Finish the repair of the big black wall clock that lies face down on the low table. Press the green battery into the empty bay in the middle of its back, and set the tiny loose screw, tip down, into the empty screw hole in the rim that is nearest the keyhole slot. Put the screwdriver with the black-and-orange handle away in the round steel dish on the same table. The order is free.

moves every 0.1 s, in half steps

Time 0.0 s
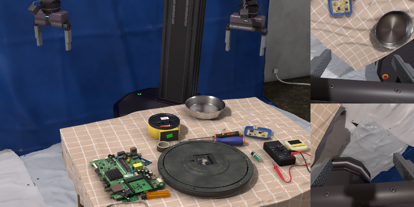C526 R416652665501600498409502540110e450598747 L583650653498600493410501544110e630553700

R500504500499500499500 L490508502504498498489
R490502499 L489520506513504495500
R489502500 L476502475508522494470
R487504499 L467492453510536493500e469544477
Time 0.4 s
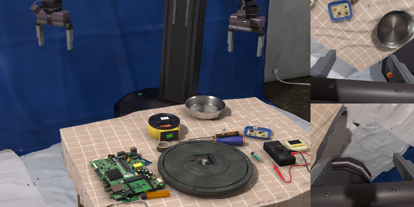C526 R416652666501600498409502541110e452599748 L582651650501600498415502553086e629557698

R489506498 L464490442511546491500e458548463
L465490438510550490480e464510445
L468492440510546490500e475472433
L474492443508542491500e481456438
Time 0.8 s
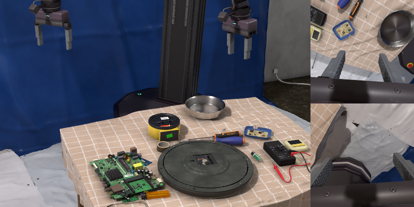C526 R416652666501600498409502541110e451599748 L574648635507600501440504580060e616564685

L483490451511542491483e482452445
L483490451512544490500e478450447
L481490450511544488488e473454450
L481490455510540490500e477462463
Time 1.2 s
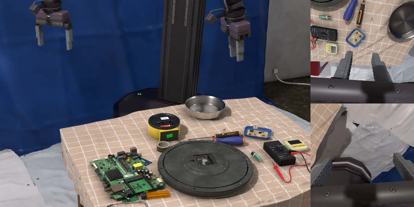C526 R416652666501600498409502541110e451599748 L571645622514599503469502595034e605556670

L483492465508532491500e484472477
L489496482505518494500e501482493
hold
L497502506
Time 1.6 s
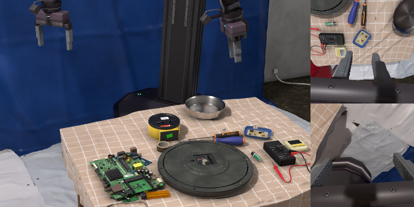C526 R416652666501600498409502541110e451599748 L569644618517599503480501598034e599553664

hold
hold
hold
L497504509
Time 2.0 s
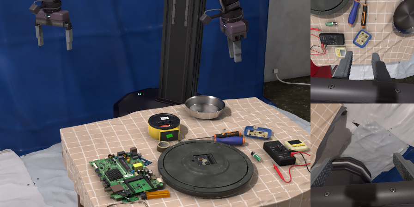C526 R416652666501600498409502541110e451599748 L569644618517599503480501598034e599553664

L495504512
L496504510
L497504509
hold
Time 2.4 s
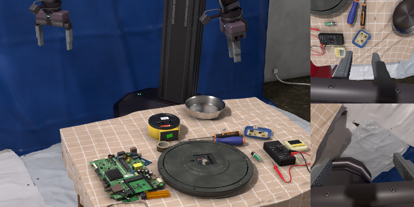C526 R416652666501600498409502541110e451599748 L569644619517599503480501598034e600553664

hold
hold
R493508496 L497506506
R493516496e504512501 L497514506e525508515
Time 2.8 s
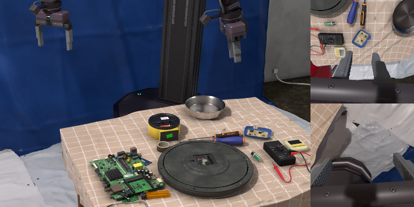C526 R416653666501600498409502541110e451599748 L569645619517598503480501598034e600553664

R493528496e504524501 L496526504e526520513
R493538496e504536501 L497536506e526528513
R493544496e504540501 L497542506e526534513
R494552497e503542503 L497550506e523538513
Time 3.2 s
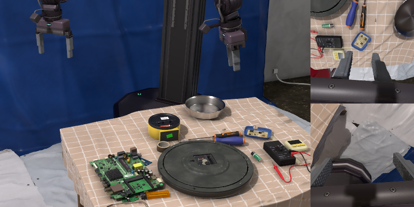C526 R416661666501600498409502541110e451606748 L569653619517598503480500598034e600561665

R494554497e504542504 L497552506e523538513
R493550496e506542503 L494550503e523538513
R496546496e506542503 L493546502e523536513
R494546497e504542501 L493544502e523536513
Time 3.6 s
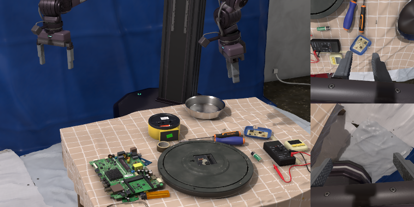C526 R416671666501600498409502541110e451615748 L569663619518598503481500598034e599570665

R494542497e504542501 L493540502e525534512
R491542497e504542501 L494542503e525536512
R494546497e506542503 L494546503e523538513
R494544497e506542503 L496544502e522536512
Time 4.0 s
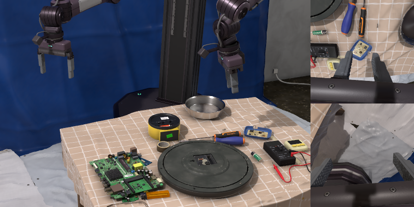C526 R416680666501600498409502541110e451624748 L569672619517598503481500598034e600579665

R496544496e506542503 L496542502e522536512
R494546497e503542503 L494544503e522536512
R494544497e503542503 L494542503e522536512
R493544496e503542503 L494540503e522536512
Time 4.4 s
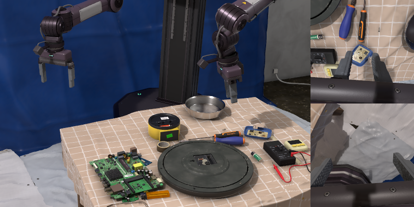C526 R416689666501600498409502541110e451633748 L569681619517598503481500598034e600588665

R496546496e503542503 L496544504e522538512
R494546497e503542503 L497544503e522538512
R493544499e501542501 L496544502e520536511
R494544497e501542501 L494544503e520538511
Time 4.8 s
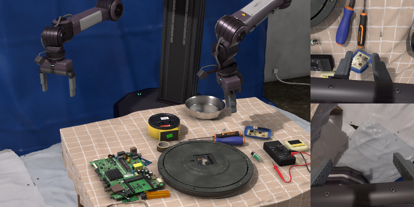C526 R416697666501600498409502541110e451642748 L569689619517598503481500598034e600597665

R493544496e503542503 L494542503e520538511
R496544496e503542503 L496542502e520538511
R496540499e503542503 L496538502e520536511
R493532499e503540503 L496530504e523532510
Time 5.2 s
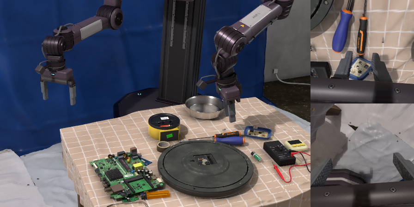C526 R416706666501600498409502541110e451651748 L569699619517598503481500598034e600606665

R494522497e503526503 L494518503e522520512
hold
L500504508
hold
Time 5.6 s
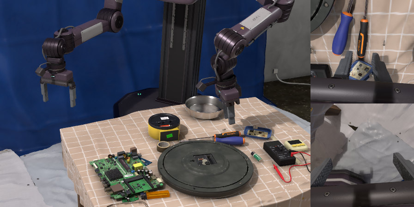C526 R416708666501600498409502541110e452655748 L569700618517599503480501598034e601609665

hold
hold
L500524506504502498503
L502544507e509502505
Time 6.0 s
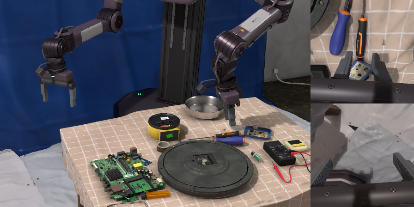C526 R416708666501600498409502541110e452655748 L570703619518598504481499598034e600610665

L497548500
L499538499
L497532503501500499495
L497526503
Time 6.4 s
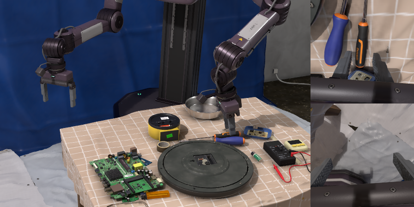C526 R416708666501600498409502541110e452655748 L570711619518598504482499598037e598612665

L496522502
L496518502500498500505
L494512503
hold
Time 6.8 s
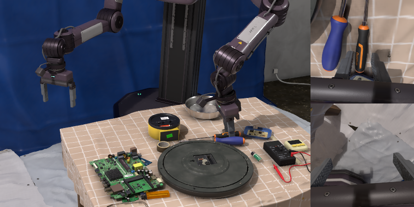C526 R416708666501600498409502541110e452655748 L570714619518598504481499598032e597613665

hold
L497504503503500500468
hold
hold
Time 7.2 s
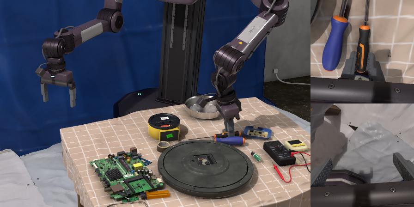C526 R416708666501600498409502541110e452655748 L570714619518598504481499598019e597613665

hold
hold
hold
L494474503500502500500
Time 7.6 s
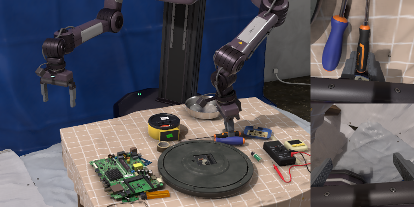C526 R416708666501600498409502541110e452655748 L570713619518598504481499598019e597613665

L493444505501504501500
L491426513502508504500e548450509
L484426529502514507500e556438513
L477450560502522510500e565444527
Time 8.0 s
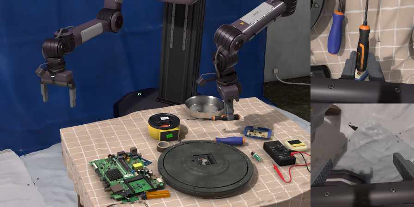C526 R416708666501600498409502541110e452655748 L569697623514599502490500600019e604604665

L468482590505530513500e567464540
L463498605505532515500e570474551
L462500606505532515500
L462500606505534515500
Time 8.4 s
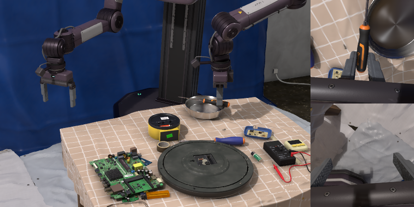C526 R416708666501600498409502541110e452655748 L562695646503600501516498599019e614598671

L463500602505532515500
L469502583505526513500
L477502560505518507500
L484504532503508503500
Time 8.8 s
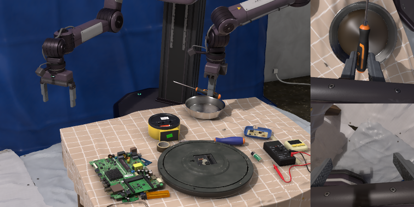C526 R416708666501600498409502541110e452655748 L557694662495600503533499594019e619598676

hold
L496504502503500500500
hold
hold
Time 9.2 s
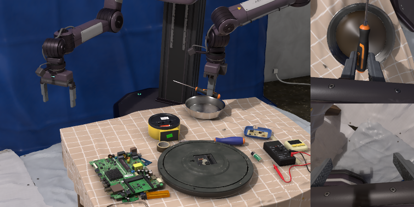C526 R416708666501600498409502541110e452655748 L557695662495600503533499594019e619598676

hold
hold
hold
L493504499
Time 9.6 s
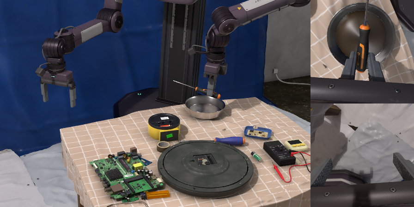C526 R416708666501600498409502541110e452655748 L557695662495600503533499594019e619598676

L491504497
hold
hold
hold
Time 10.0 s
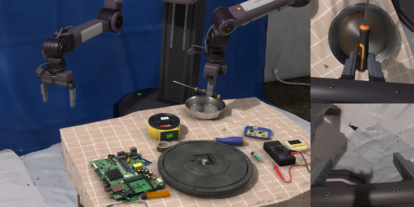C526 R416708666501600498409502541110e452655748 L557695661495600503533499594019e619598676

L494528503
L494552503
L496554504
L497544503
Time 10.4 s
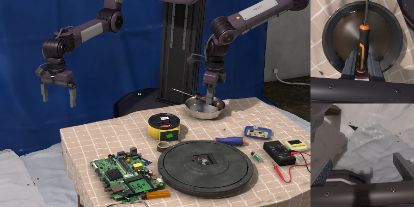C526 R416708666501600498409502541110e452655748 L557704662495600503533499594019e617601675

L497532503
L496522502
L494516503
L496514502
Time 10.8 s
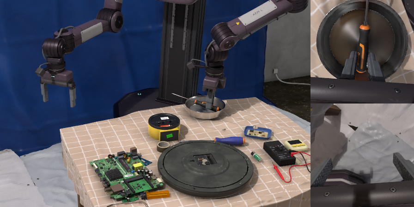C526 R416708666501600498409502541110e452655748 L557708662495600503533499594019e616603675

L496510502
hold
hold
L494504503501500499521
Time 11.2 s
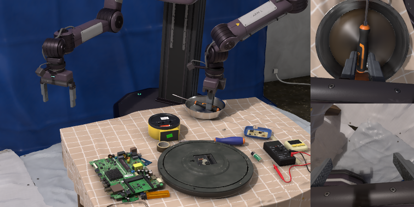C526 R416708666501600498409502541110e452655748 L557709662495600503533499594019e616603675

hold
hold
hold
hold
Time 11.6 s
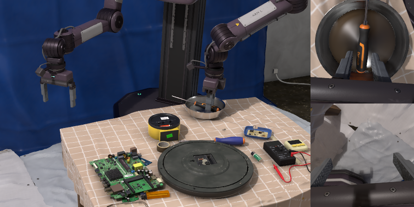C526 R416708666501600498409502541110e452655748 L557709662495600503534499594039e616603675

hold
L496502502
hold
hold
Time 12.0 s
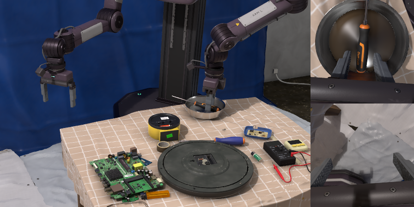C526 R416708666501600498409502541110e452655748 L557709662495600503534499594040e616603675

hold
L496476502501494501500
L494448497503486503500
L501448479502470504500
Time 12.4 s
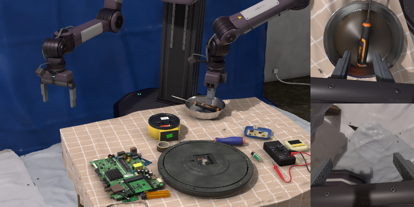C526 R416708666501600498409502541110e452655748 L557701661493600502526499597040e618600676

L507462457500456508500
L516480436499444513500
L523496423496436513500
L524504418495432514500
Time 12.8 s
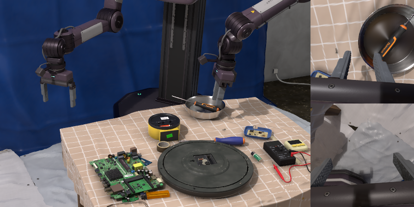C526 R416708666501600498409502541110e452655748 L561697645484598494481503598040e624595681

L525504417496432516500
L525502417496434516500
L525504417495434514503
L525504417492434512500
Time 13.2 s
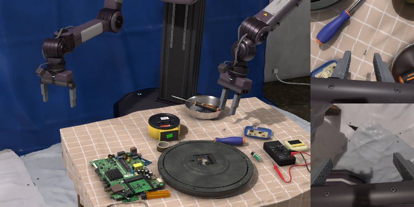C526 R416708666501600498409502541110e452655748 L568697626479596480435502576040e626593684

L527502415489434509496
L527504415488434508500
L529504415485434505493
L531502417485434502500
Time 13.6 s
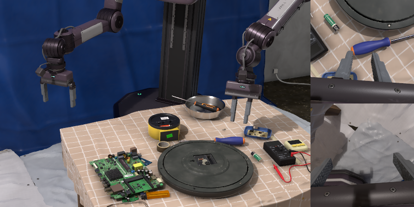C526 R416708666501600498409502541110e452655748 L576697607489591460406504534033e625595683

L532502418485434502497
L531504417485434502500e475522474
L531506422485434502500
L524512435486442501500
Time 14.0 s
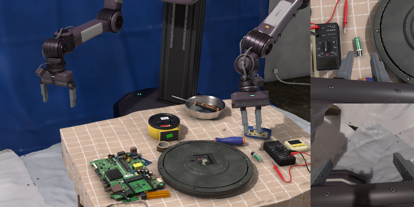C526 R416708666501600498409502541110e452655748 L584697589510585449401502484030e618600676

L518524457489452500500
L508538480493466499500
L501544496496478499503
L499532504499488499500
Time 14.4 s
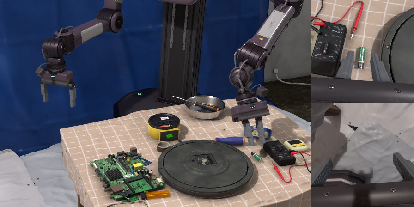C526 R416708666501600498409502541110e452655748 L587704584523582448408501461030e611607672

hold
hold
L494504503501500499495
hold
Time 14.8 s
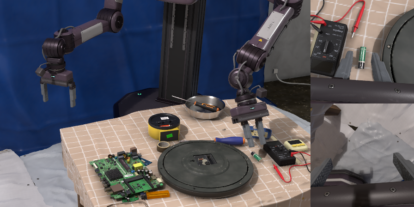C526 R416708666501600498409502541110e452655748 L587704584523582448408501461033e611608672

hold
L496504502500500500505
hold
hold
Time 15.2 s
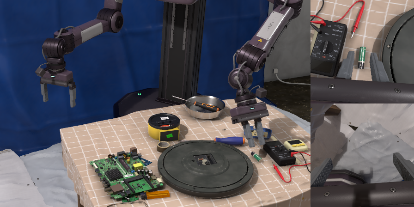C526 R416708666501600498409502541110e452655748 L586704584523582448408501461028e611608672

hold
L498520493503504500500
L499536486503510500500
L500536489501508501503
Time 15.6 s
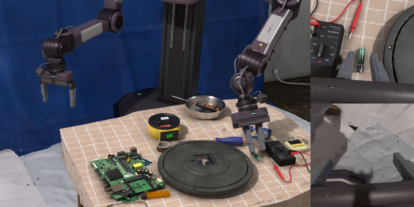C526 R416708666501600498409502541110e452655748 L587709582521582447406502465028e609609671

L498526496
L497524500
L496522502
L496516504501500499496
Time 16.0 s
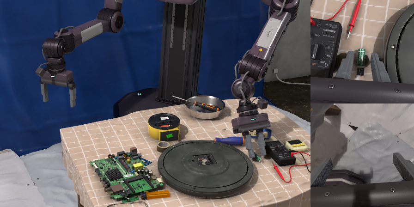C526 R416708666501600498409502541110e452655748 L587713582520582447406501466031e608611671

hold
hold
L496512504503500500492
hold
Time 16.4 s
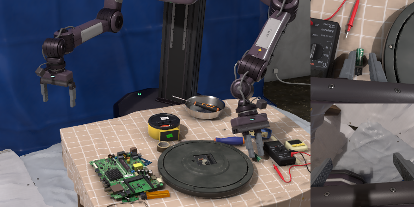C526 R416708666501600498409502541110e452655748 L586713581520582446406500466023e607611671

L502510507503500497492
hold
L505510507503500497493
hold
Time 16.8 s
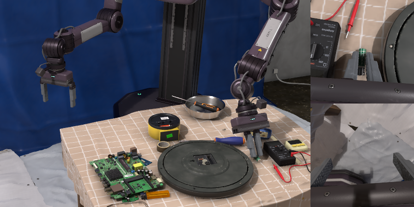C526 R416708666501600498409502541110e452655748 L586713582520582446406500466013e608611671

L502512504504500498495
hold
L500510503501498499495
hold
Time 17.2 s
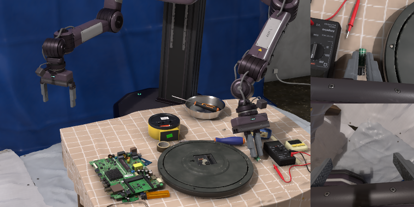C526 R416708666501600498409502541110e452655748 L587713582520582446406501466013e608611671

hold
L500484503504500498500e506490500
L496458502e514478502
L479438494500502500500e514478502
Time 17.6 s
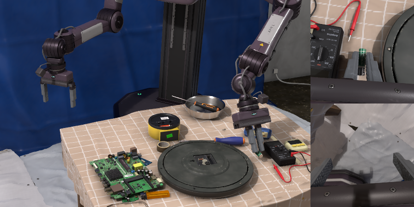C526 R416708665501600498409502541110e452655748 L587706581520582447406501467013e609608671

L461442489500504500500
L435464476503506500500
L411490467503508500500
L401504463500508500500
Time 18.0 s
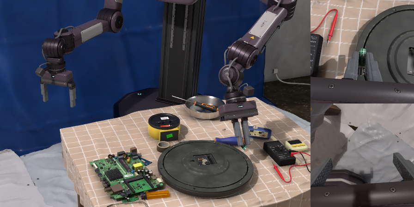C526 R416708666501600498409502541110e452655748 L572699575517582446404501472013e604608667

L402504461500508500500
L405504461500508500500
L408506464500508500500e433510476
L431510474500506500500
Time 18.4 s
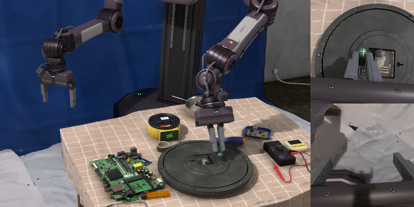C526 R416708666501600498409502541110e452655748 L552700567513582445402501478013e586612660

L455508483500504500500
L479508494
hold
hold
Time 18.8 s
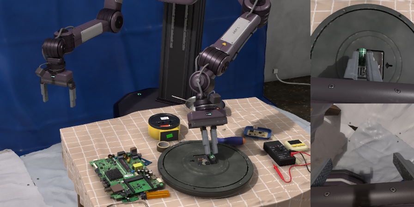C526 R416708666501600498409502541110e452655748 L548700565513582444402501479013e580613658

hold
hold
hold
hold
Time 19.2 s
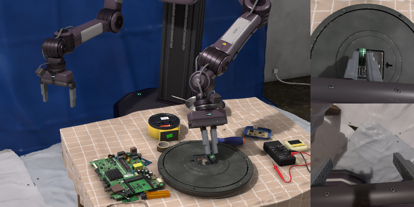C526 R416708666501600498409502541110e452655748 L548700565513582444402501479013e581613658

hold
L500510503
L500514503
L499516501
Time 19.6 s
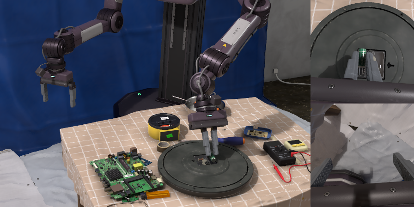C526 R416708666501600498409502541110e452655748 L548702565513582444402501479013e580613659

L497514500
hold
L499504501
hold
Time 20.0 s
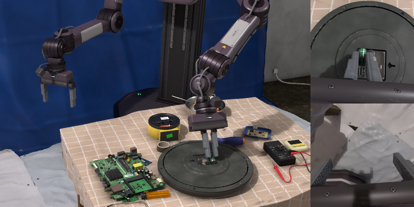C526 R416708666501600498409502541110e452655748 L548703565513582444402501479013e580614659

hold
hold
L497506503
L497510503
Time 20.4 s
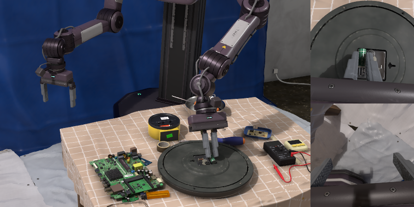C526 R416708666501600498409502541110e452655748 L548703565513582444402501479013e580614659

L499512501
L499512501
hold
hold
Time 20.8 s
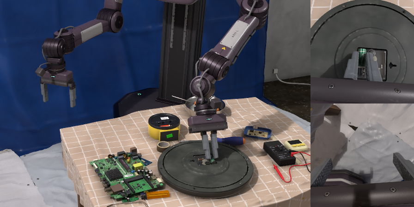C526 R416708666501600498409502541110e452655748 L548705565513582444402501479013e579615659

hold
L499506501501500501515
L499506501501500501508
L499506501501500499500
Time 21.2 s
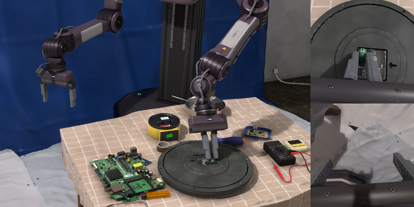C526 R416708666501600498409502541110e452655748 L548705565512582445402500479013e579615659

hold
hold
L496504502
hold
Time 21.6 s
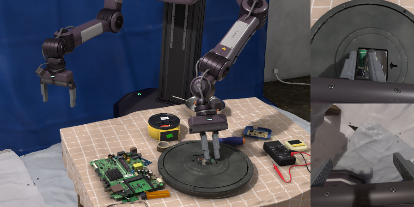C526 R416708666501600498409502541110e452655748 L549705565513582445402501479021e579615659

hold
L499490501500500500505
L500480500500500500514
L510484498
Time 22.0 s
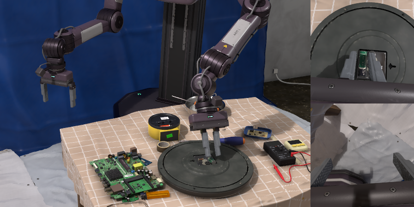C526 R416708666501600498409502541110e452655748 L549702565512582444402501479021e581614659

L517496499501500501525
L521502498
L523504496501500499534
L521504498
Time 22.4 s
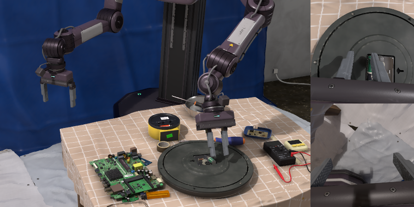C526 R416708666501600498409502541110e452655748 L555701564512582445402501480037e584613659

L521502498
L511502500
L501504501
L497510503
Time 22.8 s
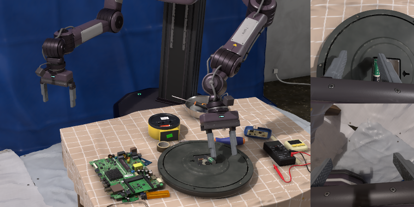C526 R416708666501600498409502541110e452655748 L557701563512582445402501480055e585613660

L497514503
L496516504
L496514504
L499512507
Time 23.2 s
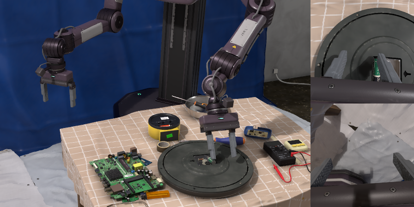C526 R416708666501600498409502541110e452655748 L557703563512582444402501480054e585613660

L497514509
L497514509
L497514509
L499516507
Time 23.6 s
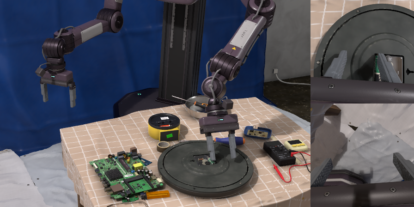C526 R416708666501600498409502541110e452655748 L557705564512582444402501480055e585614660

L496514504
L497512503
L497516503
hold
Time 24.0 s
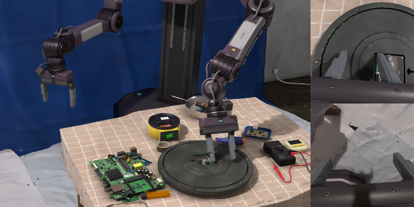C526 R416708666501600498409502541110e452655748 L557706565512582444402500480054e584615660

hold
hold
L499486504504498498500e510488498
L495458506508496500500
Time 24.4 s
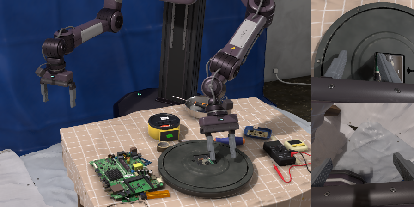C526 R416708666501600498409502541110e452655748 L557703565512583445402501479055e585614660

L479440511511492502500
L460448528517488505500
L437472545524482509500
L421498555527480512504
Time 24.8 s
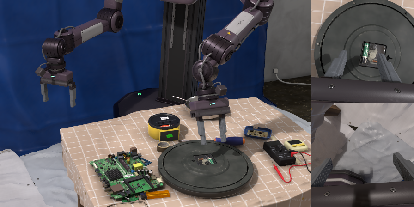C526 R416708666501600498409502541110e452655748 L547694572512590459405499469055e581610658

L413508558530478512500
L415508560532478513500e437498488
L415506560532478513500
L416504558530478512504
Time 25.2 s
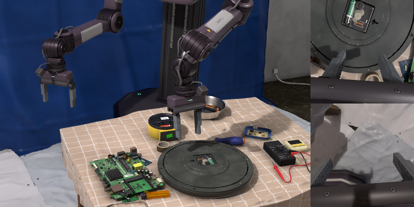C526 R416708666501600498409502541110e452655748 L529695584508598482412498453059e564610655

L416506558530480512497
L421508553527480512500
L446518535519484509500
L475530521512492505500
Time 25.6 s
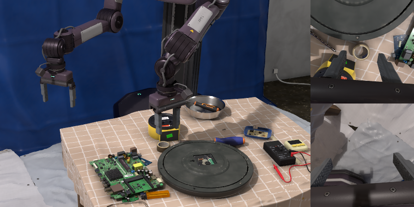C526 R416708666501600498409502541110e452655748 L515697594501600499418500442056e544607657

L493524510507496501500
hold
hold
hold
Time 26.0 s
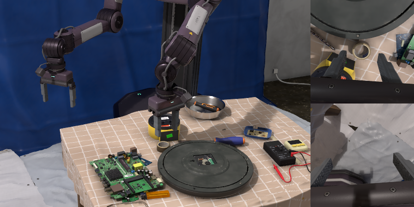C526 R416708666501600498409502541110e452655748 L514699595501600501419501441056e537605659

hold
hold
L500502500
hold
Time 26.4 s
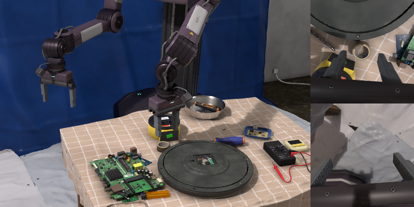C526 R416708666501600498409502541110e452655748 L514698594501600501419501441056e537605659

hold
hold
L496520510e546522491
L492536517
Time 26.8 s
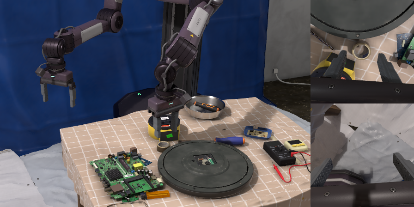C526 R416708666501600498409502541110e452655748 L514701596501600501419501441056e538606659

L492540517500500500500
L491534513e541528497
L495530509
L497524506
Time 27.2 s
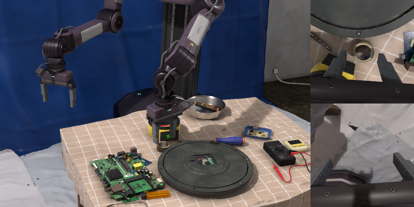C526 R416708666501600498409502541110e452655748 L513707598501600501419501441056e540612660

L497514503
hold
hold
L497512500e522502493
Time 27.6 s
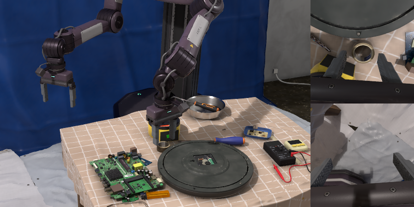C526 R416708666501600498409502541110e452655748 L513708598501600501419501441056e540612660

L497522500
L499526501
L499524501
L500516503
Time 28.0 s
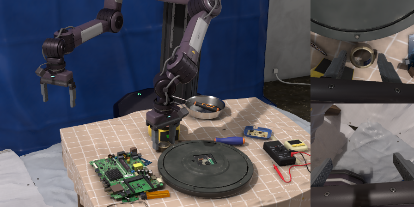C526 R416708666501600498409502541110e452655748 L513713598501600501419501441056e538612661

L499508504
hold
L500504503500500500495
hold
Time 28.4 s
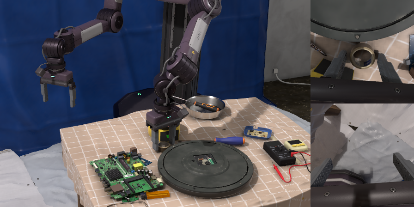C526 R416708666501600498409502541110e452655748 L513713598501600501419501441056e538613662

hold
L499502501
L499502501501500499495
hold
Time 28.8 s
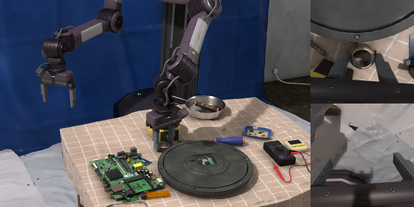C526 R416708666501600498409502541110e452655748 L513713598501600501419501441047e538613661

L500502503500500500495
L500504503
L500504503500500500495
hold
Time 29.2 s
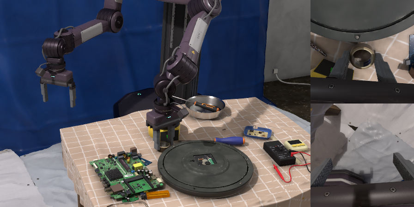C526 R416708666501600498409502541110e452655748 L513713598500600500419501441044e538613661

hold
hold
L497474500500504500500e553510487
L499446501500508500500e577514482
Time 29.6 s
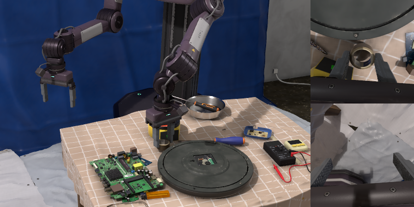C526 R416708666501600498409502541110e452655748 L512709597500600500418500443044e540614661

L507430507503512500500e583510481
L515432514504516498500e580504484
L525454515501520499500
L530482517501522499500
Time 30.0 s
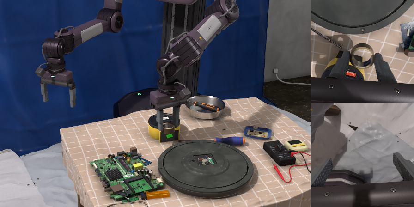C526 R416708666501600498409502541110e452655748 L517697600500600500411500454044e553616659

L533496520501522499500e586494490
L542500525503526500500e600482489
L555504535503532500500e612490497
L561504537503534500500e618492508
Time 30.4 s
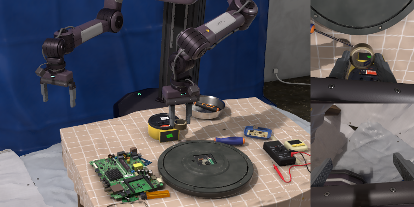C526 R416708666501600498409502541110e452655748 L528696606500600500403500475044e569615657

L561502537503536500500e614484513
L558502537503538500500e608476516
L559502536503536500500e604468520
L559502536503536500500e599464523
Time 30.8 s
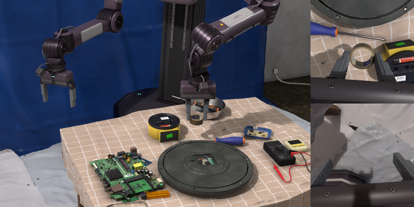C526 R416708666501600498409502541110e452655748 L542696614500600500400500503044e587610659

L559502536501536499500e594460528
L558504537501536499500e589466533
L558502537503536500500e585474541
L557502536503536500500e581476545
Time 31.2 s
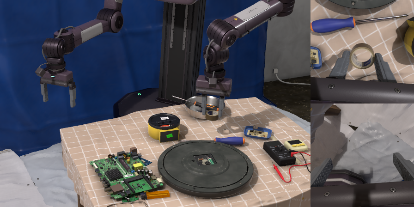C526 R416708666501600498409502541110e452655748 L556695622500600500405500531044e602604664

L558504535503534500500
L543510527503528500500
L525518517501520499500
L507518510501510499500
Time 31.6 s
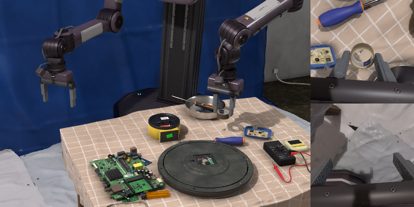C526 R416708666501600498409502541110e452655748 L564698626501600500413500549044e611601669

hold
hold
hold
hold
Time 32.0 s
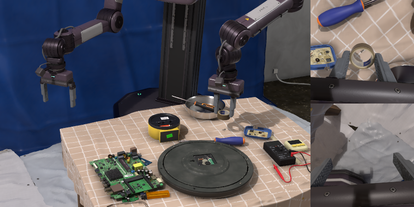C526 R416708666501600498409502541110e452655748 L565698627501600500413500549044e611601669

hold
L493504502
L492504503
hold
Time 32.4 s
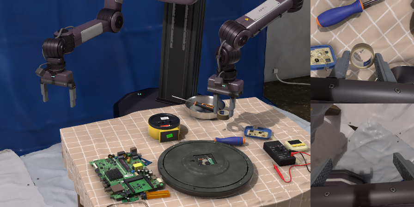C526 R416708666501600498409502541110e452655748 L564698627501600500413500549044e611601669

hold
L499526513501500501500
L501548523503500503500
L504550523503500503500
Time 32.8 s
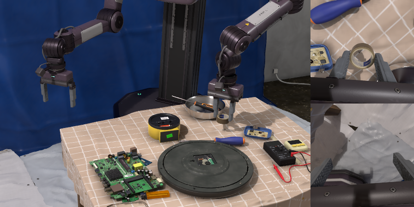C526 R416708666501600498409502541110e452655748 L565704630499600501413499549044e611602670

L501542517
L499530510501500501500
L497520506
L497516503
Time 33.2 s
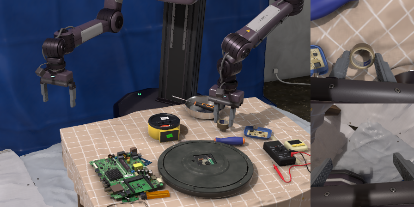C526 R416708666501600498409502541110e452655748 L566710631498600501413498549044e612604671

L494516503
hold
hold
hold
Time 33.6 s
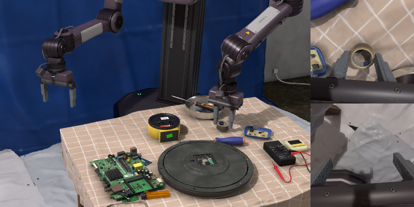C526 R416708666501600498409502541110e452655748 L566711631498600501413498549044e611605671

hold
L496508502
L496512502
L497514503
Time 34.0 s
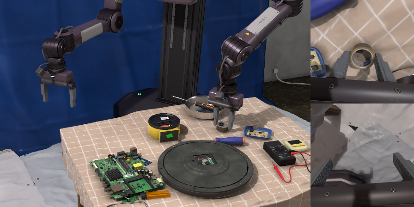C526 R416708666501600498409502541110e452655748 L565712631498600501413498549044e611605671

L494514503
L479510505
L461506507
L452506510
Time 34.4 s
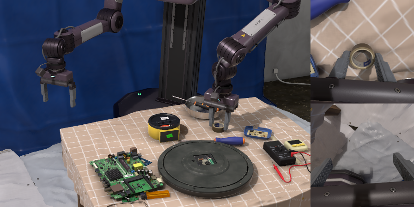C526 R416708666501600498409502541110e452655748 L561713632498600501413498549044e609607670

L454504509
L454504509
L454506509
L454504509
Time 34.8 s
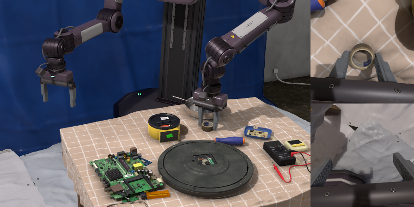C526 R416708666501600498409502541110e452655748 L551714634498600502413498549044e603610667

L454504509
L455504510e500498500
L455504513e503496500
L457504514
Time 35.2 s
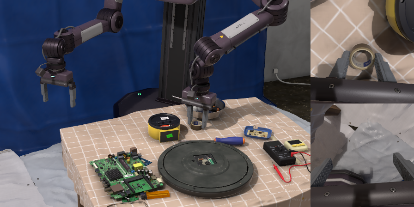C526 R416708666501600498409502541110e452655748 L542714636498600501413498549044e597612664

L460506517
L460504520
L461504524
L464504527
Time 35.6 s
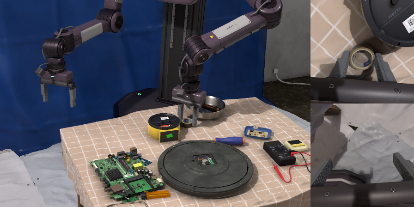C526 R416708666501600498409502541110e452655748 L534714640498600501413498549044e592615663

L466504528
L466504528
L463504525
L463504523
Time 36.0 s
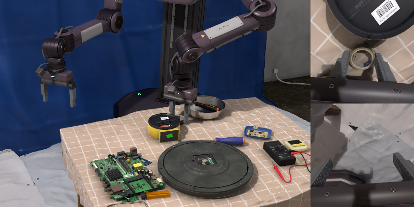C526 R416708666501600498409502541110e452655748 L526714646498600501413497549044e588617663

L461504524
L461504524
L461504521
L460506520
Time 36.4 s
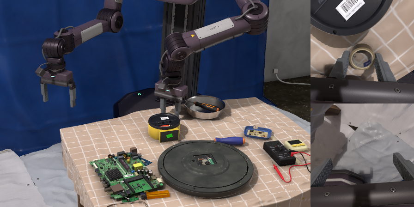C526 R416708666501600498409502541110e452655748 L518714651498600502413498549044e581620662

L460506520e516492501
L461504518e516492501
L458504519
L458506519
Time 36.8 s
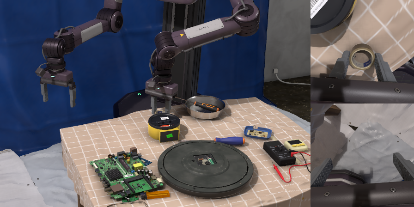C526 R416708666501600498409502541110e452655748 L510714656498600502413497549044e574621661

L458504519
L460504517
L460506517
L462506517
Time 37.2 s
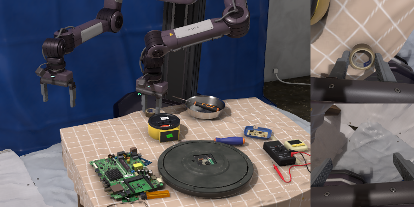C526 R416708666501600498409502541110e452655748 L502714659498600502413497549044e566623662

L467504515
L478504509
L490506502
hold
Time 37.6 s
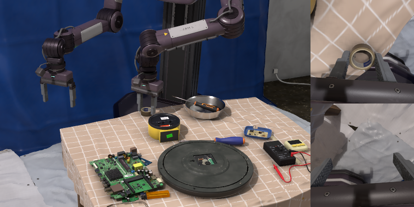C526 R416708666501600498409502541110e452655748 L498714662498600502413498549044e562624663

hold
hold
hold
L497506497
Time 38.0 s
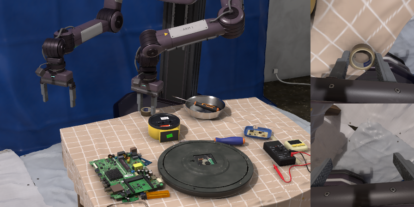C526 R416708666501600498409502541110e452655748 L498714662498600502413497549044e562624663

L498506496
hold
hold
hold
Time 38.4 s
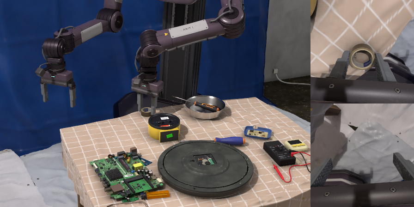C526 R416708666501600498409502541110e452655748 L498714661498600502413497549044e562624663

L490506502
L480506504
L477506504
L479506505
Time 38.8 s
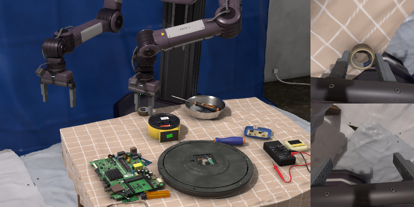C526 R416708666501600498409502541110e452655748 L495714662498600502413498549044e559625663

L479506505
L479506505
L477506504
L477506504
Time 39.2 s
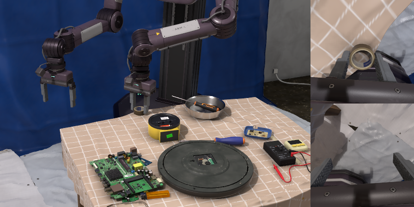C526 R416708666501600498409502541110e452655748 L491714664498600502413498549044e555625664

L479506502
L480506504
L486506503
hold
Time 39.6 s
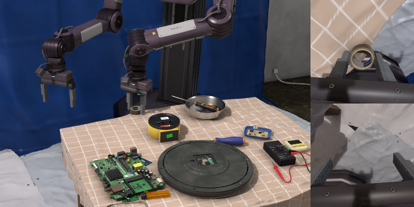C526 R416708666501600498409502541110e452655748 L488714664498600502413498549044e552626664

L496506499
hold
hold
L500502497
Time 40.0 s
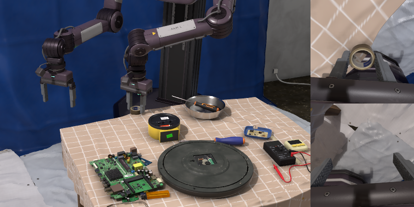C526 R416708666501600498409502541110e452655748 L488714664498600502413497549044e552626664

L504494496
L501482496e563480479
L497470497501498499500e557468474
L497452497501494499500e555452467
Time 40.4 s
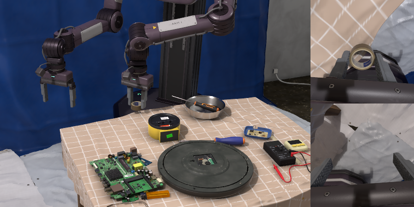C526 R416708666501600498409502541110e452655748 L489707664498600502412497548044e553622662

L498438493501490499500e558438461
L506446476501484499500e562434462
L512466454501478499500e569434466
L519486436501472499500e574452476
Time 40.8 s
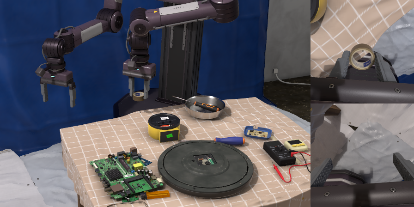C526 R416708666501600498409502541110e452655748 L491696657498600501406498535044e554609656

L521498424501466499500e579474486
L525506417501464499500e577484490
L525506417499466499500
L524506418499466499500
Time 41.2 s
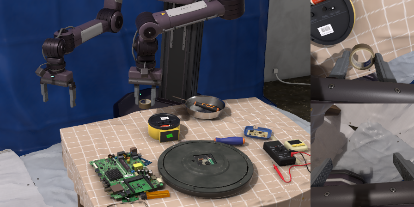C526 R416708666501600498409502541110e452655748 L497696639499600501400499509044e558606654

L524504418500466497500
L524506418501466499500
L524506418500466500500
L525506417499464499500
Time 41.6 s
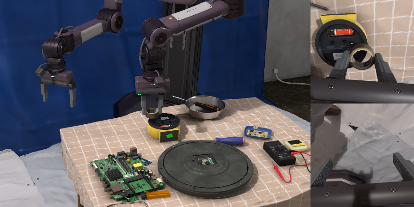C526 R416708666501600498409502541110e452655748 L504696621499600501402499482044e558605654

L527504418500464497500
L525504420500466497500
L523506423499468499500
L517516434500470500500
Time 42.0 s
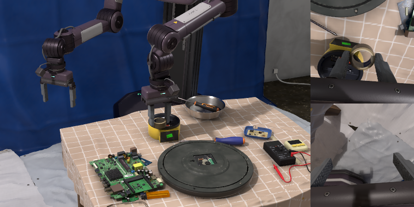C526 R416708666501600498409502541110e452655748 L509696604500600501410500457044e552604654

L515526448500474500500
L509540467500480497500
L504554484500484497500
L500552497499490499500e453532530
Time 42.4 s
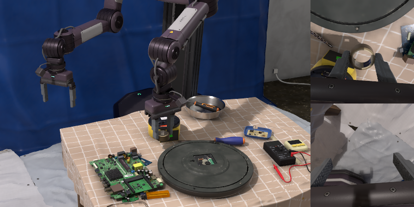C526 R416708666501600498409502541110e452655748 L512705599500600501417501444044e536607660

L497540494497494500500e491524513
L495532493500494500500e518516498
L499532501e518522501
L499526501e503534514
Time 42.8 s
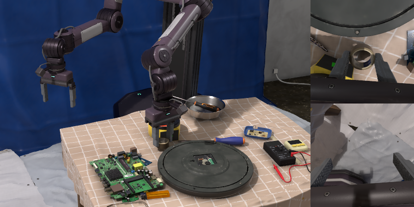C526 R416708666501600498409502541110e452655748 L512711599500600501419501441044e531612665

L496518499e509528508
L494516500497498500500e520514496
Le525506491
Le525502488
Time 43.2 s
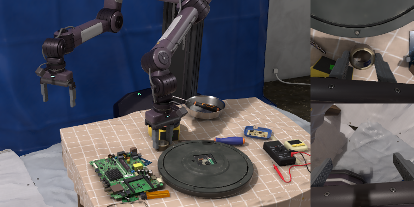C526 R416708666501600498409502541110e452655748 L512713599500600499419500441044e529615667

Le525504488
Le524506489
hold
L499506499501500499514
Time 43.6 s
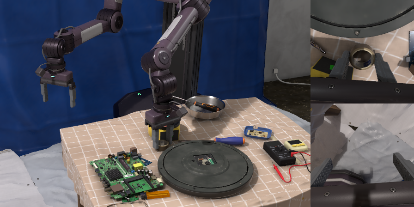C526 R416708666501600498409502541110e452655748 L512713599500600499419500441044e529615667

L499506499501500499512
hold
hold
hold
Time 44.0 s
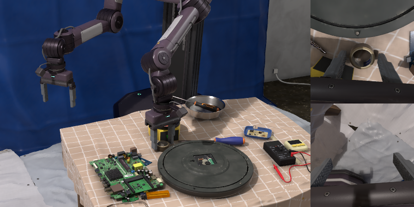C526 R416708666501600498409502541110e452655748 L512713599500600500419500441056e529615667

hold
hold
hold
hold
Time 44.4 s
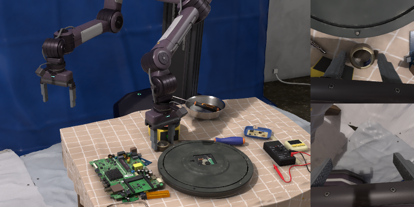C526 R416708666501600498409502541110e452655748 L512713599500600500419500441056e529615667

L497502497
L498486496503502500500e534484475
L498466496503504500503e562456451
L496458499501504499500e581454445
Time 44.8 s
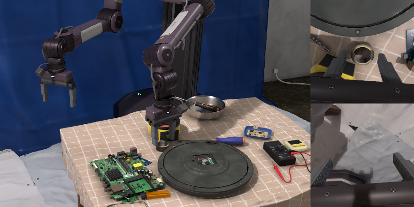C526 R416708666501600498409502541110e452655748 L512708598500600501418501443056e533610663

L493456502501506499500e585466456
L493460505501506499500e581476466
L494458503500506500503e580480470
L491466519501512501495e585486473
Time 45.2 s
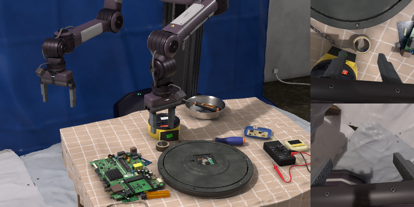C526 R416708666501600498409502541110e452655748 L511699599501600500416501446056e544604656

L482476546503522500500
L474490569501530499500
L469500580500534500495
L468504585503534500500
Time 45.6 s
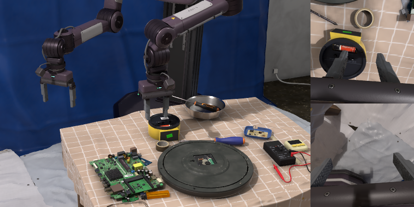C526 R416708666501600498409502541110e452655748 L506695615500600500405500469051e556602653

L468504585503534500495
L468506585503536500500
L468506585503536500495
L468506585501534499500
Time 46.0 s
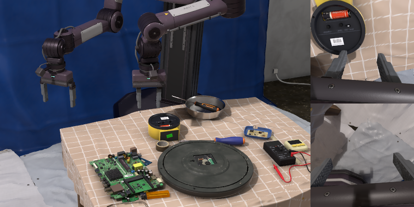C526 R416708666501600498409502541110e452655748 L500694632500600500400500492054e558604654

L468506585501534499500e545498498
L468506582503534500495
L466504581503536500500
L472512575501534499495e535492494
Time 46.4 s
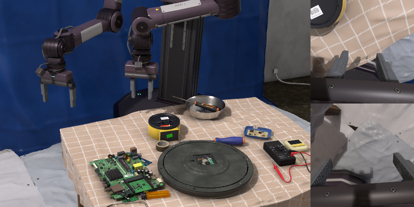C526 R416708666501600498409502541110e452655748 L493694653500600500403500523049e555605655

L475522559501528499500
L482536540503522500495
L491552522503516500500
L496556504500512500500
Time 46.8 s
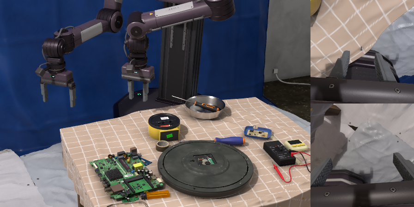C526 R416708666501600498409502541110e452655748 L490702662501600501407500538044e550608656

L497556497500510500500
L497542497
L497522497500502500495
hold
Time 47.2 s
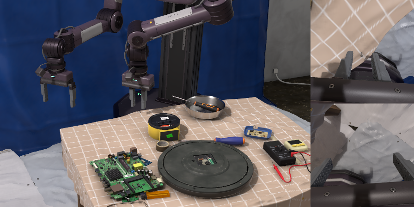C526 R416708666501600498409502541110e452655748 L490709661500600500409500541033e549611658

L499506499500500500495
hold
L496506499501500499495
hold
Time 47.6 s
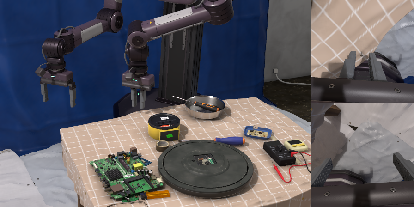C526 R416708666501600498409502541110e452655748 L490709662501600501409500541023e549612658

L497504497500500500495
hold
L497506497500500500495
L497512500499496499500
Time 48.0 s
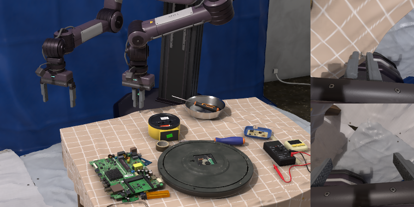C526 R416708666501600498409502541110e452655748 L490709661500600500409500541013e549611657

L500522506493488496500
L503530511488484495500
L505530510488484495500
L503524506491488495500
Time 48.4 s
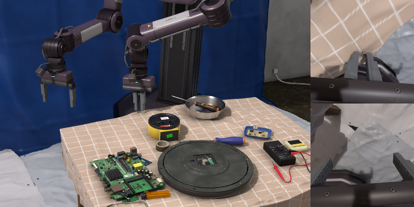C526 R416708666501600498409502541110e452655748 L492713664504600492405506530013e547615659

L499518501
L499514499499498499500
L499512499
L497512497
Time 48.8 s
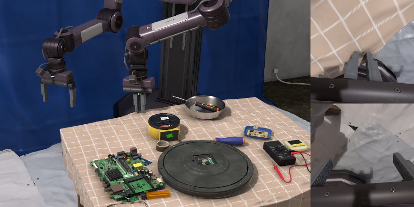C526 R416708666501600498409502541110e452655748 L492715664505599491404507528013e546616660

L497512497
L497512497
hold
hold
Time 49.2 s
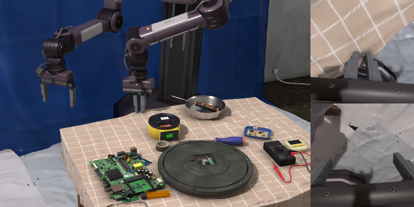C526 R416708666501600498409502541110e452655748 L492716664505599491404507528012e546617661

hold
hold
L497508497500500500497
hold
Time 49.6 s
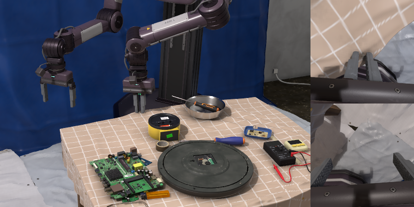C526 R416708666501600498409502541110e452655748 L492716664504599491404507528012e546617660

hold
hold
hold
L497508497501500499497
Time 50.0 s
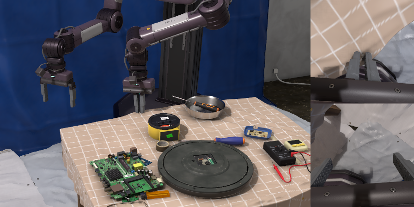C526 R416708666501600498409502541110e452655748 L492716664504600491404507528004e546617660

hold
hold
hold
hold
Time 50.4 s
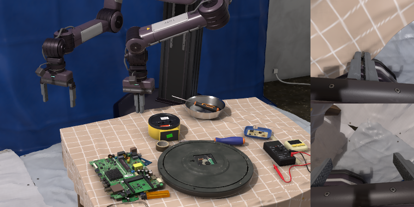C526 R416708666501600498409502541110e452655748 L492716664504600491404507528005e546617661

L497492497e556478478
L497472497500502500500e560468474
L497446497501508499500e565462471
L500430494501512499500e571452468
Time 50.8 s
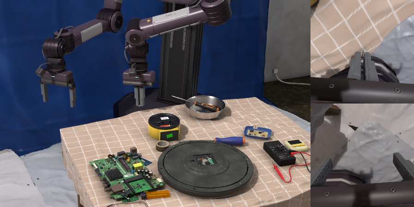C526 R416708666501600498409502541110e452655748 L492706664504600491405506532005e547613658

L506436484501520499500
L516452474501526499500e585446470
L524472462501530499500e589440471
L532488453503534497500e600450478
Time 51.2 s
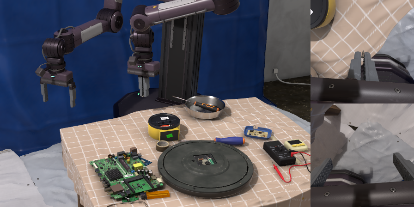C526 R416708666501600498409502541110e452655748 L497696658502600491414507551005e552602654

L535494451504536498500e607462485
L536494449504536498500e607470490
L536496449503536497500e606474495
L535496448501536499500e600470498
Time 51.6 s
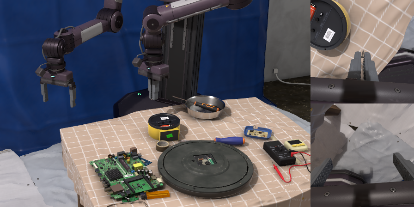C526 R416708666501600498409502541110e452655748 L505694647501600493432506573005e562596652

L535494451501536499500
L535494451501536499500
L536496449503536497500
L535494448503536497500
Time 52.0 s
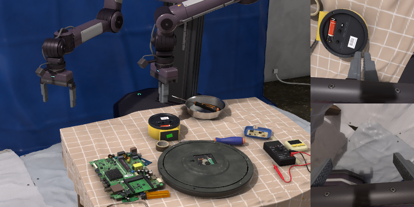C526 R416708666501600498409502541110e452655748 L514691636500600494455506589005e570591651

L536494449501536499500
L536494452501536499500
L535494451503536497500
L535494451503536497500
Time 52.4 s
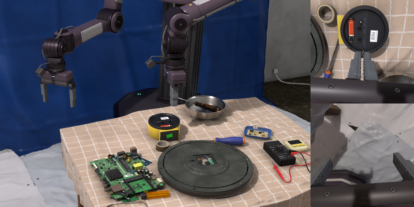C526 R416708666501600498409502541110e452655748 L522689625500600495482505598005e576588652

L536494449501536499500
L538494450501536499500
L536494452503536497500
L536494452504536498500
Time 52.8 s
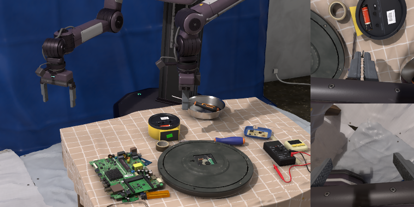C526 R416708666501600498409502541110e452655748 L531687615499600497510503599005e580585652

L534492452503536500500
L535492451501536499500
L535494451503536497500
L536494452503536497500
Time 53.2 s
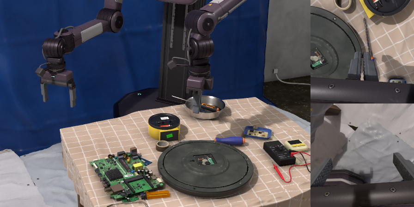C526 R416708666501600498409502541110e452655748 L540685604499600499537501593005e580582653

L535492453501536499500
L535492453501536499500
L534492452501534499500
L529494456501532499500
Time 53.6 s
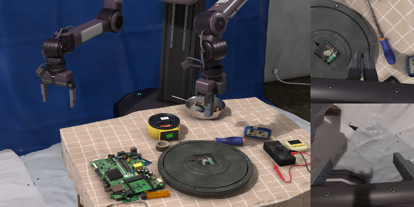C526 R416708666501600498409502541110e452655748 L549682593500600500560500580005e578581652

L524496468501526499500
L518498478501520499500
L507502490
L499504499501502499500
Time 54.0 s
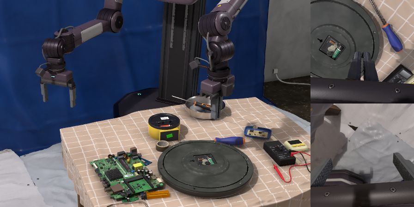C526 R416708666501600498409502541110e452655748 L552681588501600500570500572005e575580652

hold
hold
hold
hold
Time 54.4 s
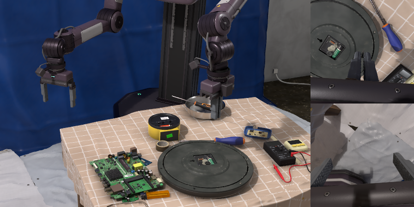C526 R416708666501600498409502541110e452655748 L552681588501600500570499572005e574581651

L496504507
hold
L496504504501500501500
hold
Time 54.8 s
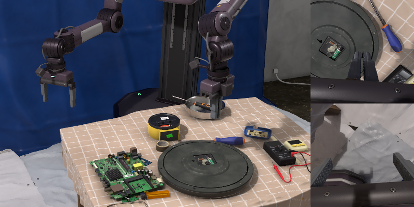C526 R416708666501600498409502541110e452655748 L552681589500600500570499571005e575580652

L497504503
hold
R496508499 L497508503e516526504
R496520499e499516501 L497518503e514538502
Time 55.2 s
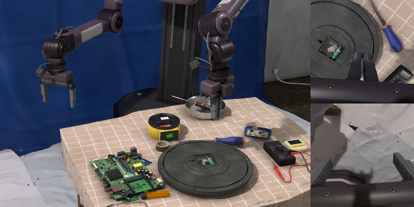C526 R416709666501600498409502541110e452655748 L552682589500600501570500572005e575581652

R496534496e499532501 L497534503e513548501
R493548496e499540501 L497546503e511556502
R497556497e500542503 L497556503e510562501
R494552497e499542504 L497554503e510560501
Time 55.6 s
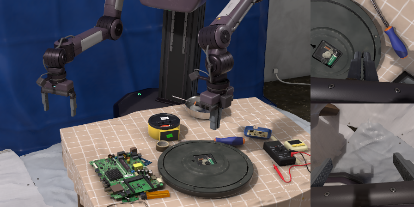C526 R416719666501600498409502541110e451663748 L552692589500600501570499572005e575590652

R496546499e500542503 L497544503e513556501
R497542497e500542503 L496540504e514554502
R494544497e500542503 L496544504e511556502
R496546499e500542503 L497546503e510556501
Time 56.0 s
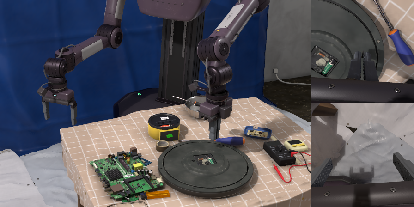C526 R416728666501600498409502541110e452672748 L552702589500600501570499572005e575599652

R497542497e500542503 L497540503e511554502
R494530497e501540501 L497528503e514546502
Le517532502
hold
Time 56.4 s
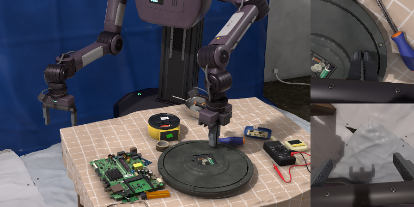C526 R416732666501600498409502541110e452679748 L552706588500600500570500572005e576606652

R497504497
hold
hold
L496508504
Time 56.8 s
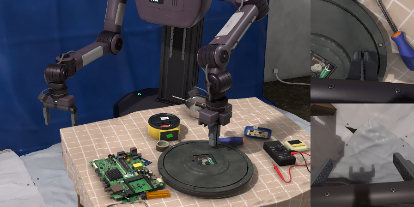C526 R416732666501600498409502541110e452679748 L552706589500600501570499572005e576606652

L496512504
L499514504
L499512504
L499512504500498500500
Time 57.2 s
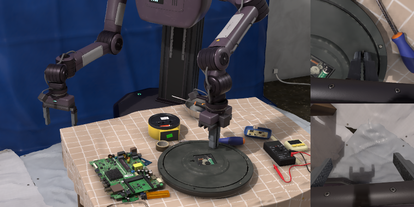C526 R416732666501600498409502541110e452679748 L552708589500600501570499572005e576607652

L497512503
hold
L496506504
hold
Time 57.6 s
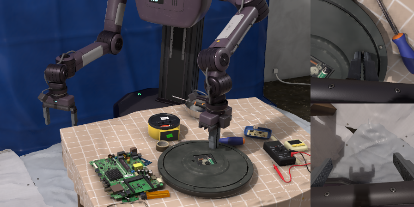C526 R416732666501600498409502541110e452679748 L552709589500600500569500572005e576607652

hold
L496506504500500500509
hold
L496506504503500500514
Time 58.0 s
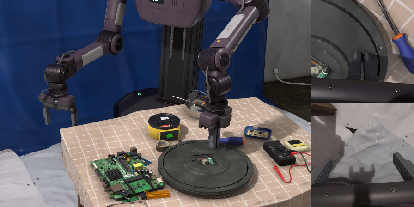C526 R416732666501600498409502541110e452679748 L552709589500600500569500572008e577607652

L497506503503500500504
L497506503501500499496
hold
hold
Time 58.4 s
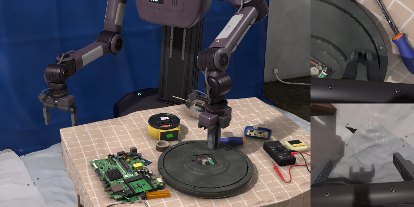C526 R416732666501600498409502541110e452679748 L552709589500600500570500572011e576608652

hold
L499506504
hold
hold
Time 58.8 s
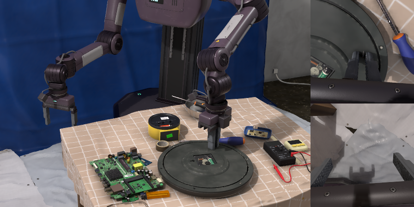C526 R416732666501600498409502541110e452679748 L552709589500600500570500572011e576608652

L499494504
L499486504500496500500
L497486503500482500500
L497496503501464499500
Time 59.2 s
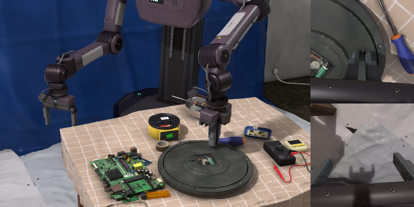C526 R416732666501600498409502541110e452679748 L552706589500600500562500578011e577606652

L499502501503448500500
L499502501501438501500
L500500503500434500500
L499500504501432499500
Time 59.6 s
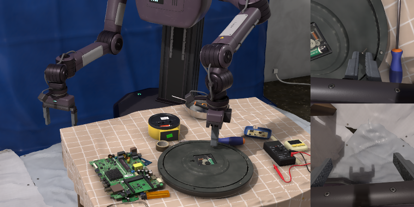C526 R416732666501600498409502541110e452679748 L553705589500600500519500598011e578609652

L497500503501432499500
L497502503501432499505
L499502501501432499500
L497502503500434500500e513512501
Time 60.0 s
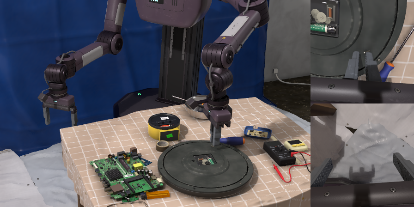C526 R416733666501600498409502541110e452679748 L553705588500600500467500595011e578611652

L499502504500434500500
L500500503501432499505
L499502501503432500497
L497504503500432500500e510510501
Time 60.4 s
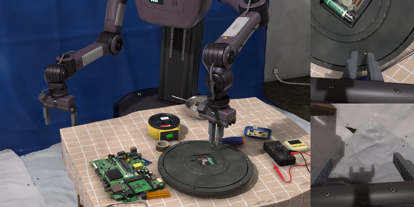C526 R416733666501600498409502541110e452679748 L553704588500600500425500566014e578613652

L499502504500432500500
L499500504501434499500e506506503
L499506504501432499500
L496504502500432500500
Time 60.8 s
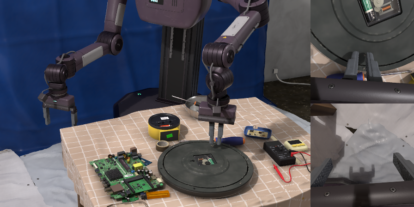C526 R416733666501600498409502541110e452679748 L553704588500600500402500519013e578612652

L500504503503432500500e503512503
L500504503501434499500
L497502503500434500500
L499504504500432500500
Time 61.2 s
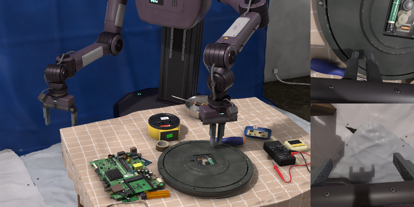C526 R416732666501600498409502541110e452680748 L554704588500600500405500468013e578613652

L499504504501434499500
L499504504501438499500
L499504504500450500500
L497504506501464501500
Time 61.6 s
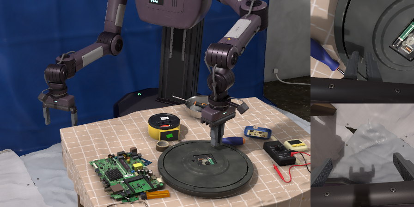C526 R416732666501600498409502541110e452680748 L554704587500600500427500432013e579615652

L497504506503480500500
L496504504501494499500
hold
hold
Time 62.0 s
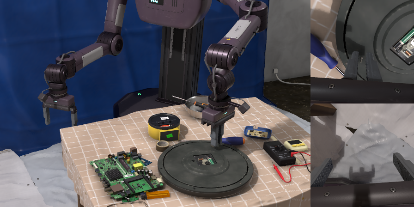C526 R416732666501600498409502541110e452680748 L554705587500600501431501428013e578616652

hold
hold
L499500504
hold
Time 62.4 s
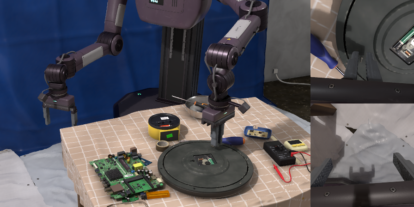C526 R416733666501600498409502541110e452680748 L554704587500600501431501428013e578616652

hold
hold
L495514506500506500500
L492524509500510500500
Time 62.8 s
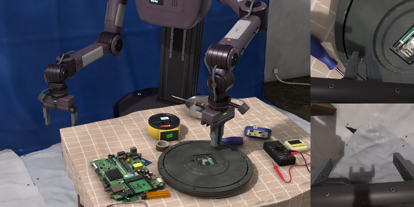C526 R416732666501600498409502541110e452680748 L554706587500600500429500430013e578616652

L495520509501508499500e501510501
L495512506
L496508504
L497510506501500501500
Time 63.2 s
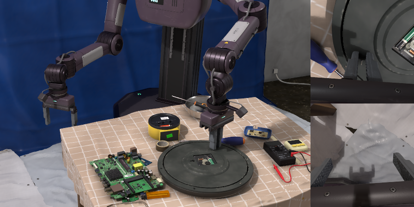C526 R416733666501600498409502541110e452679748 L553708588501600500427501432013e577616652

L497508506
L497508506
hold
hold
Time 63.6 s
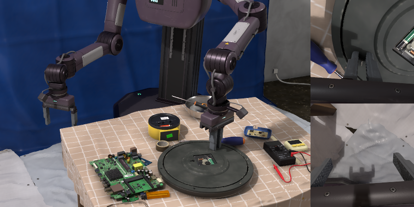C526 R416732666501600498409502541110e452679748 L554709588500600500427500432013e578617652

hold
L496506504501500499497
hold
hold
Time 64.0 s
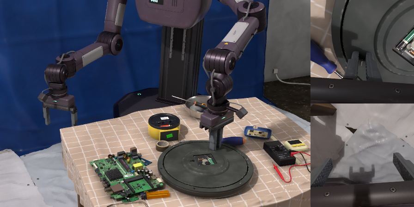C526 R416732666501600498409502541110e452679748 L553709588501600500427501432013e577617652

hold
hold
L497506506500500500497
hold
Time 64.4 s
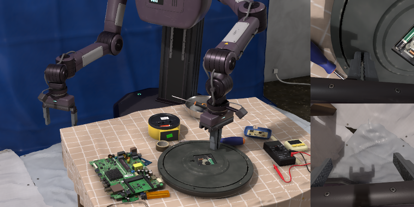C526 R416733666501600498409502541110e452679748 L553709588500600500427500432005e577617652

L499506507503500500497
hold
hold
L499506507501500499507
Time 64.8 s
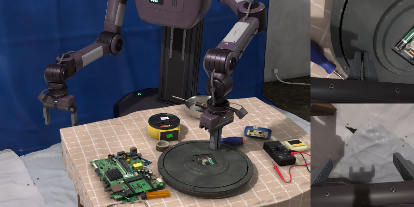C526 R416732666501600498409502541110e452679748 L553709588500600500427500432004e577617652

hold
hold
hold
hold
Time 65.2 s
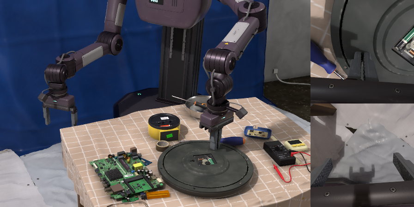C526 R416732666501600498409502541110e452679748 L553709588500600500427500432005e577617652

hold
L499494504501500499505
L494484503
L480474492496504496500
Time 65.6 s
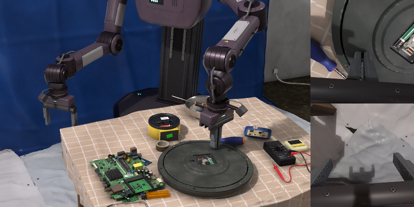C526 R416732666501600498409502541110e452679748 L553706587501600500426500432005e577616652

L465472481491510492500
L452474472487514488500
L444480467483518487500
L443490464478520485500
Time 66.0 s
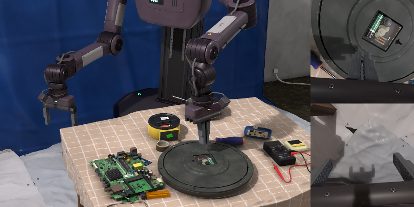C526 R416733666501600498409502541110e452679748 L542700580509599487419500442005e568613651

L446500464475518485500
L445504462475518485500
L445504462475520485500
L445504462475520485500
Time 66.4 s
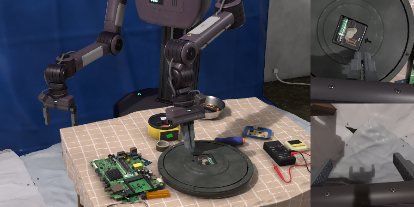C526 R416733666501600498409502541110e452679748 L531700572516593467411499455005e558614651

L445504462475520485500
L442504463475520485500
L442504463477518487500
L445504462477518487500
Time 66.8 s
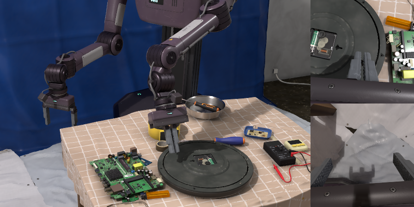C526 R416732666501600498409502541110e452679748 L518699564519583448405502468005e547617653

L449504464477518487500
L459504470483514489500
L468504479487510493500
L481504485493506496500
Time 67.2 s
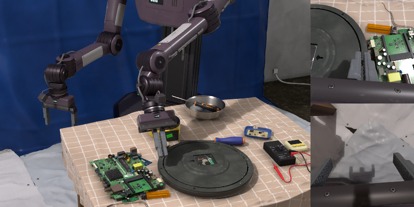C526 R416732666501600498409502541110e452679748 L511699559519575436403505477005e538621656

hold
hold
L497506497500500500500
hold
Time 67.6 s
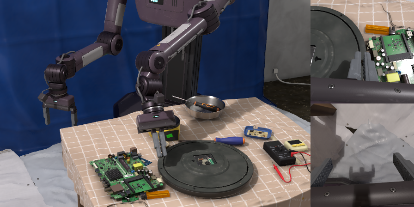C526 R416732666501600498409502541110e452679748 L511699559519574436403505478005e538621657

hold
hold
hold
L497506494
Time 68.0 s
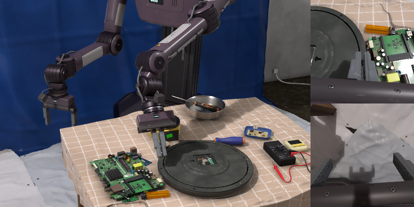C526 R416732666501600498409502541110e452679748 L511699559519574436403505478005e538621657

L495508493
hold
hold
hold
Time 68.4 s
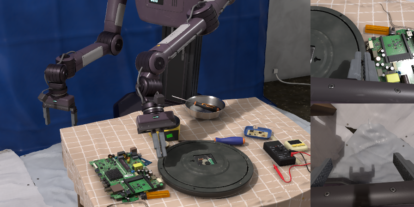C526 R416732666501600498409502541110e452679748 L511699558519574436403505478005e537621657

L497508494493500496500
L498508493486500495500
L500510492478502491500
L498510490474502490500e555510485
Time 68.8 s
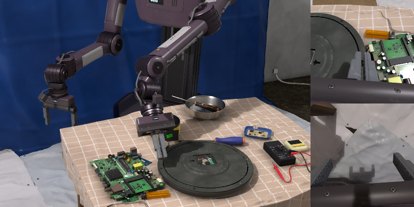C526 R416732666501600498409502541110e452679748 L511700557522564427403507478005e539622656

L495512493473502488500e552520488
L497510492473502488500e546522491
L497510492478502491500
L497508492483502495500
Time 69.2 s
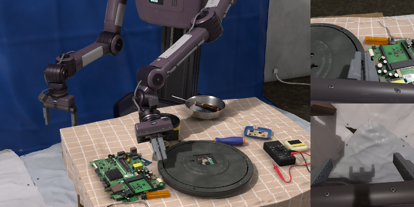C526 R416732666501600498409502541110e452679748 L511701556525549416403510477005e541628657

L496508496490502496500
L497512497e539506490
L497510497499500499500
hold
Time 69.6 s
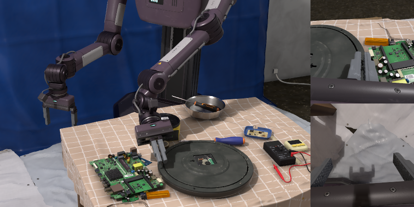C526 R416732666501600498409502541110e452679748 L511702556525545414403511478005e542630657

hold
hold
L497506497
L497510497
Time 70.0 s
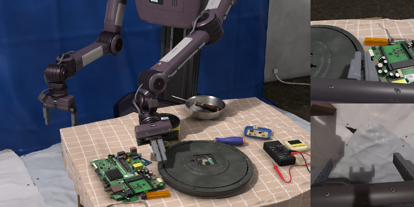C526 R416732666501600498409502541110e452679748 L511703556525545414403511478005e542630657

L496512496
L494510497
L496510499
L497510497
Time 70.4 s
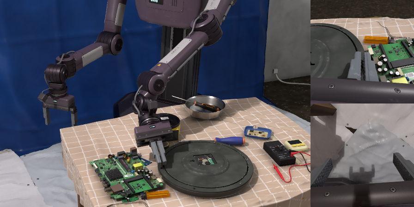C526 R416732666501600498409502541110e452679748 L511704556525545414403511478005e541631658

hold
L497506497
hold
hold
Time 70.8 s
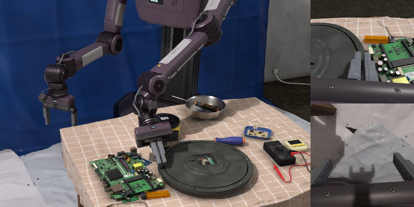C526 R416733666501600498409502541110e452679748 L511704556525545414403511478005e541631658

hold
L498508496
hold
L497508497
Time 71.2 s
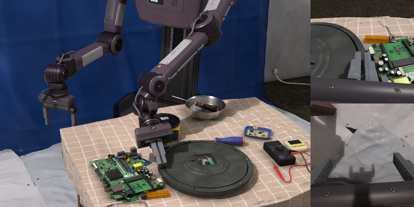C526 R416733666501600498409502541110e452679748 L511705556525545414403511478005e541632658

hold
L496508499
hold
L496508496
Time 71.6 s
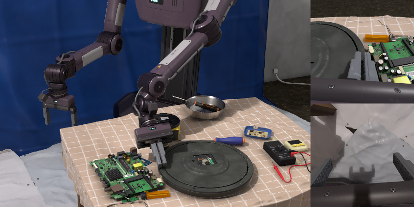C526 R416733666501600498409502541110e452679748 L511705556525545414403511478005e541632659

hold
hold
L497504497
hold
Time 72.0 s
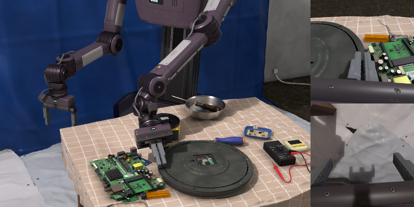C526 R416733666501600498409502541110e452679748 L511705556525545414403511478005e540632659

hold
L497506497
hold
L496506499
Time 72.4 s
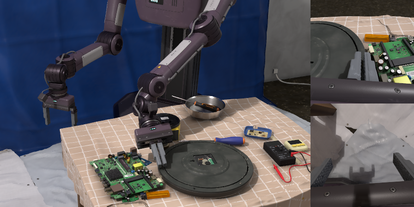C526 R416733666501600498409502541110e452679748 L511705557525545414403511478005e540632659

L496506499
L494506500
L496506502
L496506502
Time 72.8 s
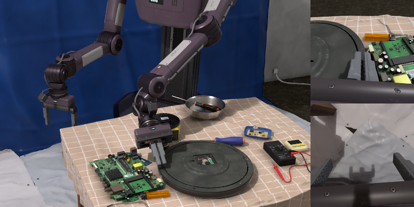C526 R416733666501600498409502541110e452679748 L511706557525545414403511478005e541632659

hold
L496504499
L496506502
hold
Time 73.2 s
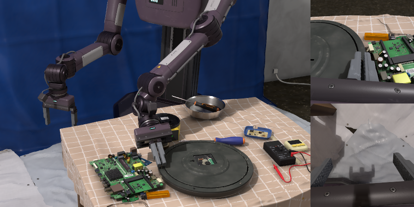C526 R416733666501600498409502541110e452679748 L510706558525545414403511478004e541632658

hold
hold
hold
L496504496
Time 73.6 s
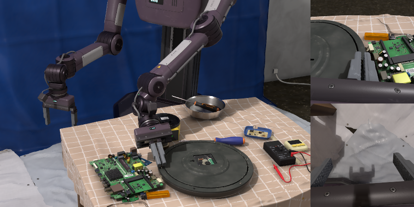C526 R416733666501600498409502541110e452679748 L510706558525545414403511478004e541632658

hold
L497506497
L498506496
hold
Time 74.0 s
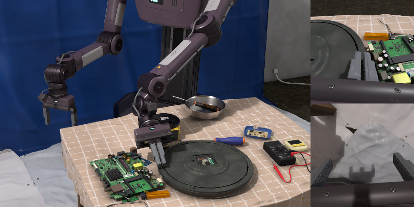C526 R416732666501600498409502541110e452679748 L510706558525545414403511478004e541632659

hold
hold
hold
hold
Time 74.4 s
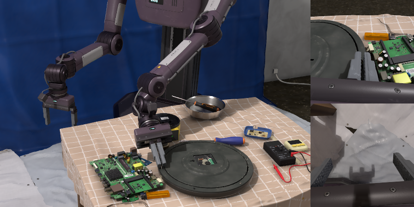C526 R416732666501600498409502541110e452679748 L510706558525545414403511478004e541632659

L496506496
hold
hold
hold
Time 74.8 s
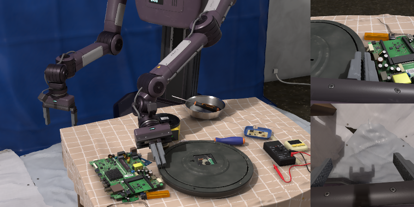C526 R416732666501600498409502541110e452679748 L510706557525545414403511477004e540632659

hold
hold
L497504497500500500515
L497504497500500500504
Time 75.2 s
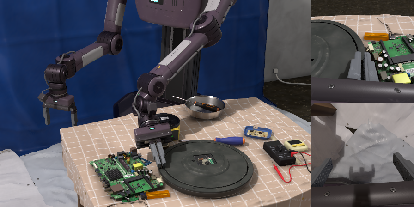C526 R416733666501600498409502541110e452679748 L510706558525545414403511478005e541632659

L497504497500500500507
hold
hold
hold
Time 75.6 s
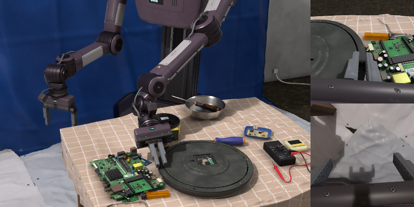C526 R416732666501600498409502541110e452679748 L510706558525545414403510478011e541632658

hold
hold
hold
hold
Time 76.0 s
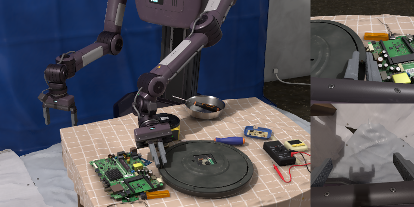C526 R416733666501600498409502541110e452679748 L510706558525545414403510478011e541632658

L496496499500500500505
L496488502
L496486502503500500500
L494488503507500501513
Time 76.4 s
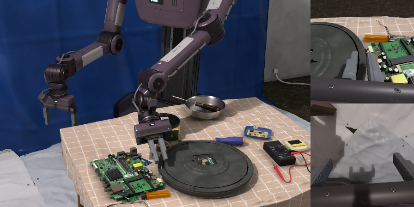C526 R416732666501600498409502541110e452679748 L510703558525546415403510478016e543630657

L496486504514498505500
L496484507522498509511
L495480509527498512500
L495476509532498513510
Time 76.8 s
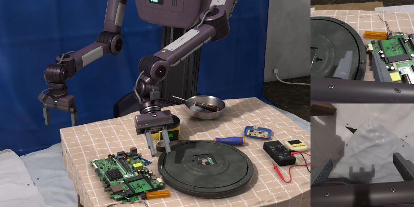C526 R416733666501600498409502541110e452679748 L510697561521562425403507478042e547625655

L495476512533498514500e545464484
L495476512532498513510
L495476512532498513500
L495478512530498512504
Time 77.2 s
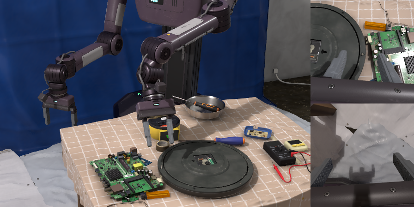C526 R416732666501600498409502541110e452679748 L510691564514580442402502478060e547618653

L495482509524498509500
L495490506517498508500
L496498502510500504500
hold
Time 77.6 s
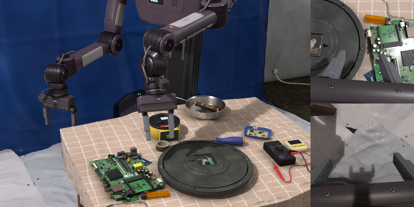C526 R416732666501600498409502541110e452679748 L509688565511587451403500478060e545615654

hold
hold
hold
hold
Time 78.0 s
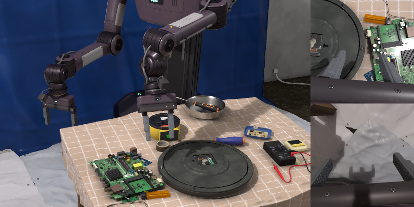C526 R416733666501600498409502541110e452679748 L509688565511587451402500478060e545615654

hold
L497504497
hold
hold
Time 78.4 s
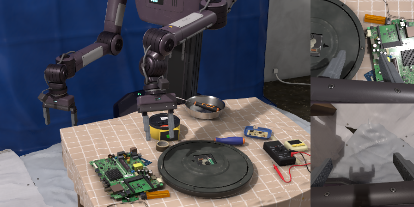C526 R416733666501600498409502541110e452679748 L509688565511587451402500478060e545615654

hold
hold
hold
hold
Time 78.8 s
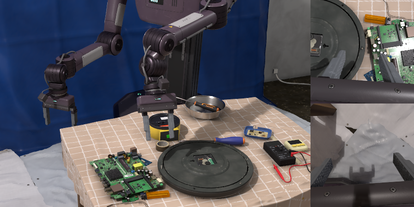C526 R416733666501600498409502541110e452679748 L509688565511587451402500478060e545615654

hold
hold
hold
hold
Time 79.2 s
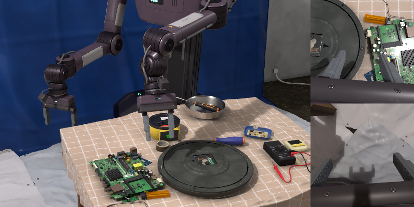C526 R416733666501600498409502541110e452679748 L509688565511587451402500478060e545615654

done
